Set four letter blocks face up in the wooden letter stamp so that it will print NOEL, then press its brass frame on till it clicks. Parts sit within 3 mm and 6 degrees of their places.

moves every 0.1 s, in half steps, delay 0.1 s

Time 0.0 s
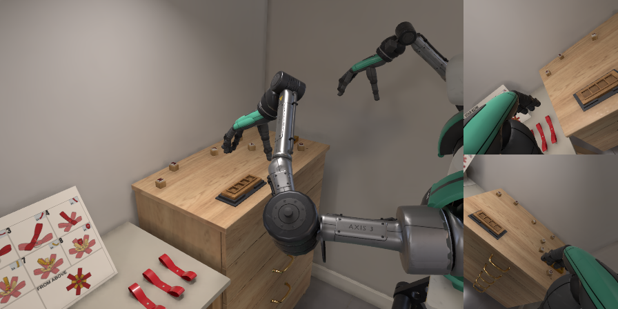C525 R605575526500600501416500555096t515488623i521606624m504606625r487607622l472604602e693577507 L513596459500600500584500446096t515512623i521394624m504394625r487393622l472396602e527593374

hold
B502499502
B507497507
R499500502 B513495514
B520493522
B526490528
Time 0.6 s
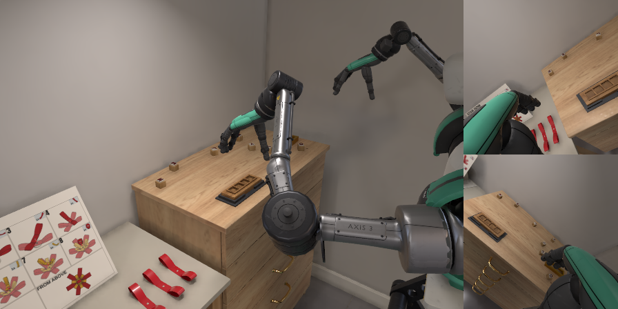C525 R598575529500600501414500551096t515488623i521606624m504606625r487607622l472604602e685577514 L508596458499600500586501449096t515512623i521394624m504394625r487393622l472396602e525593375

L495502503 B532488534
B536487539
B539486542
B541485544
B542485545
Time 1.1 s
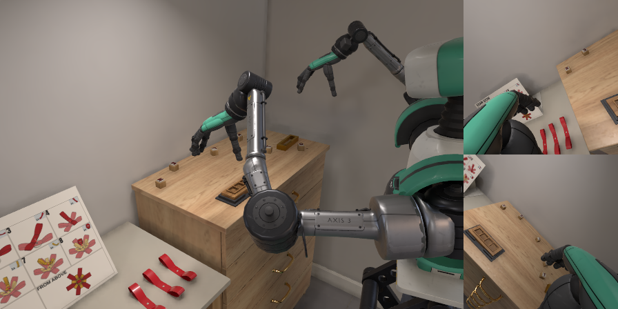C525 R566575539500600501408500539096t515488623i521606624m504606625r487607622l472604602e656577536 L487596457500600500592500462096t515512623i521394624m504394625r487393622l472396602e516593375

B542485544
B540486542
B537487539
B532488535
B527489530
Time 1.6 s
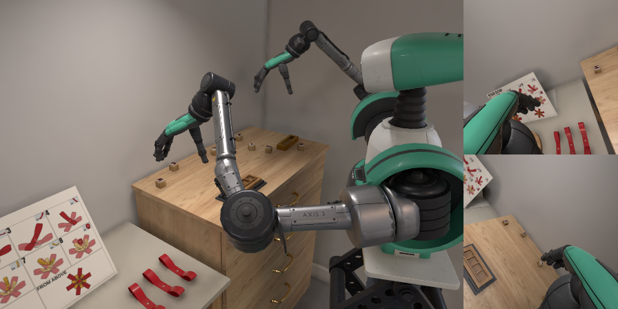C525 R531575545501600501403500525096t515488623i521606624m504606625r487607622l472604602e621577554 L465597451500600499597500476096t515512623i521394624m504394625r487393622l472396602e507593375

B521492523
B515494516
B508497508
hold
hold
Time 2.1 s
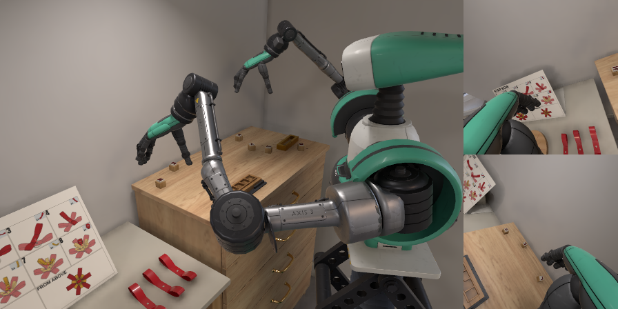C525 R519575545501600501402500520096t515488623i521606624m504606625r487607622l472604602e609577559 L458597449500600499598500481096t515512623i521394624m504394625r487393622l472396602e504593375

hold
hold
hold
hold
hold
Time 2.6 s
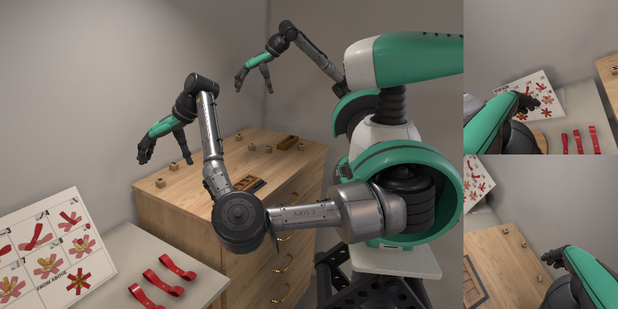C525 R520575545500600501402500520096t515488623i521606624m504606625r487607622l472604602e609577559 L459597448500600499598500481096t515512623i521394624m504394625r487393622l472396602e504593375

hold
E497502
E479513
E449531
E417551
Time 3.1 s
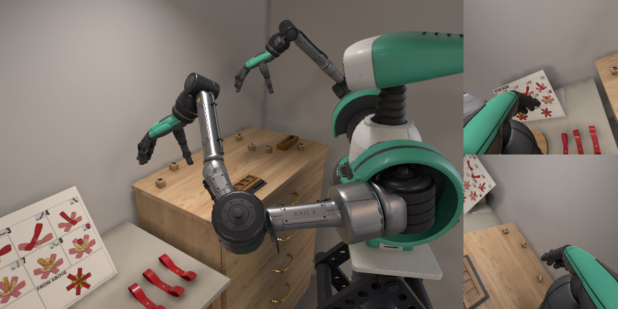C525 R520575545500600501402500520096t515488623i521606624m504606625r487607622l472604602e609577559 L459596448500600499598500481096t515512623i521394624m504394625r487393622l472396602e504593375

E396563
E394564
E414552
hold
hold
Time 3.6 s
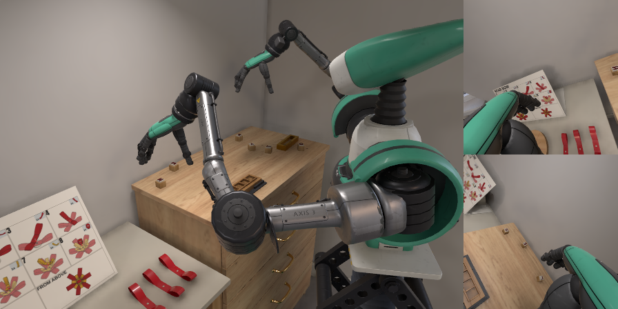C525 R520575545500600501402500520096t515488623i521606624m504606625r487607622l472604602e609577559 L459596448500600499598500481096t515512623i521394624m504394625r487393622l472396602e504593375

hold
hold
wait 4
Rr500497501
Ri501500500m501500500r500476499l501488505
Ri502500500m502500500r501442481l505457504
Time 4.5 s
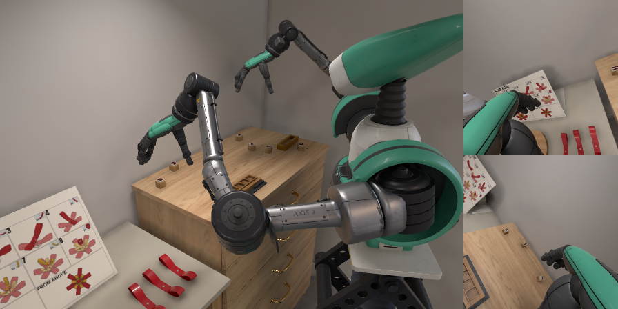C525 R520575545500600501402500520096t515488623i521606624m504606625r487600623l472602603e609577559 L459596448500600499598500481096t515512623i521394624m504394625r487393622l472396602e504593375

Rr502439455l507437481
Ri502500500r502460450l506449455
Rl502477457
Rr501499488l500497475
Rl500500494
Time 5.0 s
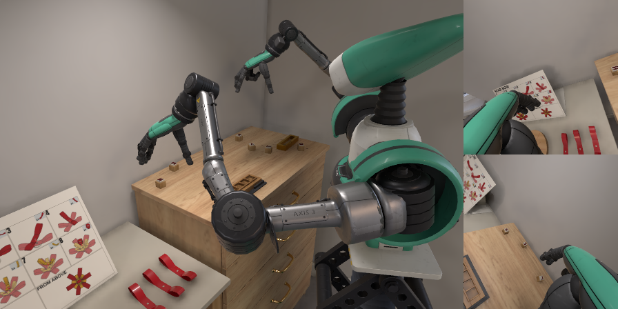C525 R520575545500600501402500520096t515488623i524605624m506606625r489540571l478539564e609577559 L459596448500600499598500481096t515512623i521394624m504394625r487393622l472396602e504593375

R500502500t500503501i500493501m500496500r501501495l501500496 L497500496
R500514500t500509501i500488501m500491500 L491506486
R500528500t500511501i500486501m500488500e457572504 L480512469
R498552499t500511500i500488500m500488500e458594498 L461522445
R497570501t500511500i500489500m500488500e473596490 L445528421
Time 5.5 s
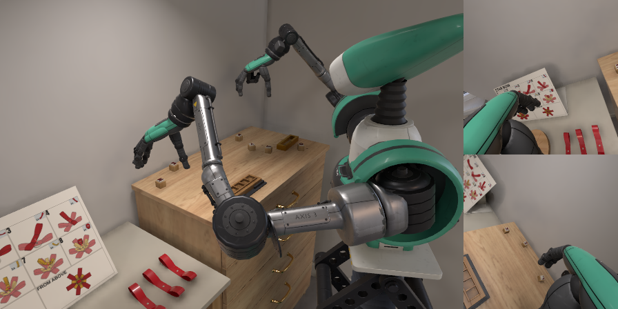C525 R520581545500600501402500520079t515499624i524590626m506594625r490541566l479539560e602590560 L455599442500600499598500481096t515512623i521394624m504394625r487393622l472396602e505594370

R494580499t500513500i500490500m500488500e496582486 L433534401
R483580493501504498500t500507500i500496500m500489500e505558487 L428532392
R463578489501508498500t500505500i500497500m501495500e502532492 L426532388502500501500
R440574484500510500500t500504500m501497500e490514497 L425534390
R416574478500514500500t500505500i500496500m500498500e470504500 L426536393
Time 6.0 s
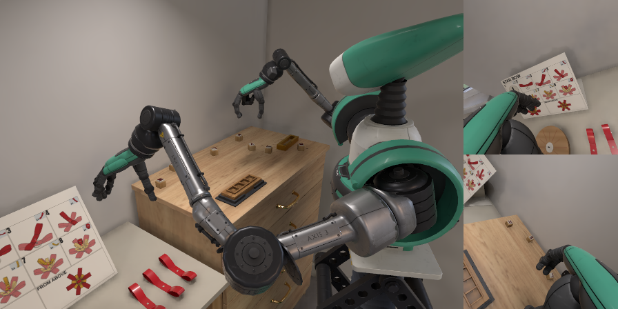C525 R513602543501600500403501524056t515510624i524581626m507581625r490541566l479539560e600604557 L436608415500600500598500480096t515512623i521394624m504394625r487393622l472396602e509598354

R396572474500518500500t500502500i500499500m500499500e435508495 L428534396
R377570471499522502500t500506500i500497500m500496500e399532478 L433532404
R364570466499522502500t499500500i500501500m500501500e377550460 L443532415
R360570462499522502500t500499500m500501500 L459524440
R360568462501524503500t500498500m500502500 L476514465
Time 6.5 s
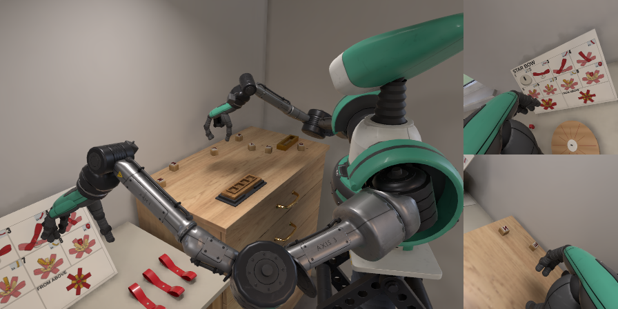C525 R482620535502600499409502541051t515514624i524580626m506580625r490541566l479539560e574612550 L421616392500600500598500480096t515512623i521394624m504394625r487393622l472396602e512599348

R360564462501524503500 L491504484
R361560463501524503500
R368558464501524503500
R377554467501522503500
R395548472501518503500
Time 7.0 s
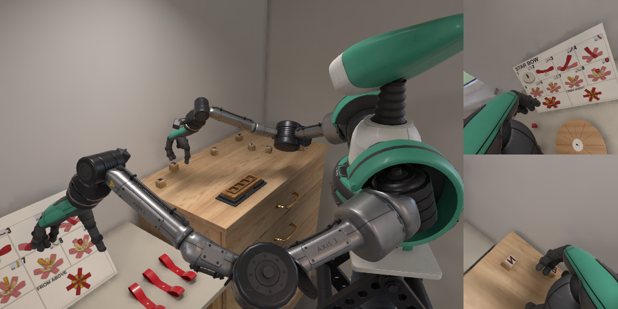C525 R447637526502600499419502559052t515513624i524580626m506581625r490541566l479539560e546613528 L419616390500600500598500480096t515512623i521394624m504394625r487393622l472396602e512599347

R417540477503514504500
R447526485503510504500
R468512492
R485502499
R496500500501502503500
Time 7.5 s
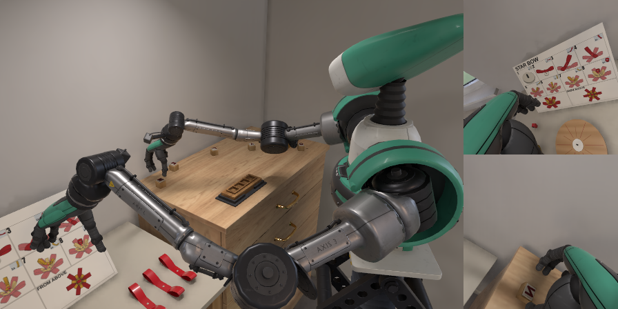C525 R434643522501600500423501564052t515513624i524580626m506581625r490541566l479539560e536608516 L419616390500600500598500480096t515512623i521394624m504394625r487393622l472396602e512599347

hold
hold
R503508504t500503500i500497500m500497500 L500500500
R508520506500498500500t500508499i500496499m500496499l500500499
R510538507t500502500i500498500m500498500l500501500
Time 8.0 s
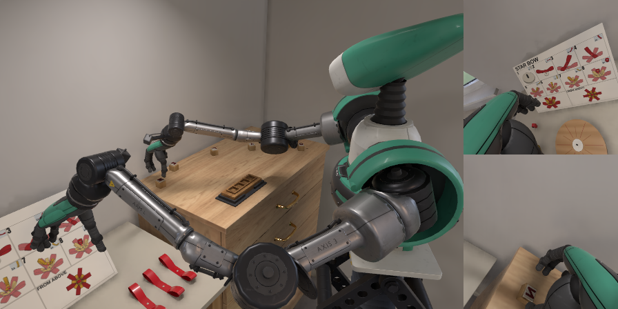C525 R434645523500600500424500564047t515516624i524578625m506578625r490541566l479539559e537609517 L419617390500600500598500480096t515512623i521394624m504394625r487393622l472396602e512599348

R508548506t500507499i500496499m500496499
R504544505t500498500i500500501m500499500l500500501
R502530501
R500514500t500497501
hold
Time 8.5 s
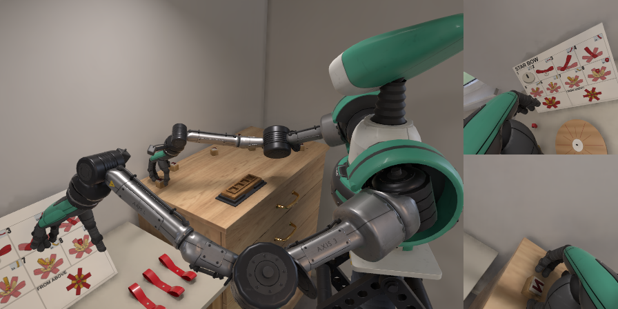C525 R435654524500600500423500564045t515517624i524577626m506576625r490541566l479539560e539613517 L419617390500600500598500480096t515512623i521394624m504394625r487393622l472396602e512599348

Ri500500499
hold
Rt500504500i500495500m500498501
Rt500509499i500490500m500492500
Rt500512500i500488500m500488500
Rt500508499i500498499m500496499l500500499
Rt500499500i500498500m500499500
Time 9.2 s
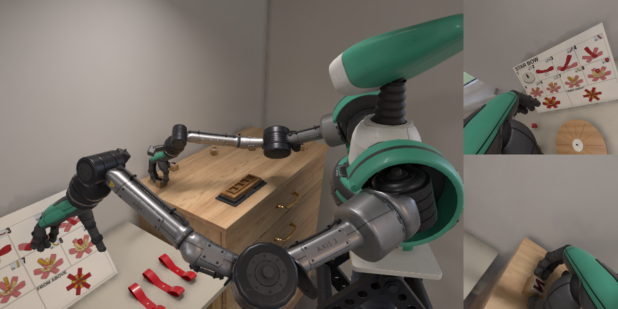C525 R435654524500600500423500564027t515526624i524567625m506568625r490541566l479539560e539613517 L419617390500600500598500480096t515512623i521394624m504394625r487393622l472396602e512599348

Rt500504499i499497499m500498499
Rt501515496i499490498m500491498r500500498l500500498
Rt503526491i498486496m499486495r500500497l501500497
Rt503528490i498486496m499487495
R500490500i498485496m499487495r499500497l501501497
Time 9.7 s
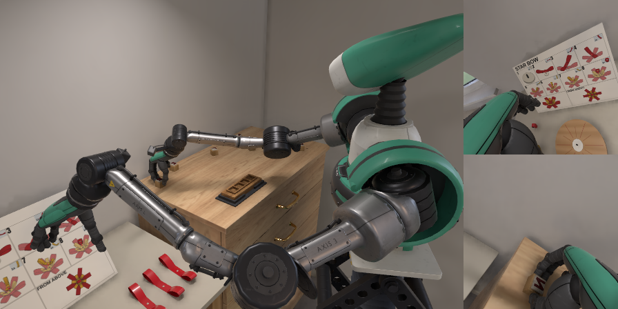C525 R435654524500600500423500564023t515528624i523565625m506566625r491540564l479539557e539613517 L419617390500600500598500480096t515512623i521394624m504394625r487393622l472396602e512599348

R503478499r499500497
R507458499499496502500t503526491l500500498
R515444501497490501500t502523492i499487496m500489496r500500497l500500498
R535442503498480499500t502520494i499489497m500491497l500500498
R557450503498468499500t501517495i499491497m500492497r500501497l500501498
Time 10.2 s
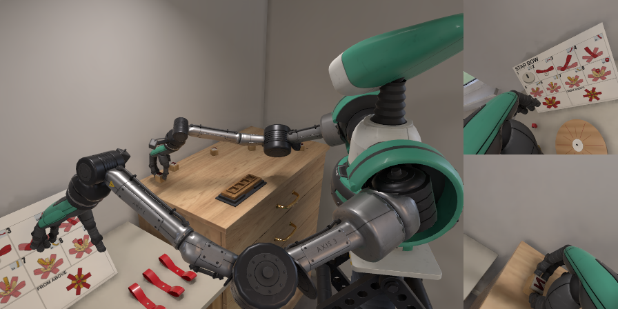C525 R437645524500600499420500560022t515528624i524565625m506566625r490540560l479540554e542613522 L419617390500600500598500480096t515512623i521394624m504394625r487393622l472396602e512599348

R578470503498456499500t501515496i499492498m499493498l500501498
R592486501496448498500t501513497i499493498m499494498r500501498
R601496501495442497500t501513497r500501498l500501499
R601498501495440497500l500501499
R601500501495440497500r500501499e590500561
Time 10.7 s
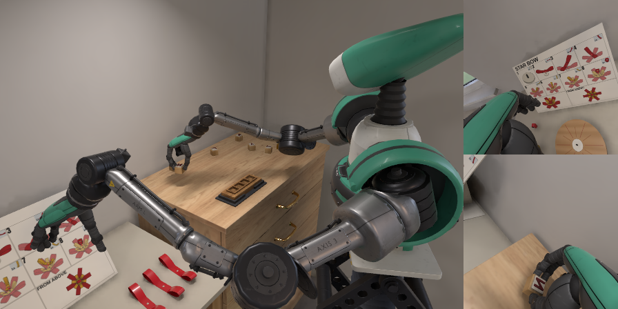C525 R459639524501600497402502522023t515527624i524565625m506566625r490542557l478541551e563619539 L419616390500600500598500480096t515512623i521394624m504394625r487393622l472396602e512599348

R601500501496440495500
R601500501496442495500
R599500501496442495500
R599502501496440495500
R600502499498440495500
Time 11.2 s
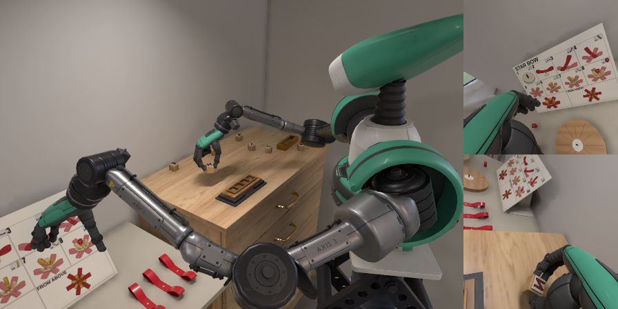C525 R485640524506600497405504470023t515527624i524565625m506566625r490542556l478542551e585616551 L419616390500600500598500480096t515512623i521394624m504394625r487393622l472396602e512599348

R600504499498440495500
R599504501498442495500
R588504501498448495500
R574504501498456495500
R555502499498468495500
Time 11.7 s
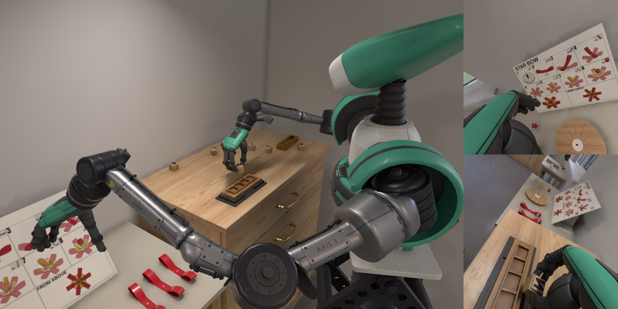C525 R510641524510600501431507428023t515527624i524565625m506566625r490542556l478542551e601607556 L419616390500600500598500480096t515512623i521394624m504394625r487393622l472396602e512599348

R534502500499480497500
R515502501499490497500
hold
hold
hold
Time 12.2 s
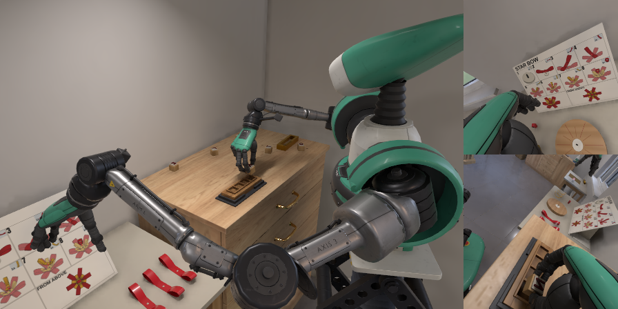C525 R516641524512599501441508420023t515527624i524565625m506566625r490542556l478542551e603606556 L419617390500600500598500480096t515512623i521394624m504394625r487393622l472396602e512599348

R504510502503506499500
R505520503503510499500
R504520502
R500516500
R500512500
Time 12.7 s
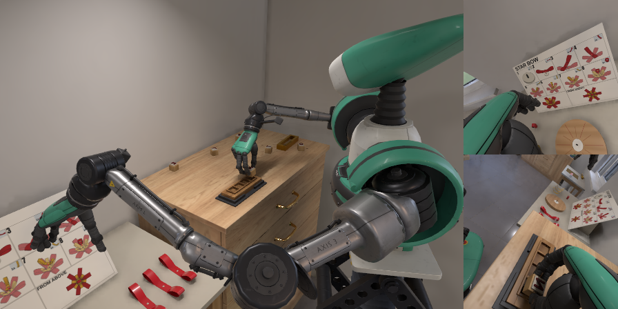C525 R517644525512599502438509422023t515527624i524565625m506566625r490542556l478542551e605606556 L419616390500600500598500480096t515512623i521394624m504394625r487393622l472396602e512599348

R498510499
R496506500501500503500
R496506500500500504500
R500508500499500511500e514496499
R504508500499500515500e530494498
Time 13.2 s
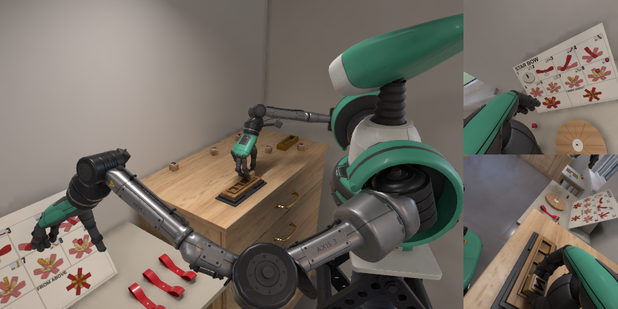C525 R516647524510599502437508422023t515527624i524565625m506566625r490542556l478542551e606607556 L419616390500600500598500480096t515512623i521394624m504394625r487393622l472396602e512599348

R506510501499500515500e532504494
R506510501498500512500e525514491
hold
hold
hold
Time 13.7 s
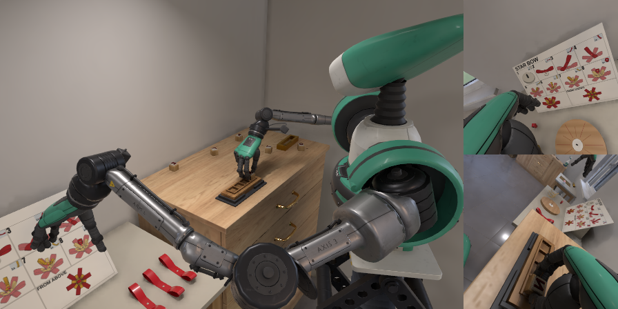C525 R517649525500600501437500422023t515527624i524565625m506566625r490542556l478542551e612608555 L419616390500600500598500480096t515512623i521394624m504394625r487393622l472396602e512599348

Rt501511498i499495499m500496499r500501500
R502504501t501504499i500498499m500499499
Rt500499500i500501500m500501500r500499500
Rt500499500i500502500m500501500r500499500
Rt500498500i500502500m500502500
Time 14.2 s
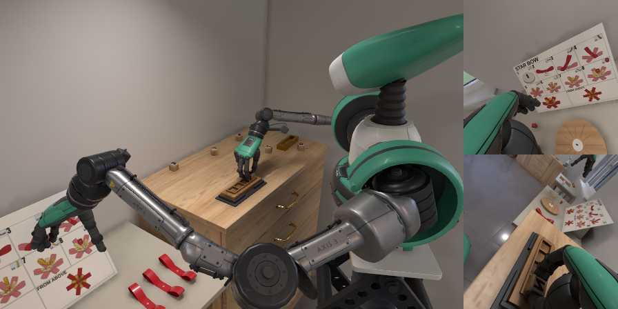C525 R517649525500600500437500422026t514525625i524565625m506567625r490542556l478542551e612608554 L419616390500600500598500480096t515512623i521394624m504394625r487393622l472396602e512599348

R500502500t500498500i500503500m500503500
R500492500t500495499i500508500m500507500r500500501l500499501
R500478500t500490500i500513501m500514501r500498503
R497460505500502500500t501490500i500512501m500513501r500499506l501498505
R492450516502504501500m500507500l501499503
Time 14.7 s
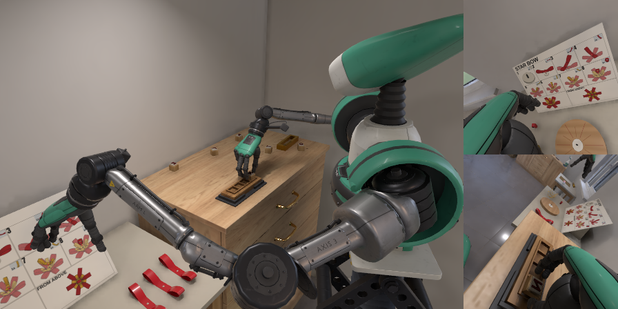C525 R516645525500600501437500423047t515516624i524578626m506579625r490540559l478541553e611607555 L419617390500600500598500480096t515512623i521394624m504394625r487393622l472396602e512599348

R480458537503508504500r500500503l501499506
R467474562503510504500t500499500r500500502
R455488585504514505500r500500502l500499504
R445494604508518506500l500500502
R441498611507522508500r500500502
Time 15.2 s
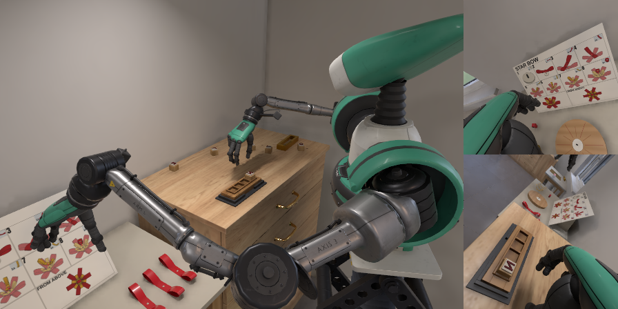C525 R507638543497600505429501430053t515513624i524580626m506580625r490540564l479539559e606600558 L419616390500600500598500480096t515512623i521394624m504394625r487393622l472396602e512599347

R440500613507522508500r500500502
R438502612509522509500
R438504612510520507500
R438510612510520507500
R438516609510520507500
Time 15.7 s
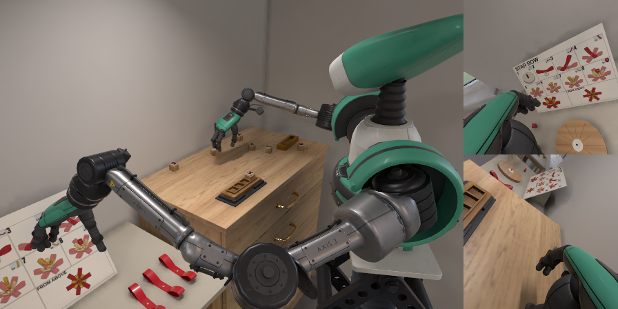C525 R491639573492599512417500444053t515513624i524580626m506580625r490540566l479539559e590606556 L419616390500600500598500480096t515512623i521394624m504394625r487393622l472396602e512599348

R442520601511520506500
R452518586509518505500
R465514561507512504500
R478510538505506503500
R489506517
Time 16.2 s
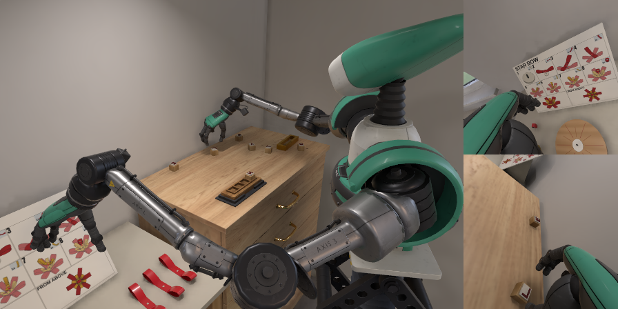C525 R481643593491598518411500455053t515513624i524580626m506580625r490540566l479539559e573606552 L419617390500600500598500480096t515512623i521394624m504394625r487393622l472396602e512599347

R495502504504502502500
hold
hold
hold
hold
R503508499t500501500i500499499
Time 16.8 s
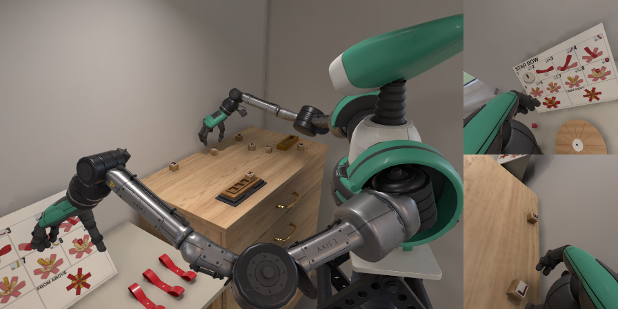C525 R480644593491598520410500456053t515513624i524580626m506580625r490540566l479539559e573606551 L419616390500600500598500480096t515512623i521394624m504394625r487393622l472396602e512599348

R507518499t500509499i500495499m500496499r500500499l500500499
R510536498t500502500i500497500m500498500r500500501l501500500
R508546498t500506500i500497500m500497500r499500500
R504542497t501515498i499492499m500492499r500500498l500500498
R500528500t500499500i501500500m500499500r500500501l500500501
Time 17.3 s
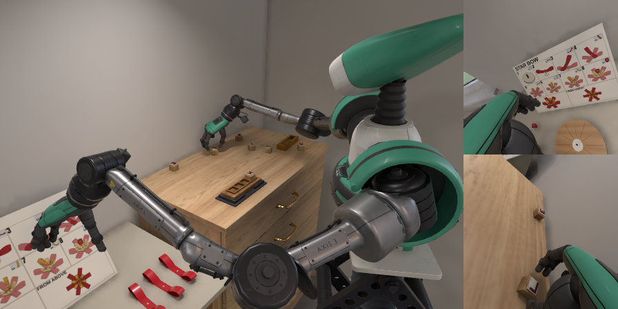C525 R482652593491598520410500456040t515521624i523575625m506576625r490540565l479539559e575609551 L419616390500600500598500480096t515512623i521394624m504394625r487393622l472396602e512599348

R500514500t500496500i500502500r500500501l500500501
hold
hold
hold
Rt500503500i500498500m500498500
Rt500508500i500492500m500493500
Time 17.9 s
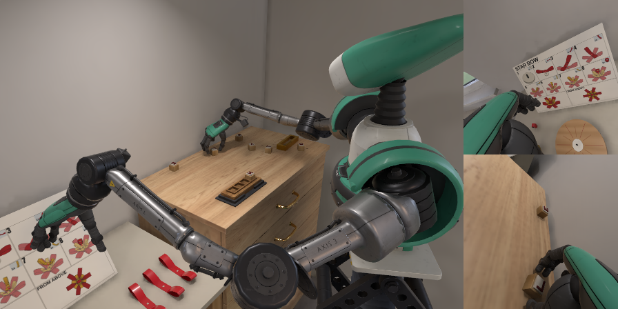C525 R482654593491598520410500456044t515518624i523577625m506577625r490540566l479539560e575610551 L419616390500600500598500480096t515512623i521394624m504394625r487393622l472396602e512599348

Rt500512500i500489500m500489500
Rt500504500i500495500m500495500
Rt500507499i500498500m500498500r500500499l500500499
Rt501517495i499493498m500494498r500500497l500500497
Rt503527490i499487496m500488495
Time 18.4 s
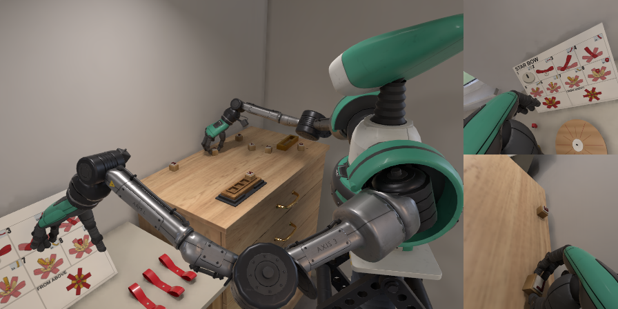C525 R482654593491598520410500456025t515529624i523568625m506569625r490540565l479539559e575610551 L419616390500600500598500480096t515512623i521394624m504394625r487393622l472396602e512599348

Rt503525491i498486496m500487495r500500497
R500498500i498485496m499486495r500500497l501501498
R500488500l501501498
R501476498500502500500t502524491r500500497l501501498
R502456492500504500500t502525491i499487496m500488496r500500497l500500498
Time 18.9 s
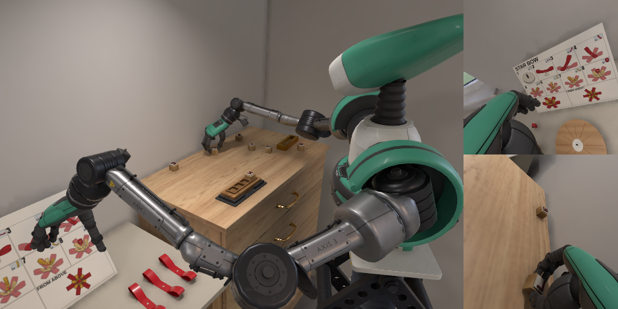C525 R481652593491598520410500456022t516530624i523567625m506567624r490540561l479540555e575609551 L419617390500600500598500480096t515512623i521394624m504394625r487393622l472396602e512599348

R506440480500508500500
R512432456499516497500t502524492m500489496r500501497l500500498
R518436428498526495500t502522492i499488497l500501498
R521454400498534495500t502521493i499489497m499490496l500501498
R525474384497540496500t502520493r500501498l500501498
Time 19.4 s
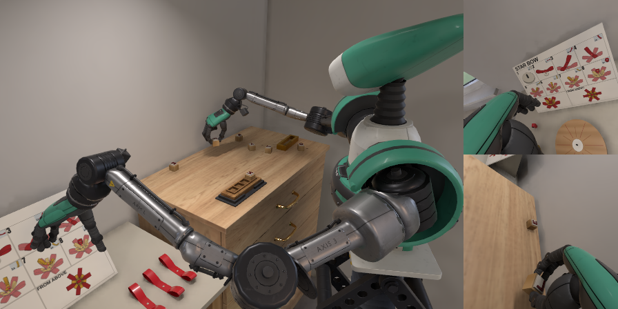C525 R485637579496598521404502473023t515530624i524567625m506567625r490541557l478541552e587606555 L419616390500600500598500480096t515512623i521394624m504394625r487393622l472396602e512599348

R525490375496544495500i499490497
R525496375496544495500t501519494m500491497r500501499
R525500375494544494500r499502499
R527502376493546496500
R526502378495546497500
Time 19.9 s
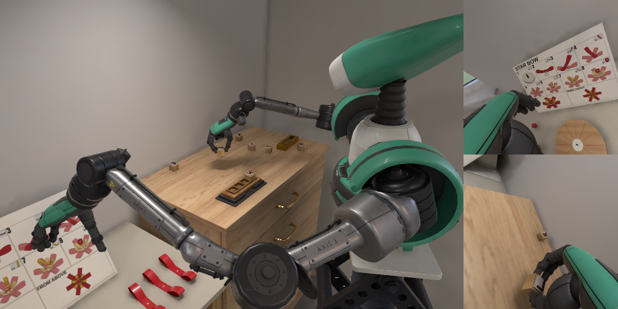C525 R492636546506598517401504513023t515529624i524567625m506567625r490543556l478542551e593606556 L419616390500600500598500480096t515512623i521394624m504394625r487393622l472396602e512599348

R524504377495544497500
R524506377495544497500
R525508380496544495500t502521493i498490497m499490496
R522508390496540495500
R519506404495534497500e430530456
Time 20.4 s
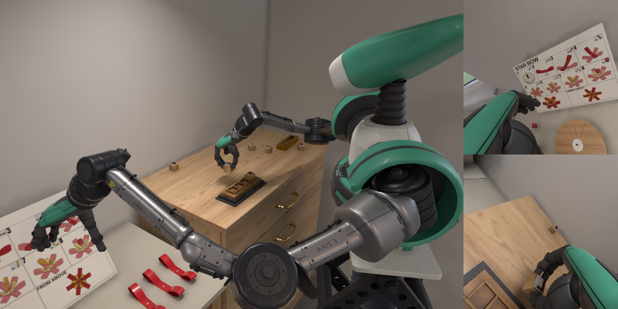C525 R499637515513599509413506549023t515529624i523567625m506567625r490543555l478542551e577619547 L419616390500600500598500480096t515512623i521394624m504394625r487393622l472396602e512599348

R514506431496526498500e449510473
R509504457499516497500t503522492i499489497m500490496e466486491
R506502480e481482501
R503498495498502499500t502523492
R500500500498500499500
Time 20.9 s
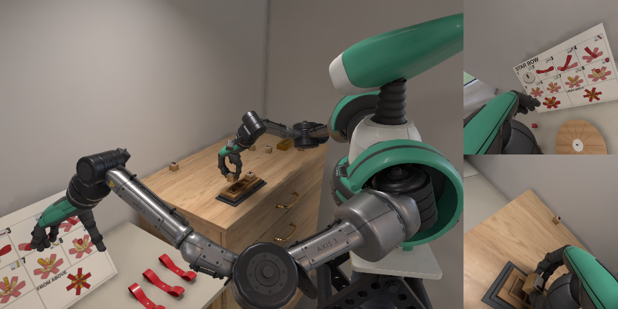C525 R501638504514599506421508560022t515530624i523567625m506567625r490543555l478542551e570618544 L419617390500600500598500480096t515512623i521394624m504394625r487393622l472396602e512599348

hold
R500500500
R504508497503498499500
R506516494503496499500t502521493e504492505
R505522496e507488508
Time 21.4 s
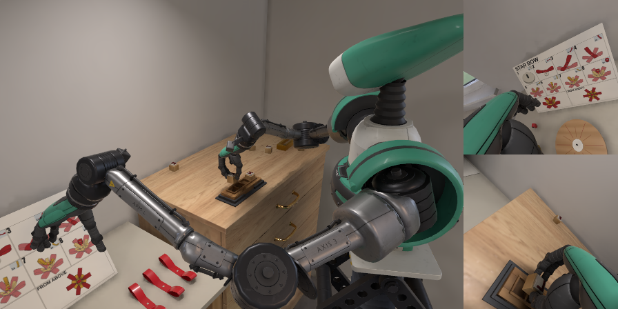C525 R502640504515599507420508559023t515529624i523567625m506567625r490543555l478542551e570618545 L419616390500600500598500480096t515512623i521394624m504394625r487393622l472396602e512599348

R503522499e507490508
R501522498500500500500e506498506
R500516500
R500510500
R502510501
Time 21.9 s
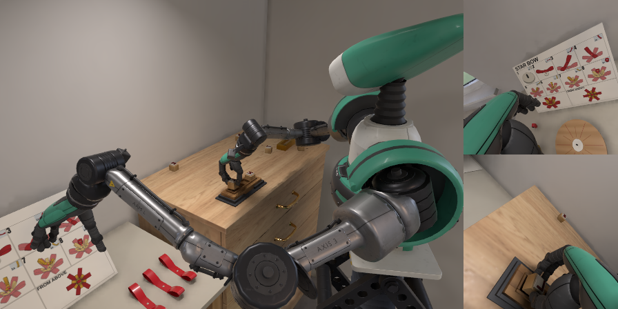C525 R502645504515599507419508559023t515529624i523567625m506567625r490543555l478542551e572617546 L419616390500600500598500480096t515512623i521394624m504394625r487393622l472396602e512599348

R501508503502500501500
R500506504504500502500
R499506502511500501500
R499510497515500501500
R500510496514500503500
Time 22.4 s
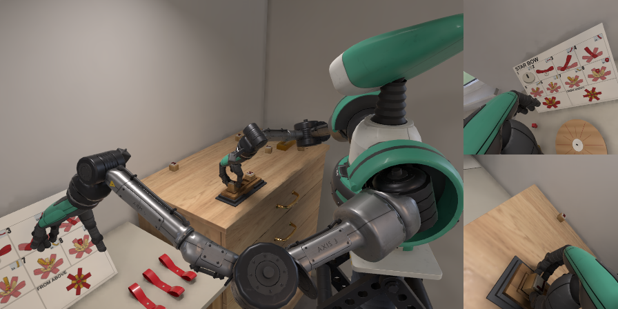C525 R502647504514598514419503559023t515529624i523567625m506567624r490543555l478542551e571617545 L419616390500600500598500480096t515512623i521394624m504394625r487393622l472396602e512599347

R500508496512500502500
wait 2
R500500500
hold
Rt501516495i499492498m500493498
R500502500t500506498i500497499m500498499
Rt500499500i500501500m500501500
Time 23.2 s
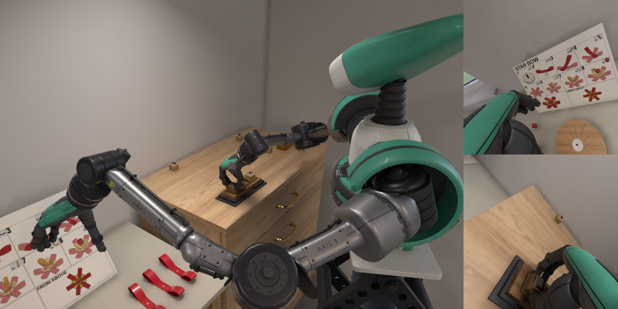C525 R502648504513597519419499559023t515529624i523567625m506567625r490543555l478542551e569618544 L419616390500600500598500480096t515512623i521394624m504394625r487393622l472396602e512599348

Rt500499500i500501500m500501500
Rt500499500i500502500m500502500
Rt500498500i500503500m500502500
Rt500493500i500506500m500506500r500499501l500499501
R500488500t500487500i500512500m500511500r500499502
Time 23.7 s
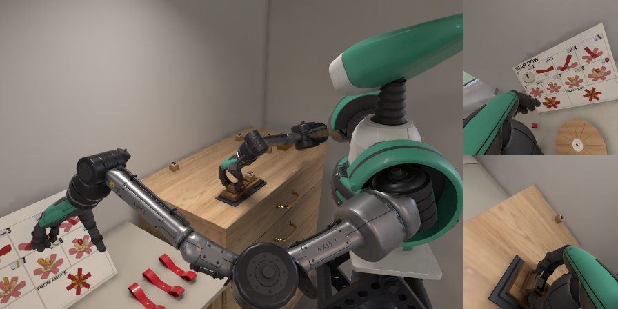C525 R502648503513597519419499559029t515526624i523570625m506570625r490543555l478542551e569618544 L419616390500600500598500480096t515512623i521394624m504394625r487393622l472396602e512599348

R500474500i500509500r500498506l501498505
R495458504r500499504l501499504e486472509
R486450513499500502500r500499507l501498504e484456517
R465458531496500503500r500499505l501498503e493458517
R444474550494500503500m500500501r500499505l501499503
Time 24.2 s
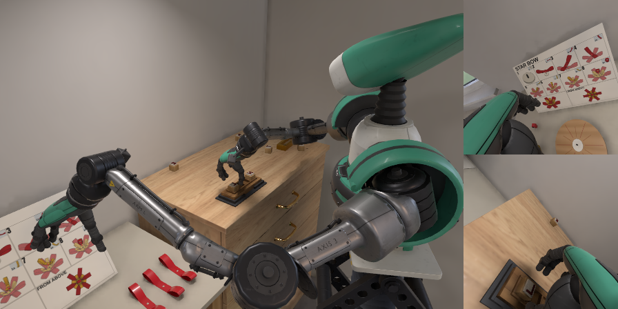C525 R500639505512597519419499559051t515514624i523580625m506580625r490541562l478539556e567611546 L419617390500600500598500480096t515512623i521394624m504394625r487393622l472396602e512599348

R423486568493498505500r500500502
R409496578492498507500r500500501
R400498585491498509500l500501501
R400500587489498508500
R400500587491498509500
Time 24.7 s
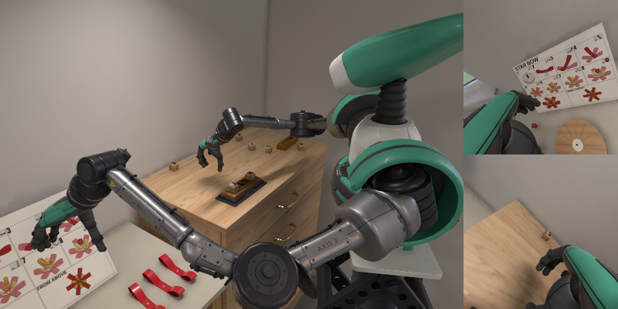C525 R478637524508599512419500558052t515513624i523580625m506580626r490540566l479539559e565608547 L419617390500600500598500480096t515512623i521394624m504394625r487393622l472396602e512599347

R401504588491498509500e466488487
R400510587491498509500e458486480
R401516588491498509500
R409518578493498510500
R421520569494498508500
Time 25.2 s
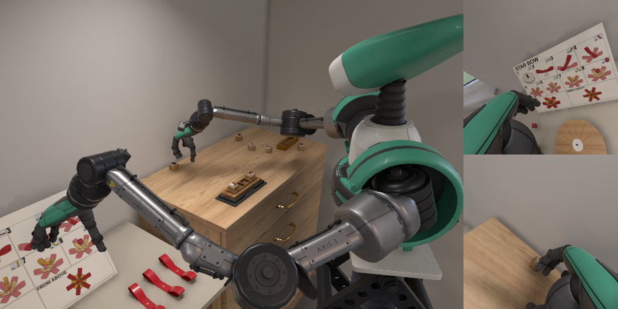C525 R452640547504600503418502557052t515513624i523580625m506580626r490540566l479539559e553605540 L419616390500600500598500480096t515512623i521394624m504394625r487393622l472396602e512599347

R442516549496500507500
R464510529499500506500
R485504512
R493506510m500507500
Rm500509500
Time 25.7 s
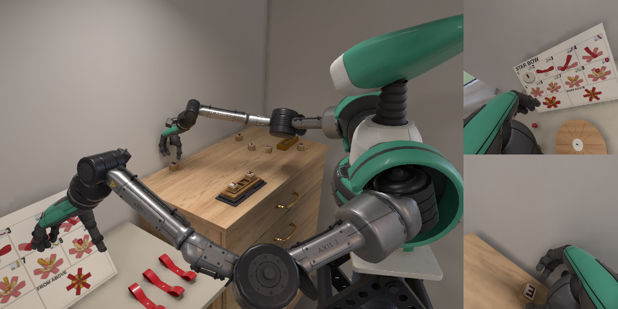C525 R442642555500600500417500556049t515513624i523580625m506574625r490540566l479539559e546602534 L420616389499600500598500480096t515512623i521394624m504394625r487393622l472396602e512599347

Rm500510499
Rt500503501i500498501m500506500
R494514511t500504500i500499500m500503500
R496526516t501509500i500496500m500501500r500500498l500500499
R500550518t500502500i500498500m500506501r500500501l500500501
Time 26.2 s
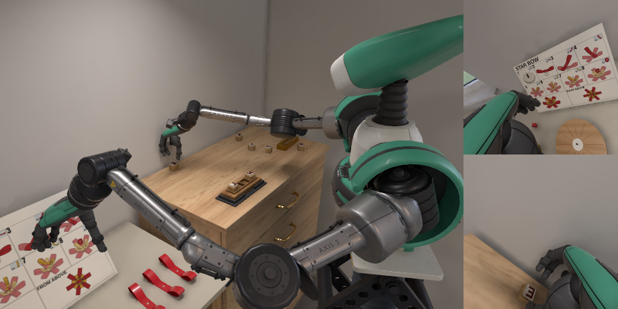C525 R441642555498600501417497556044t515516624i523578625m506571625r490540566l479539559e547603535 L420616389499600500598501480096t515512623i521394624m504394625r487393622l472396602e512599348

R500564518497500494500m500509501r500500501l500500501
R497558514m500512501r500500501
R496544512m500514501
R494530511t500499500m500515501
Rm500516500
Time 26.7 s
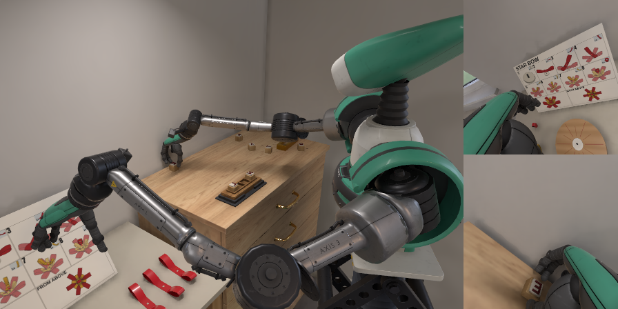C525 R442652556498600502417497556041t515517624i523577626m506570625r490540566l478539560e548607534 L420616389499600500598501480096t515512623i521394624m504394625r487393622l472396602e512599348

Rm500516500
Rm500517500
R493514512t500504500i500497500m500503501
Rt500509500i500491500m500497500
Rt500512500i500488500m500495500
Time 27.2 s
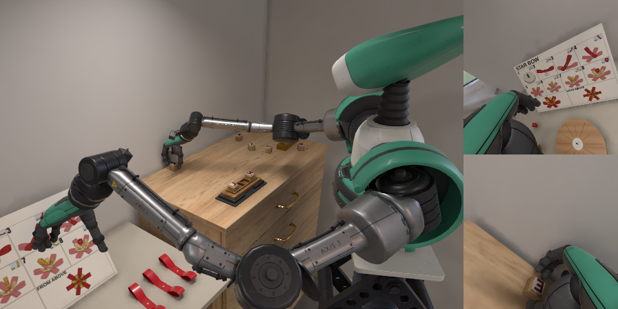C525 R442653556497600502417496556040t515519624i523575626m507572626r490540566l478539560e548607534 L420616389499600500598501480096t515512623i521394624m504394625r487393622l472396602e512599348

Rt500505500i500494500m500495500
Rt500499500i500497500m500501501
Rt500510497i500497498m500497498r500500499l501500499
Rt501522493i499491497m499493496r500500497l501500497
Rt502529490i499488496m499490495
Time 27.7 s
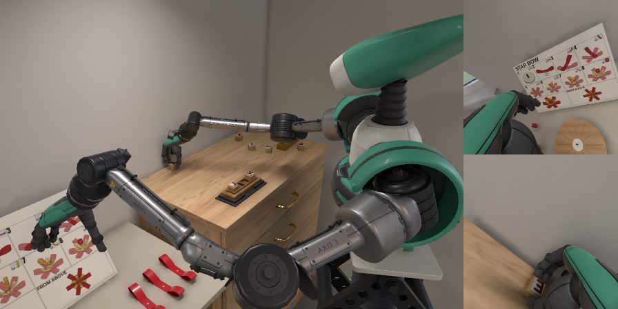C525 R442654557499600501417499556024t516525624i524565625m507563625r490540566l479539559e547606533 L419616390500600500598500480096t515512623i521394624m504394625r487393622l472396602e512599348

Rm499490495r500500497
R500496504t502528490i498487496m499488494r500500497l501500497
R500482504i498488497m499488495
R505458498t501526491r500500497
R515436490498500499500t501524492i499490497m500490495r500500497l500500498
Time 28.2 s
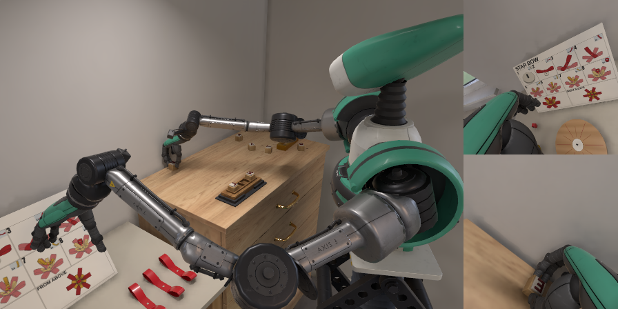C525 R442652558500600500417500556022t516526624i523565625m506563625r490540561l479539555e547605534 L419617390500600500598500480096t515512623i521394624m504394625r487393622l472396602e512599348

R538430475496500498500t501520494i499491497m500491496l500500498e532488537
R563434459495500497500t501517496i499493498m500492497r500501497l500500498
R587450442496502495500t500515496i499494498m500493497l500501498
R599468433494502494500t500514497
R606486427494502494500t500513497i500495499m500494498r500501499
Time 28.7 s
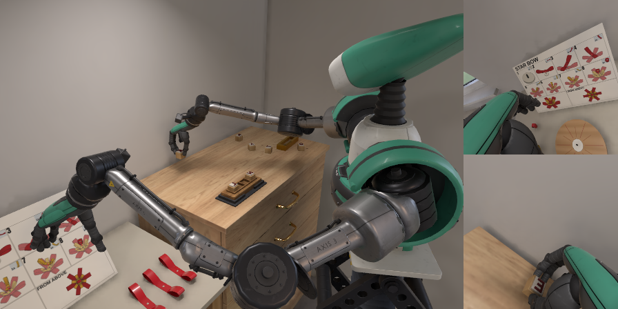C525 R456636548501600498418502557023t515526624i523565625m506564625r490541557l479540552e561605546 L419616390500600500598500480096t515512623i521394624m504394625r487393622l472396602e512599348

R607494426491502495500t501515496i500494498m499493497l500501499
R608498424491502495500t501518495i499493498m499492497r500501499e572494536
R607498426492500494500i499492498m499490496r499501499
R609502427494500494500t501519495i499491498r499501499l500501500
R606504427494502494500t502520494m500489496r499502499
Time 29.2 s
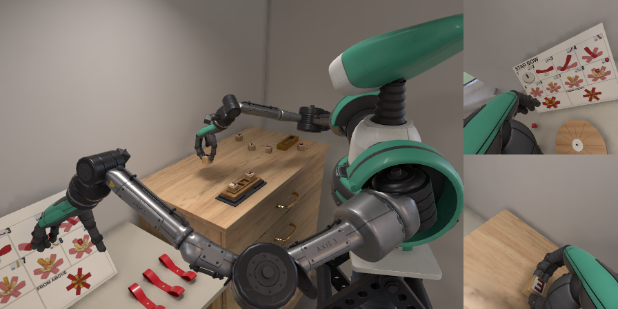C525 R483634529503600491419507558023t515526624i523565625m506564625r490542556l478541551e580604554 L419616390500600500598500480096t515512623i521394624m504394625r487393622l472396602e512599348

R597506432494502494500
R584506440494502494500t502519495i499492498m500490497
R561506458t501518495
R538504475495500497500t501517496i499493498m499491497
R520502488t501516496
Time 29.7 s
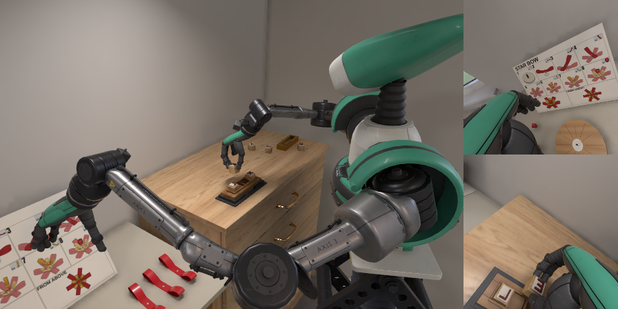C525 R504635514504599487420511559023t515526624i524564625m506564625r489543556l478542551e589601557 L419616390500600500598500480096t515512623i521394624m504394625r487393622l472396602e512599348

Rt501514496i499494498m500492496
R501500498t501513497i499495499m500493497
hold
R501504498t501514497
R504520493503496504500
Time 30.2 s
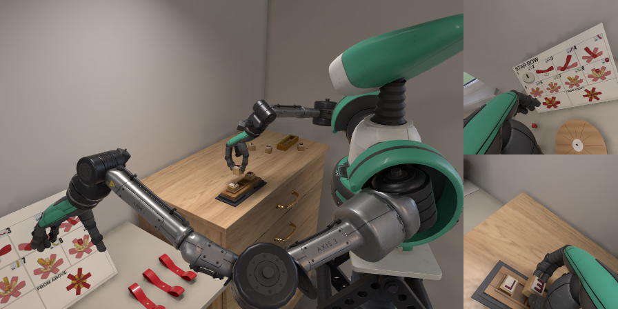C525 R506635513505599486420512559023t515526624i523565625m506563625r489543556l478542551e590601557 L419617390500600500598500480096t515512623i521394624m504394625r487393622l472396602e512599348

R508536489505492507500
R506538492505494507500t501513497
R504530497t501512497
R500520500
R500516500m500494498
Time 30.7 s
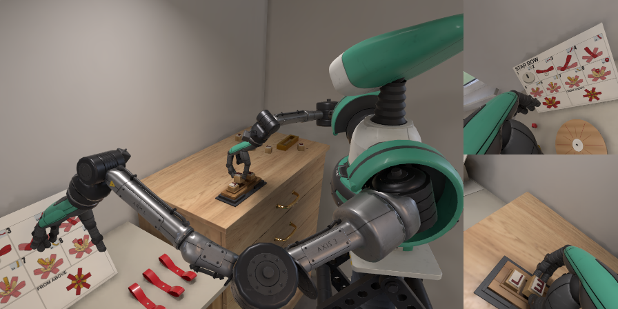C525 R507643512501599489417507556024t515526624i523565625m506563625r489543556l478542551e593601558 L419616390500600500598500480096t515512623i521394624m504394625r487393622l472396602e512599348

R500512500i500495499
R502510501
R500508504t501511497
R500506504502500501500
R500506500508500502500t501510498i499496499
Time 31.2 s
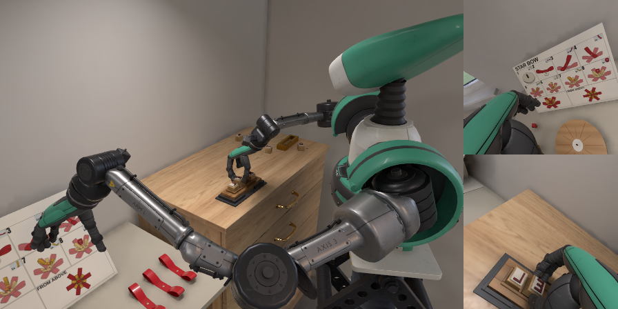C525 R507646512501599489417507556024t515525624i524564626m507564625r489543556l478542551e594601558 L419616390500600500598500480096t515512623i521394624m504394625r487393622l472396602e512599348

R502510496515500501500t500512498
R500510496517500502500t501513497i499495498m499493497
R500510496512500502500t501514497
R499504497506500501500t501512497i499496498m500494497
R501502498t501513497i499497499
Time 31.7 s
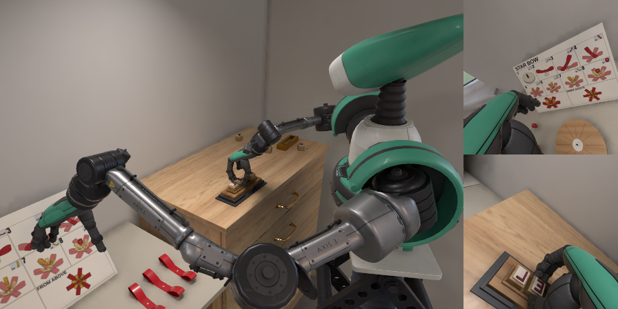C525 R507648511499600500417500556023t515525625i524564625m506563625r489543556l478542551e591605556 L419616390500600500598500480096t515512623i521394624m504394625r487393622l472396602e512599348

Rt501515496i499496499m500493497
Rt501518496i499494499m499492497
Rt501514497i500495499m499493498
R500502500t500504499i500498499m500498499
Rt500499500i500501500m501500500
Rt500498500m501501500
R500502500t500498500i500502500m500502500
Rt500498500i500503500m500503500
R500500500t500495500i500506500m500509500r500499501l500499501
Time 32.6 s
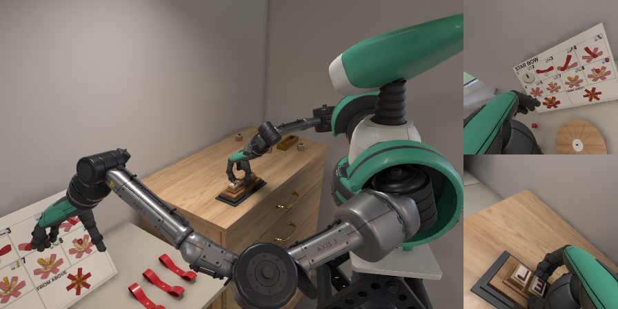C525 R507648511500600500417500556028t515522625i523567625m507565625r489543556l478542551e590606556 L419616390500600500598500480096t515512623i521394624m504394625r487393622l472396602e512599348

R500490500t500490500i500512500m500517500l500500503
R500478500i500512500r500498506l500499504
R500462504502502501500t500494500m499508500r500499504l501498506
R502454513502504501500t500498500r500498507
R505458530500510500500l501499502
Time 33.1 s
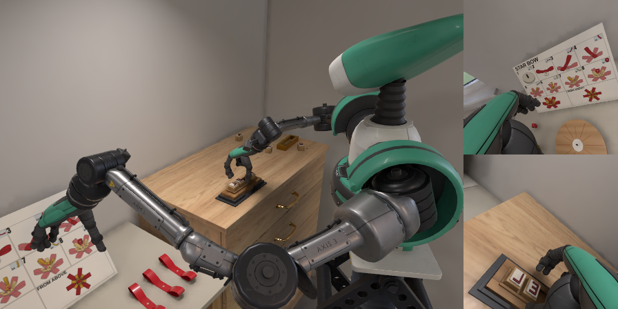C525 R507642512499600501418499557053t515513625i523580625m506581625r490541561l478540557e590604557 L419617390500600500598500480096t515512623i521394624m504394625r487393622l472396602e512599348

R509470552498518499500r500499504l500500502
R510482580500526500500
R510492600500534500500
R514498611500538500500r500500501l501500501
R514500614500540500500
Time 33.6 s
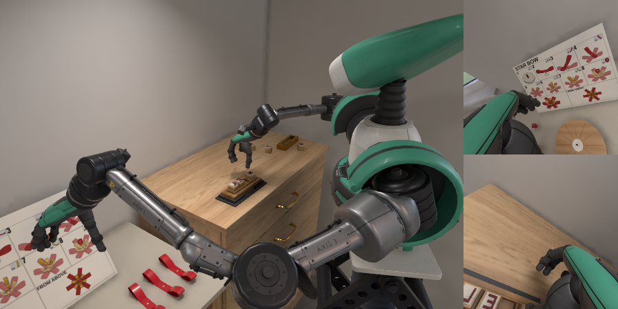C525 R509637534499600500435500576053t515513625i523580625m506581625r490540566l478540559e600593560 L419616390500600500598500480096t515512623i521394624m504394625r487393622l472396602e512599348

R513500616500540500500
R513498613500538500500
R512500601500534500500
R510500584500528500500
R508500558500520500500
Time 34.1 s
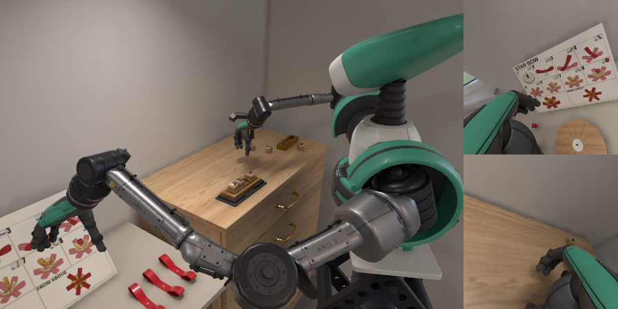C525 R512638561500600499462500592053t515513625i523580625m506581625r490540566l479539559e606585560 L419616390500600500598500480096t515512623i521394624m504394625r487393622l472396602e512599347

R504498536503514499500
R502500517
hold
hold
hold
B499497496
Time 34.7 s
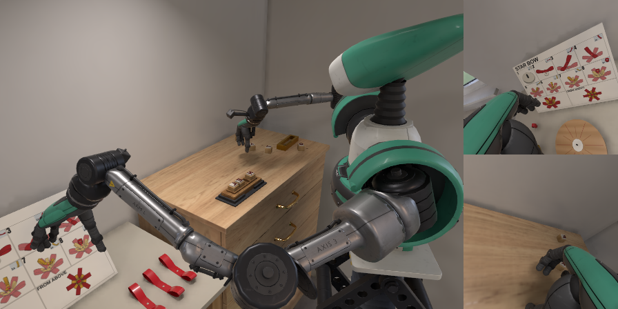C525 R513638566500600501467499595053t515513625i523580625m506581625r490540566l479539559e606585560 L419616390500600500598500480096t515512623i521394624m504394625r487393622l472396602e512599348

B496490486
B491481471
B486472456
B482466446
R508500508 B481462441
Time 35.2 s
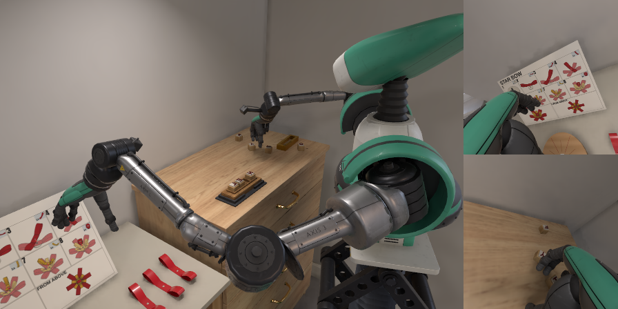C525 R537638584500600501479499598053t515513625i523580625m506581625r490540566l479539559e628585567 L423617420500600500595500469096t515512623i521394624m504394625r487393622l472396602e510599367

B481462441
B482465445
B485472454
B490480468
B495490484
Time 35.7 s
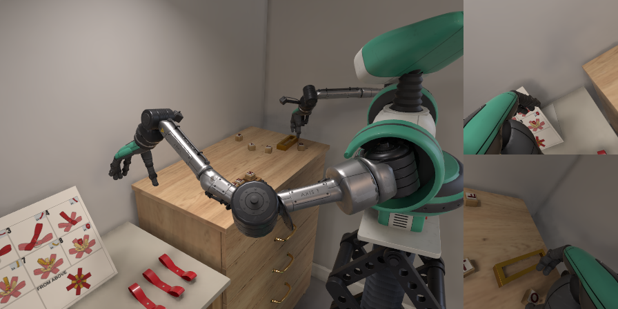C525 R578638606500600500496500600053t515513625i523580625m506581625r490540566l479539559e664585572 L437616465499600499588500453096t515512623i521394624m504394625r487393622l472396602e512599397

hold
hold
hold
hold
hold
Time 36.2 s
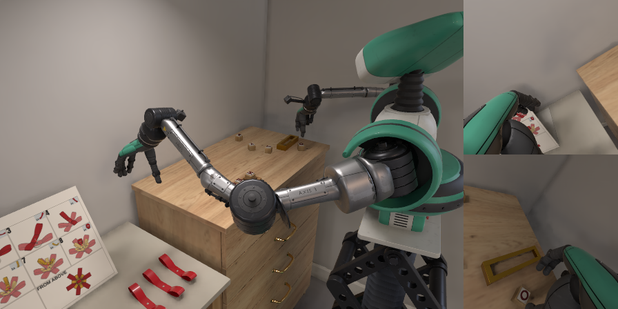C525 R578638606500600501497499600053t515513625i523580625m506581625r490540566l479539559e665585572 L436617466500600500588500452096t515512623i521394624m504394625r487393622l472396602e512599398

hold
hold
hold
E505501
E526505
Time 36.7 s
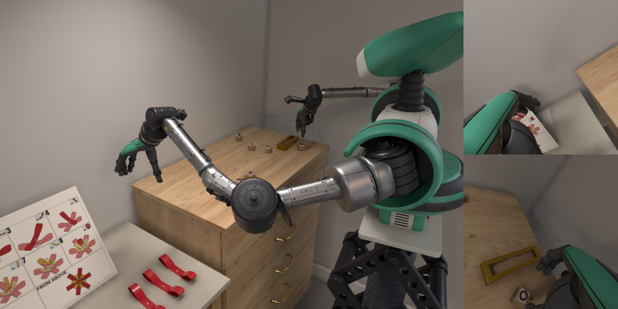C525 R579638606500600501497499600053t515513625i523580625m506581625r490540566l479539559e665585572 L436617466500600500588500452096t515512623i521394624m504394625r487393622l472396602e512599398

E558511
E589517
E604520
E597518
E569513
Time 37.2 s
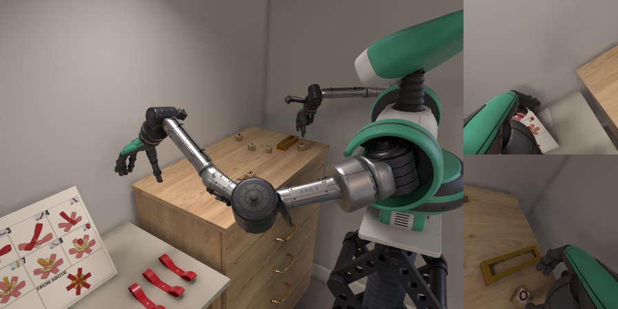C525 R579638606500600501497499600053t515513625i523580625m506581625r490540566l479539559e665585572 L436616466500600500588500452096t515512623i521394624m504394625r487393622l472396602e512599398

hold
hold
hold
hold
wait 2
R501508499500502500500t500501500i500499501
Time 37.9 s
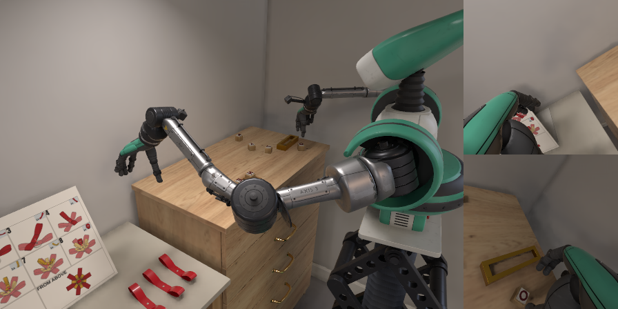C525 R579638606500600501497499600053t515513625i523580625m506581625r490540566l479539559e665585572 L436616466500600500588500452096t515512623i521394624m504394625r487393622l472396602e512599398

R503518497
R504534496500506500500t501509499i500496500m500496500r500500499l500500499
R507548495500508500500t500502500i500498500m500498501r501500500l500499500
R505558497t500505499i500496499m500498500
R503556497499504501500t501514498i500492499m500493499r500501498l501500498
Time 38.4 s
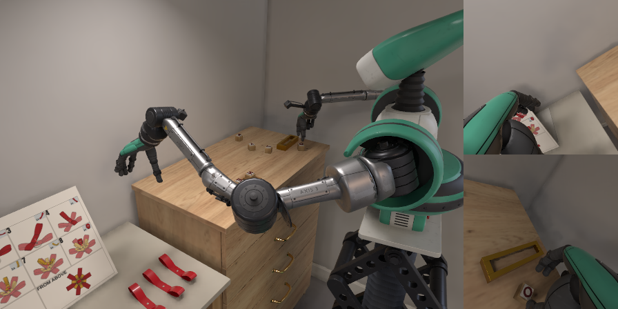C525 R580646605500600500502500600045t515518624i523577626m506578625r490540566l478539559e664587573 L436616466500600500588500452096t515512623i521394624m504394625r487393622l472396602e512599398

R501542499t500499500i501500500m500498500r499500500l501500500
R500526500i500502500l500500501
hold
Rr500500501
Rt500499500
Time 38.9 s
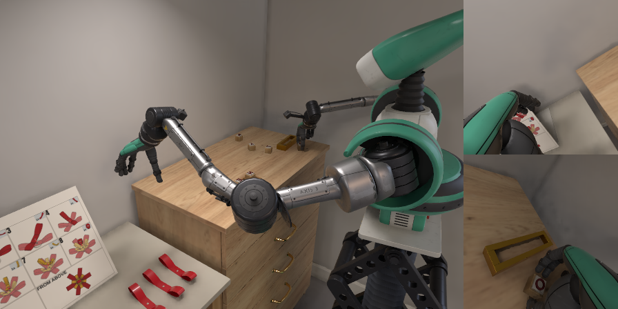C525 R580654605500600500503500600045t515517624i523576625m506576625r490540566l478539560e664589573 L436616466500600500588500452096t515512623i521394624m504394625r487393622l472396602e512599398

R500500500
Rt500503500i500498500m500497500
Rt500509500i500492500m500492500
Rt500512500i500489500m500489500
Rt500502500i500499500m500499500
Rt501511498i500496499m500495498r500500498l501501498
Rt500498500i500497500m500499500r500500499l501500500
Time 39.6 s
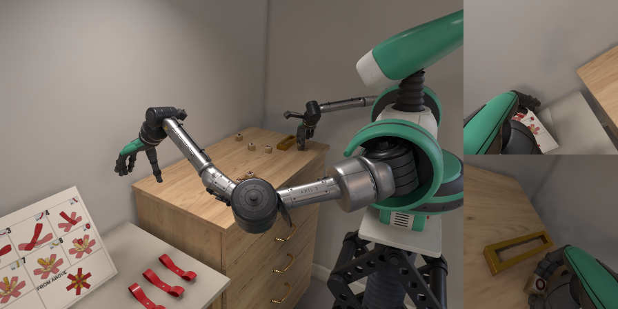C525 R580654605500600500503500600029t515525624i523569625m506569625r490540566l478539560e664589573 L436616466500600500588500452096t515512623i521394624m504394625r487393622l472396602e512599398

Rt500507499i500495500m500495499l501500499
Rt501516495i499492498m500491497r500501498l500500498
Rt503529490i499488497m500487495r500500497
Rt503527490i498488496l501500497
R500498500t503527490i498487496m499486495r500500497l501501498
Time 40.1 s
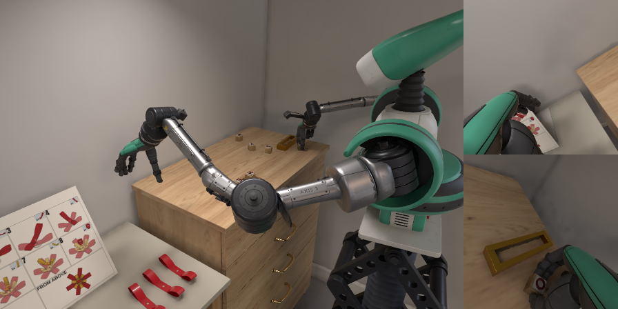C525 R580654605500600500503500600023t515529624i524567625m506566625r490540563l479539557e664589573 L436616466500600500588500452096t515512623i521394624m504394625r487393622l472396602e512599398

R500490500i498486496r500500497l501501498
R501478499t503525491l500500498
R497460495500498500500t502524491i499487496m500487495r500500497l500500498
R489444485500494500500t502522493i499489497m500488496l500500498
R475434468500490500500t501520493i499490497m500490496r500501497l500501498
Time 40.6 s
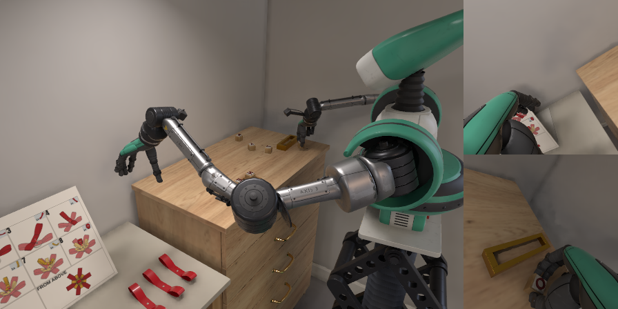C525 R579648604500600500502500600022t516529624i523566625m506566625r490540559l479540554e664587573 L437616466500600500588500452096t515512623i521394624m504394625r487393622l472396602e512599398

R463436448497484500500t501518494i499491497l500501498
R446452428497478500500t501517495i499491498m500491497
R434470415497472500500t501516495i499492498r500501499l500501499
R428486407496470502500t501517495
R428496407497470503500r500501499
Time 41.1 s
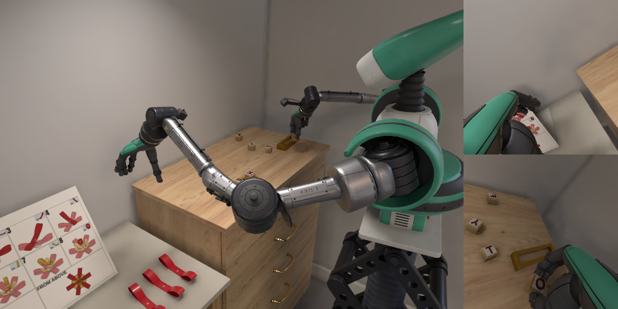C525 R566636587499600498483502599023t515528624i524567625m507566625r490541557l478541551e654598574 L437616466500600500588500452096t515512623i521394624m504394625r487393622l472396602e512599398

R426500405497470503500e428552500
R426500405496468502500
R426500405496468502500t502519494i499491497m499490496r499501499
R426502405496470502500
R426502405496470502500
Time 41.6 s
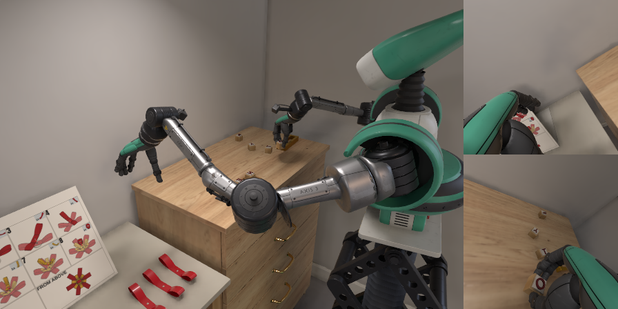C525 R547636562499600495457504590023t515528624i524566625m506566625r490542556l478542551e633611572 L437616466500600500588500452096t515512623i521394624m504394625r487393622l472396602e512599398

R426502405496470502500t502520494i499490498m500489496r500501500
R426504405496470502500t502522493e416516474
R426504405496470502500i499489497
R426504405496470502500
R428506407494470500500t501519494i499490497m499489496
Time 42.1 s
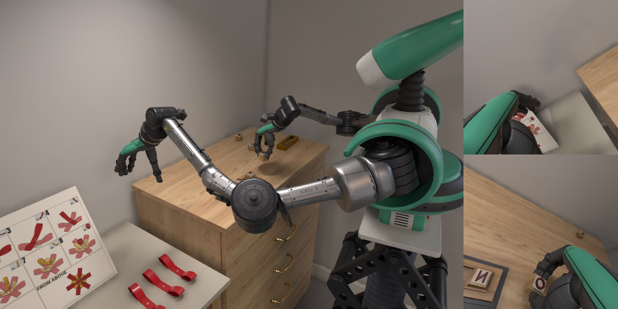C525 R527637537500600491434507575023t516529624i524566625m507566625r490543556l478542551e610616565 L436616466500600500588500452096t515512623i521394624m504394625r487393622l472396602e512599398

R435506416494472500500
R445504430496478502500t501518494i498492497m499490496
R462504450497484503500t501517495i498492498
R478502470499490501500m499491496
R489500488t502519494i499491498m499490496
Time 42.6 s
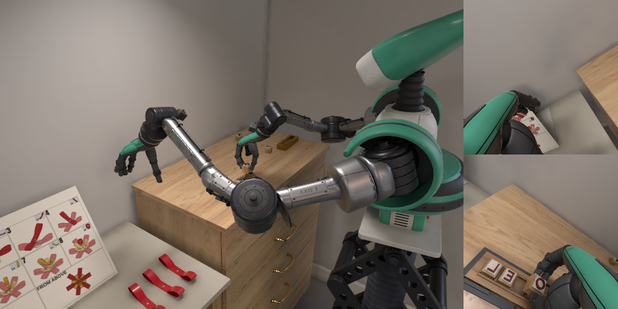C525 R513638519502599489420509560023t516528624i523567625m506566625r490543556l478542551e597617556 L436617466500600500588500452096t515512623i521394624m504394625r487393622l472396602e512599398

R497500497
R500500500499500501500
hold
R501500501
R501510501497498503500
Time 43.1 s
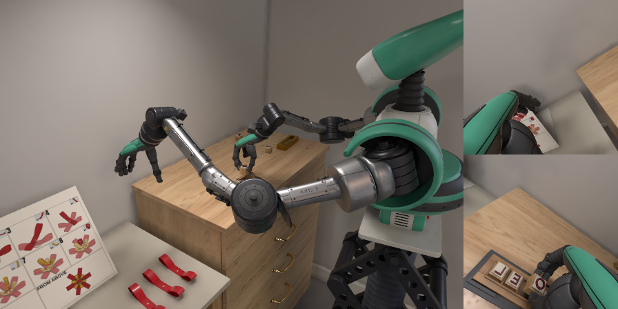C525 R512638518502599488419509559023t516528624i523567625m506566625r490543556l478542551e597617556 L436617466500600500588500452096t515512623i521394624m504394625r487393622l472396602e512599398

R502522504498494506500
R502526504
R501524501
R500520497
R499516499
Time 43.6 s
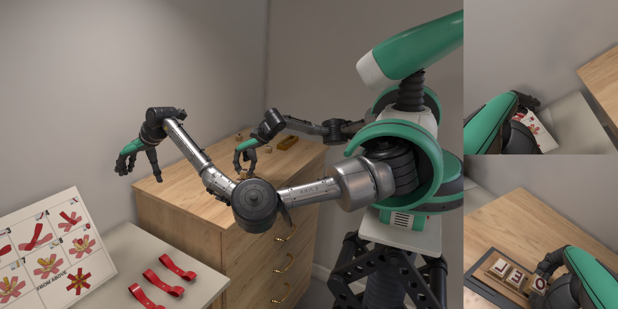C525 R513644518500599487418507556023t516528624i523567625m506566625r490543556l478542551e601620557 L437616466500600500588500452096t515512623i521394624m504394625r487393622l472396602e512599398

R500512500e504498504
R501510501
R502508504t501518494
R500506506503500500500
R500508503510500501500
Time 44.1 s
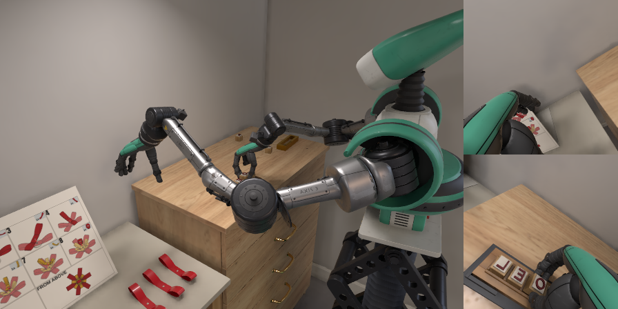C525 R512647518500599487418507556023t516528624i523566625m506566625r490543556l478542551e602620557 L436616466500600500588500452096t515512623i521394624m504394625r487393622l472396602e512599398

R500510497516502503500
R501510496516502503500t501520493i499491497
R500508497511500502500
R501504499507500501500
Rt501523493i499491497m500490496
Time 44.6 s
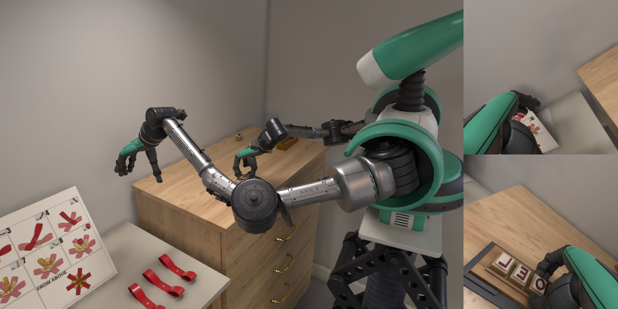C525 R512648518498600498418499557023t516528624i523565625m506565624r490543556l478542551e600620556 L437616466500600500588500452096t515512623i521394624m504394625r487393622l472396602e512599398

Rt501525492i499489497m500489496
Rm500488496
Rt501519494i499492498m500491497
R500504500t500506498i499497499m500497499
Rt500499500i499500500m499500500
Rt500499500i500501500m500501500
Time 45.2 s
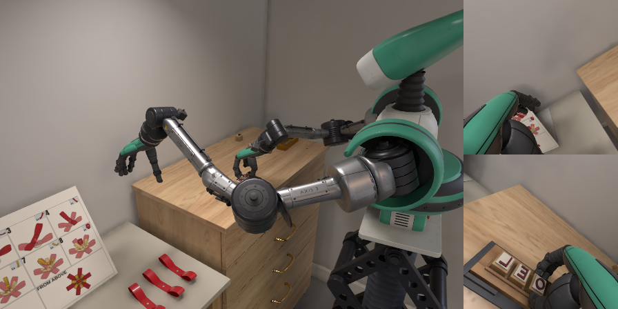C525 R512648518497600499418498557024t516527624i524566625m506565624r490543556l478542551e600620556 L437616466500600500588500452096t515512623i521394624m504394625r487393622l472396602e512599398

R500504500t500499500i500502500m500503500
Rt500499500i500503500m500504501
R501502501t500495500i500506500m500508501r500499501l500499501
R500492500t499488500i500512500m500516501r500500503l500500503
R501478501t499483500i500516500m500522501r500498506l500499503
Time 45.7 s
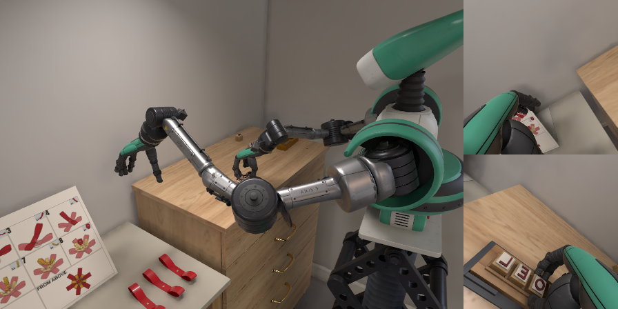C525 R513648518498600499418498557032t516523624i523571625m506569624r490543557l478541552e600620556 L437616466500600500588500452096t515512623i521394624m504394625r487393622l472396602e512599398

R503460505t500483500i500516500m500520500r500499503l501497504
R508450515t500489500m500510500r500497504l501498505
R519458536t500495500r500498504l500500503
R532472558l500501503
R546488584500498497500l501500502e568484550
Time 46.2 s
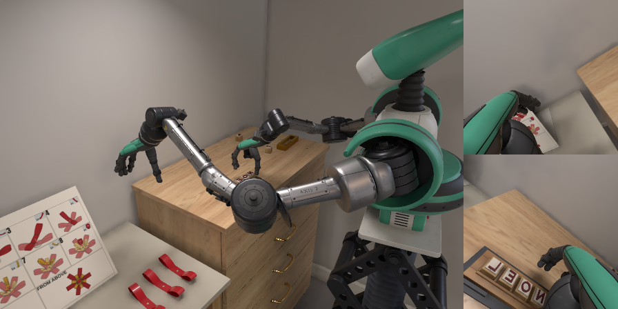C525 R515639523498600499418499557070t515504624i523589625m506590625r490539564l478539558e603617560 L436617466500600500588500452096t515512623i521394624m504394625r487393622l472396602e512599398

R554496602r500501502l501500501e588480554
R558500610l501500501e601476549
R559498611
R561498610
R561498610
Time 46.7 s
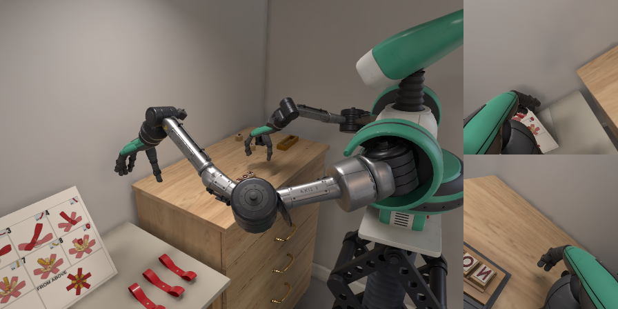C525 R529638550499600499417500556070t515504624i523589625m506590625r490540566l479539560e629610572 L436616466500600500588500452096t515512623i521394624m504394625r487393622l472396602e512599398

R558498610501498499500
R556500611
R558504613
R559506611
R559508611
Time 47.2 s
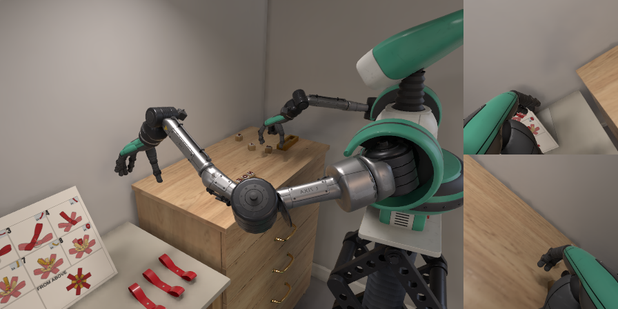C525 R545639579500600499417500555070t515504624i523589625m506590625r490540566l479540560e652598575 L436617466500600500588500452096t515512623i521394624m504394625r487393622l472396602e512599398

R558510610
R558512610
R558514610
R553514600501498499500
R545512585
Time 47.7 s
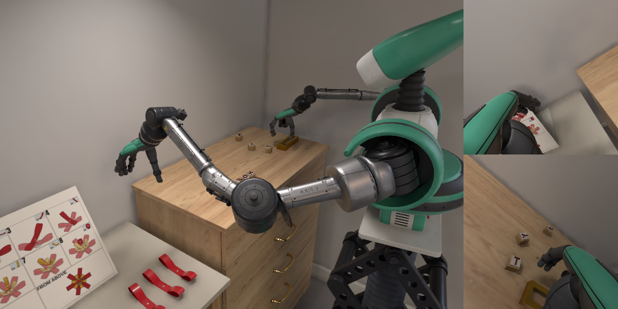C525 R560642608500600499417501555070t515504624i523589625m506590625r490540566l479540560e663588573 L437616466500600500588500452096t515512623i521394624m504394625r487393622l472396602e512599398

R532508560
R521506537
R510502516
hold
hold
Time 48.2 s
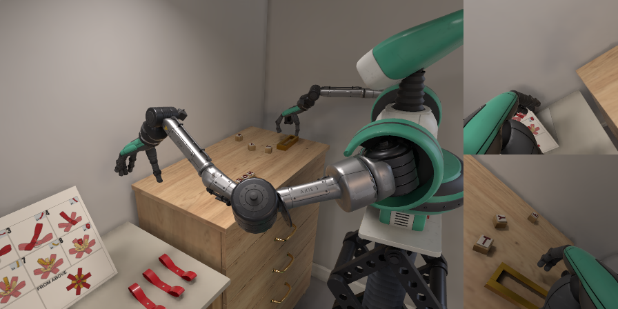C525 R567644620501600500416501555070t515504624i523589625m506590625r490540566l479540560e664587573 L437616466500600500588500452096t515512623i521394624m504394625r487393622l472396602e512599398

R501510499501500501500t500504500i500497500m500497500
R503522500t500505500m500498500
R503538500t501513500i500493500m500494500r500500498l500500498
R503548500500498503500t500502500i500498500m500499500r500500501l500499500
R503544500t500498500i500501500m500498500r500500501
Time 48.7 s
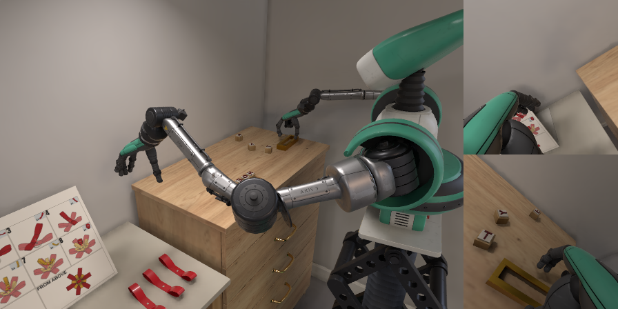C525 R567651620500600500416500554057t515513624i523583625m506586625r490540565l479539559e664588573 L437616466500600500588500452096t515512623i521394624m504394625r487393622l472396602e512599398

R500530500500500500500r500500501l500500501
R500514500t500497500
hold
hold
hold
hold
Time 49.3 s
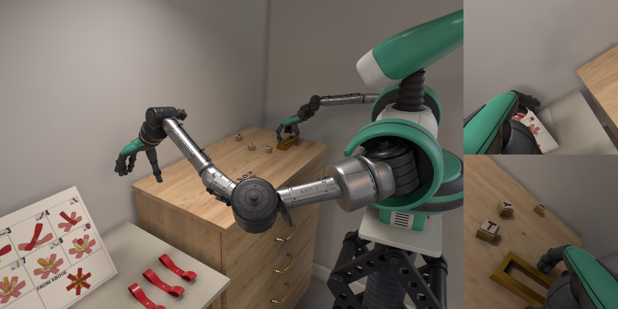C525 R567655620500600500416500554063t515508624i523586625m506586625r490540566l479539560e664589573 L436616466500600500588500452096t515512623i521394624m504394625r487393622l472396602e512599398

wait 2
R501498501
hold
R500498500
hold
Rt500504500i500496500m500498500
Rt500509500i500491500m500492500
Rt500512500i500487500m500488500
Rt500502500i500499500m500499500
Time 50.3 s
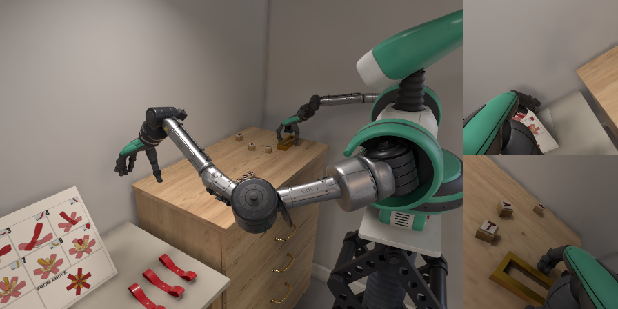C525 R567655620500600500416500554053t515513624i523580625m506581625r490540566l479539560e664589573 L436616466500600500588500452096t515512623i521394624m504394625r487393622l472396602e512599398

Rt501511499i500495500m500496500r500500498l500500499
Rt502522496i499490499m500491498r500500497l501500497
Rt502531492i499484497m500485496r500500497
Rt502527492r500500497
R500498500t502528492i499484497m499486496r500500497l501500498
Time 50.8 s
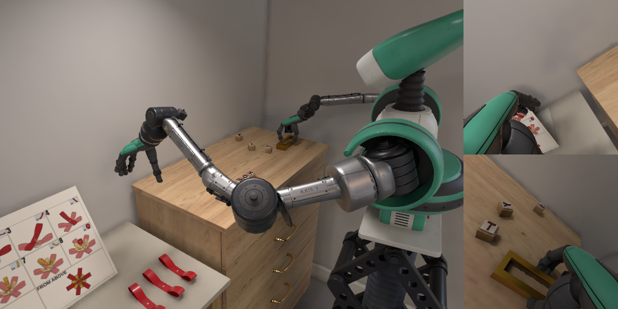C525 R567655620500600500416500554040t515521624i524575625m506576625r490540563l479539557e664589573 L437616466500600500588500452096t515512623i521394624m504394625r487393622l472396602e512599398

R500488500t502526493i499485497r500500497l500500498
R500476497t502524494i499486498m499487497r500500497l500500498
R498454490t502521495i499488498m500489498r500500497l500500498
R490438478t502518496i499490498m500491498l500501498
R477430456501500501500t501515497i499491499m500493499r500501497l500501498
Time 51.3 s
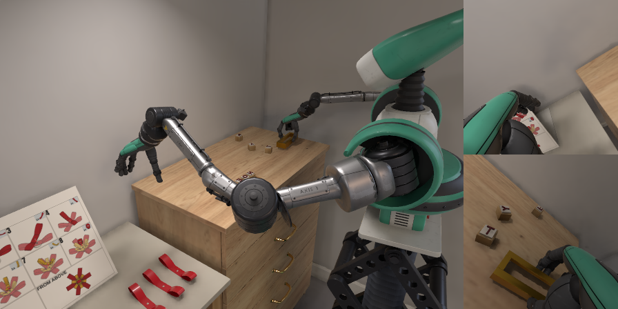C525 R567649619500600500416500554040t515521624i524575625m506576625r490540559l479539554e665586573 L436616466500600500588500452096t515512623i521394624m504394625r487393622l472396602e512599398

R465436431t501512498i499493499m500494499l500501498
R452456407501502501500t501511498i499494499m500495499
R444474392t501510498r499501499l500501499
R441490386501502501500t501510498l500501499e461538511
R441496386501502501500t501511498r500502499
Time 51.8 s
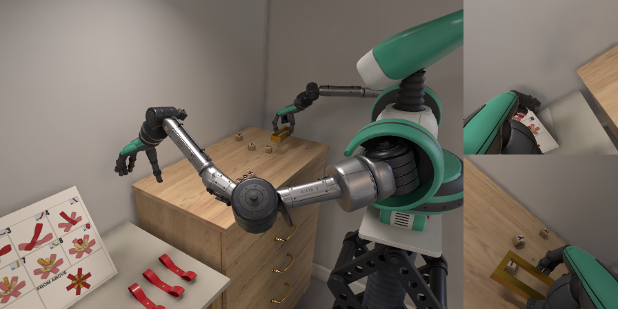C525 R555637597498600502417497555041t515520624i524575625m506576625r490541557l478541551e661590574 L437616466500600500588500452096t515512623i521394624m504394625r487393622l472396602e512599398

R439500385501502501500t501514497i499493499m500494498
R439502385501502501500t501517497i499492499m500493498r500502499
R439500385504502501500i499491499
R439500385t502518496m499492498
R439500385501500501500t502517496
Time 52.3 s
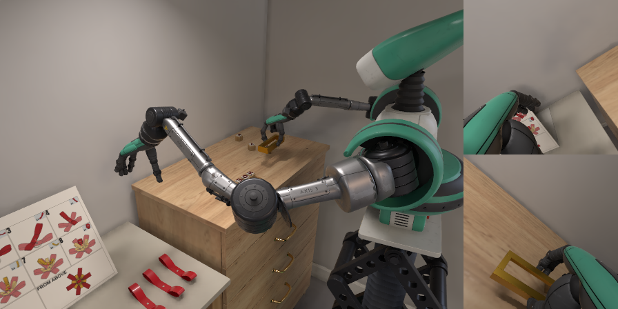C525 R539636567496600505418494557040t515520624i523575626m507576625r490543556l478542551e640606574 L437616466500600500588500452096t515512623i521394624m504394625r487393622l472396602e512599398

R439502385501502501500t501516497m500493498e392544477
R441502386503502503500t501514497i500492498
R441502386m500494498
R440504383501502501500t501513498
R441502386501502501500t501515497
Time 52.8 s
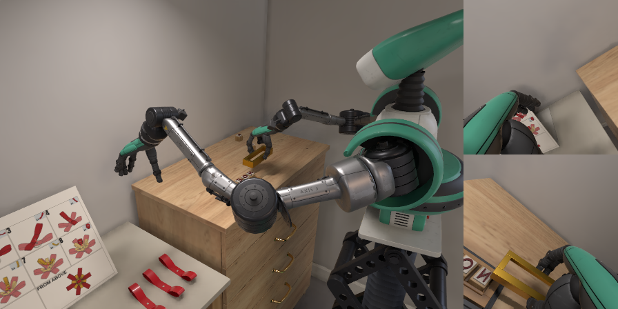C525 R523637537495600506419492558040t516520624i524575625m506575625r490543556l478542551e611616564 L436617466500600500588500452096t515512623i521394624m504394625r487393622l472396602e512599398

R445502396503502503500t501517497i499491499m500493499
R453502411t501519496m500492499e423502445
R468502437e447498461
R481500462t501518496e469498475
R492500482t501516497m499493498
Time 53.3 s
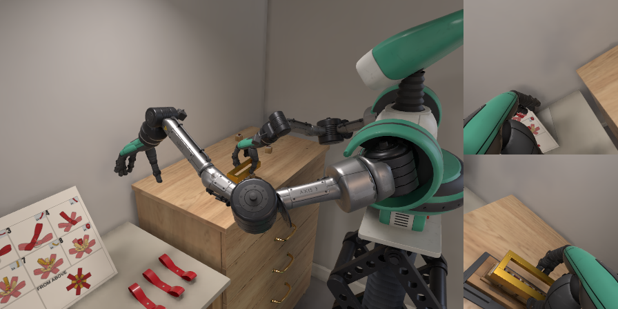C525 R511638514494599508420490559040t515520624i524575626m507576626r490543556l478542551e593618552 L436617466500600500588500452096t515512623i521394624m504394625r487393622l472396602e512599398

Rt501515497i499492499
Rt501514497m500494498
Rt501513498i499493499
R501500501
R501508501501502501500
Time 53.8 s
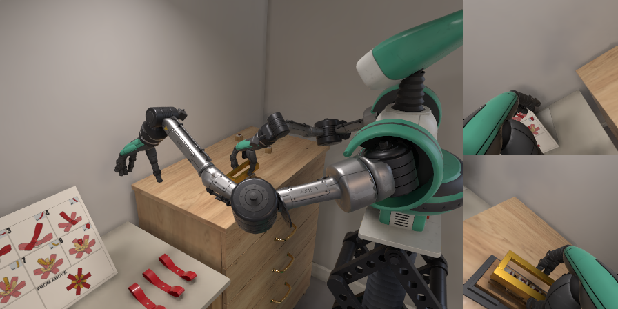C525 R510638513494599508420490559041t516520624i523575626m506576625r490543556l478542551e592618552 L436616466500600500588500452096t515512623i521394624m504394625r487393622l472396602e512599398

R503518500503502503500
R503526500
R501528499
R500524500
R500516500
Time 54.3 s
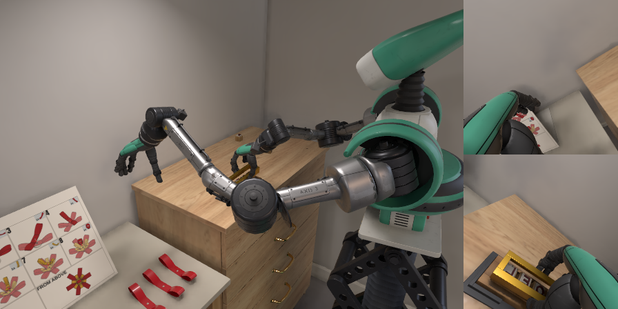C525 R511643513493599509420489559041t516520625i523575626m507575625r490543556l478542551e594620551 L436617466500600500588500452096t515512623i521394624m504394625r487393622l472396602e512599398

R500510500
R500508500
R503506503
R504504504499500501500
R504502504497500503500
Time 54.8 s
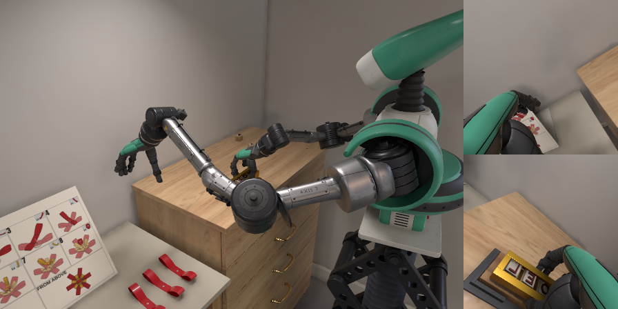C525 R511646514493599509420489559041t516520625i523575626m507575625r490543556l478542551e596621552 L436617466500600500588500452096t515512623i521394624m504394625r487393622l472396602e512599398

R502502504
R498502506497500500500
R495502506496502499500
R495504506494502495500
R497504503492500491500t500513498m499495499
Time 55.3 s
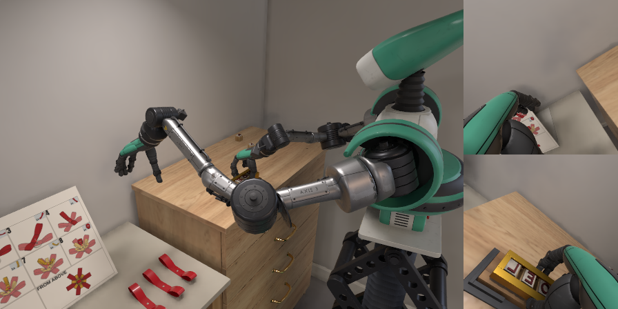C525 R510647514492600506421490560041t516519625i523575626m507575625r490543556l478542551e596622552 L436616466500600500588500452096t515512623i521394624m504394625r487393622l472396602e512599398

R497504503492500491500i500494499
R499504501494500492500
R500502500t500512498
R500500500499500499500
hold
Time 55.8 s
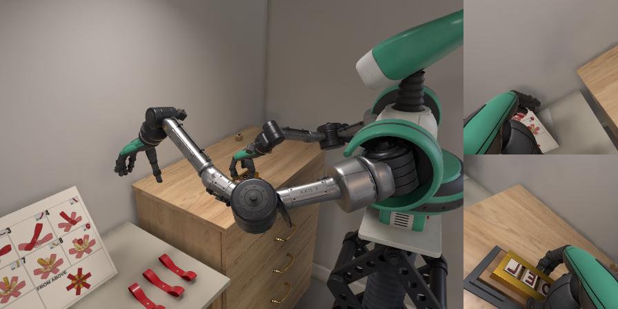C525 R510648514499600501420499560041t516520625i524575626m506575625r490543556l478542551e595622551 L436617466500600500588500452096t515512623i521394624m504394625r487393622l472396602e512599398

hold
R500504500
R501506499499500499500
R501508499
R500508500
R500508500t500513498i499493499
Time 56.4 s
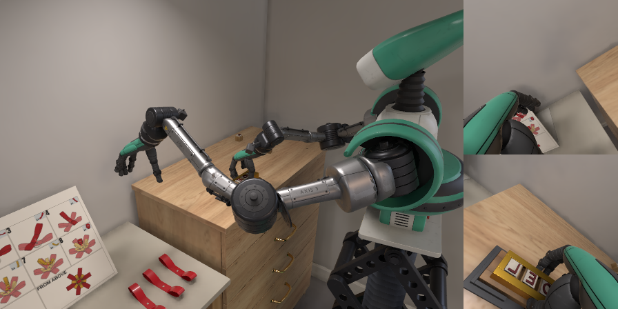C525 R510648514499600500420499560041t515520625i524575625m506575625r490543556l478542551e595622551 L437616466500600500588500452096t515512623i521394624m504394625r487393622l472396602e512599398

hold
R501502501t500514497
R501496501
R501494501
R500490500
Rm500494498
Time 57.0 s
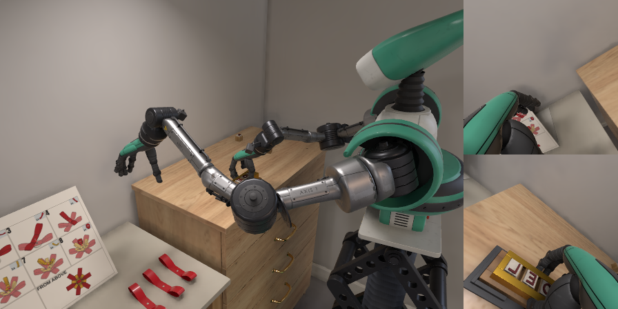C525 R510648514500600500420500560041t515520624i524575626m506576625r490543556l478542551e595622551 L436617466500600500588500452096t515512623i521394624m504394625r487393622l472396602e512599398

hold
hold
hold
R501500499
R503502500
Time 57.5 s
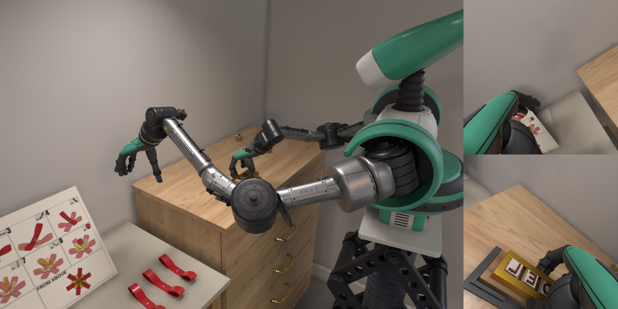C525 R510647514500600500420500560041t515520624i524575626m506576625r490543556l478542551e595622551 L436617466500600500588500452096t515512623i521394624m504394625r487393622l472396602e512599398

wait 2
Rt501515497i499492499
hold
Rt500511498i500494499m500495499
R500500500t500504500i500498500m500498500
Rt500499500i500501500m500501500
Rt500499500i500501500m500501500
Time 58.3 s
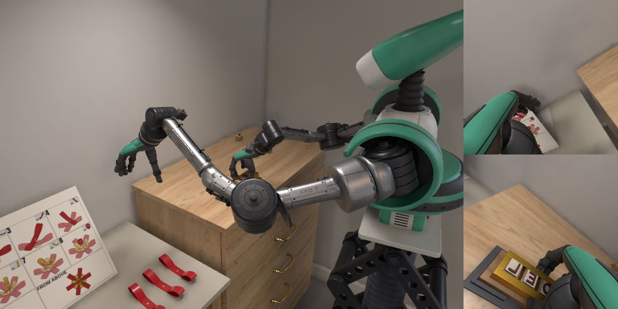C525 R510648514500600500420500560042t515519625i524576626m506576625r490543556l478542551e595622551 L436617466500600500588500452096t515512623i521394624m504394625r487393622l472396602e512599398

Rt500499500i500502500m500502500
Rt500498500i500503500m500503500
Rt500493500i500506500m500506500r500499501l500499501
R500488500t500489500i500510500m500511500r500499502e496490504
R501472501t500486500i500513500m500513500r500498506l501498505
R500450506m500509500r500499504l501499504
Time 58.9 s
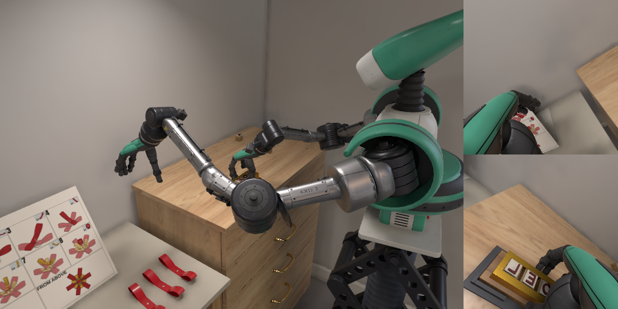C525 R510646514499600500420500560060t515510625i524585626m506585625r490542557l478541552e594620552 L436617466500600500588500452096t515512623i521394624m504394625r487393622l472396602e512599398

R498434511r500498507
R492424525r500499505l501499503
R488422540
R486422549500500497500r500500502l500499503
R486426549
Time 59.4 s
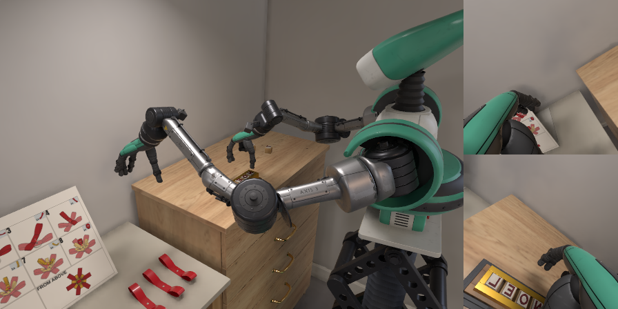C525 R508628521500600500420500560075t515502625i524592626m506592625r490540565l479539557e591612554 L436617466500600500588500452096t515512623i521394624m504394625r487393622l472396602e512599398

R491444537r500500501e494464513
R494462524l500501501
R498480511
hold
hold
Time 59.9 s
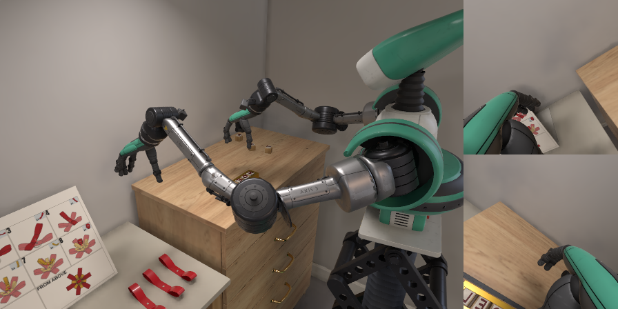C525 R506618528501600500420501560075t515502625i524592626m506592625r490540566l478539559e590607556 L437616466500600500588500452096t515512623i521394624m504394625r487393622l472396602e512599398

hold
hold
hold
hold
hold
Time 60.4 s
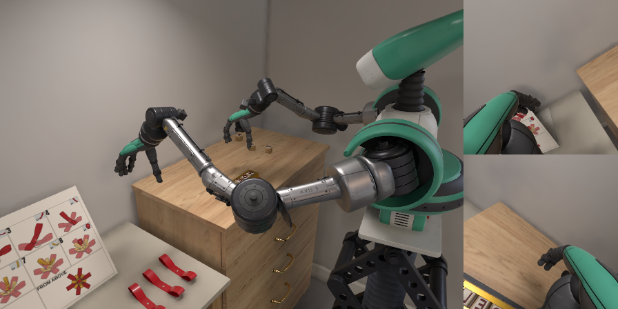C525 R506618528501600500420501561075t515502625i524592626m506592625r490540566l478539559e590607556 L436617466500600500588500452096t515512623i521394624m504394625r487393622l472396602e512599398

hold
hold
hold
hold
hold
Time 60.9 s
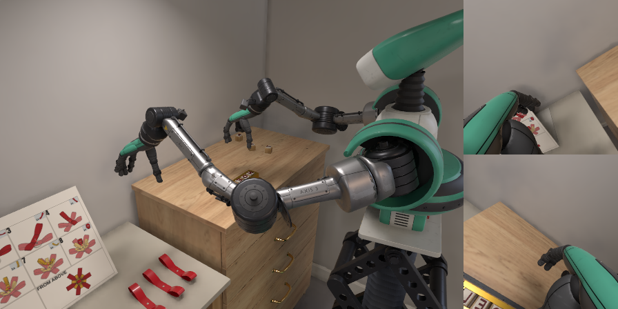C525 R506618528501600500420501561075t515502625i524592626m506592625r490540566l478539559e590607556 L436616466500600500588500452096t515512623i521394624m504394625r487393622l472396602e512599398

done
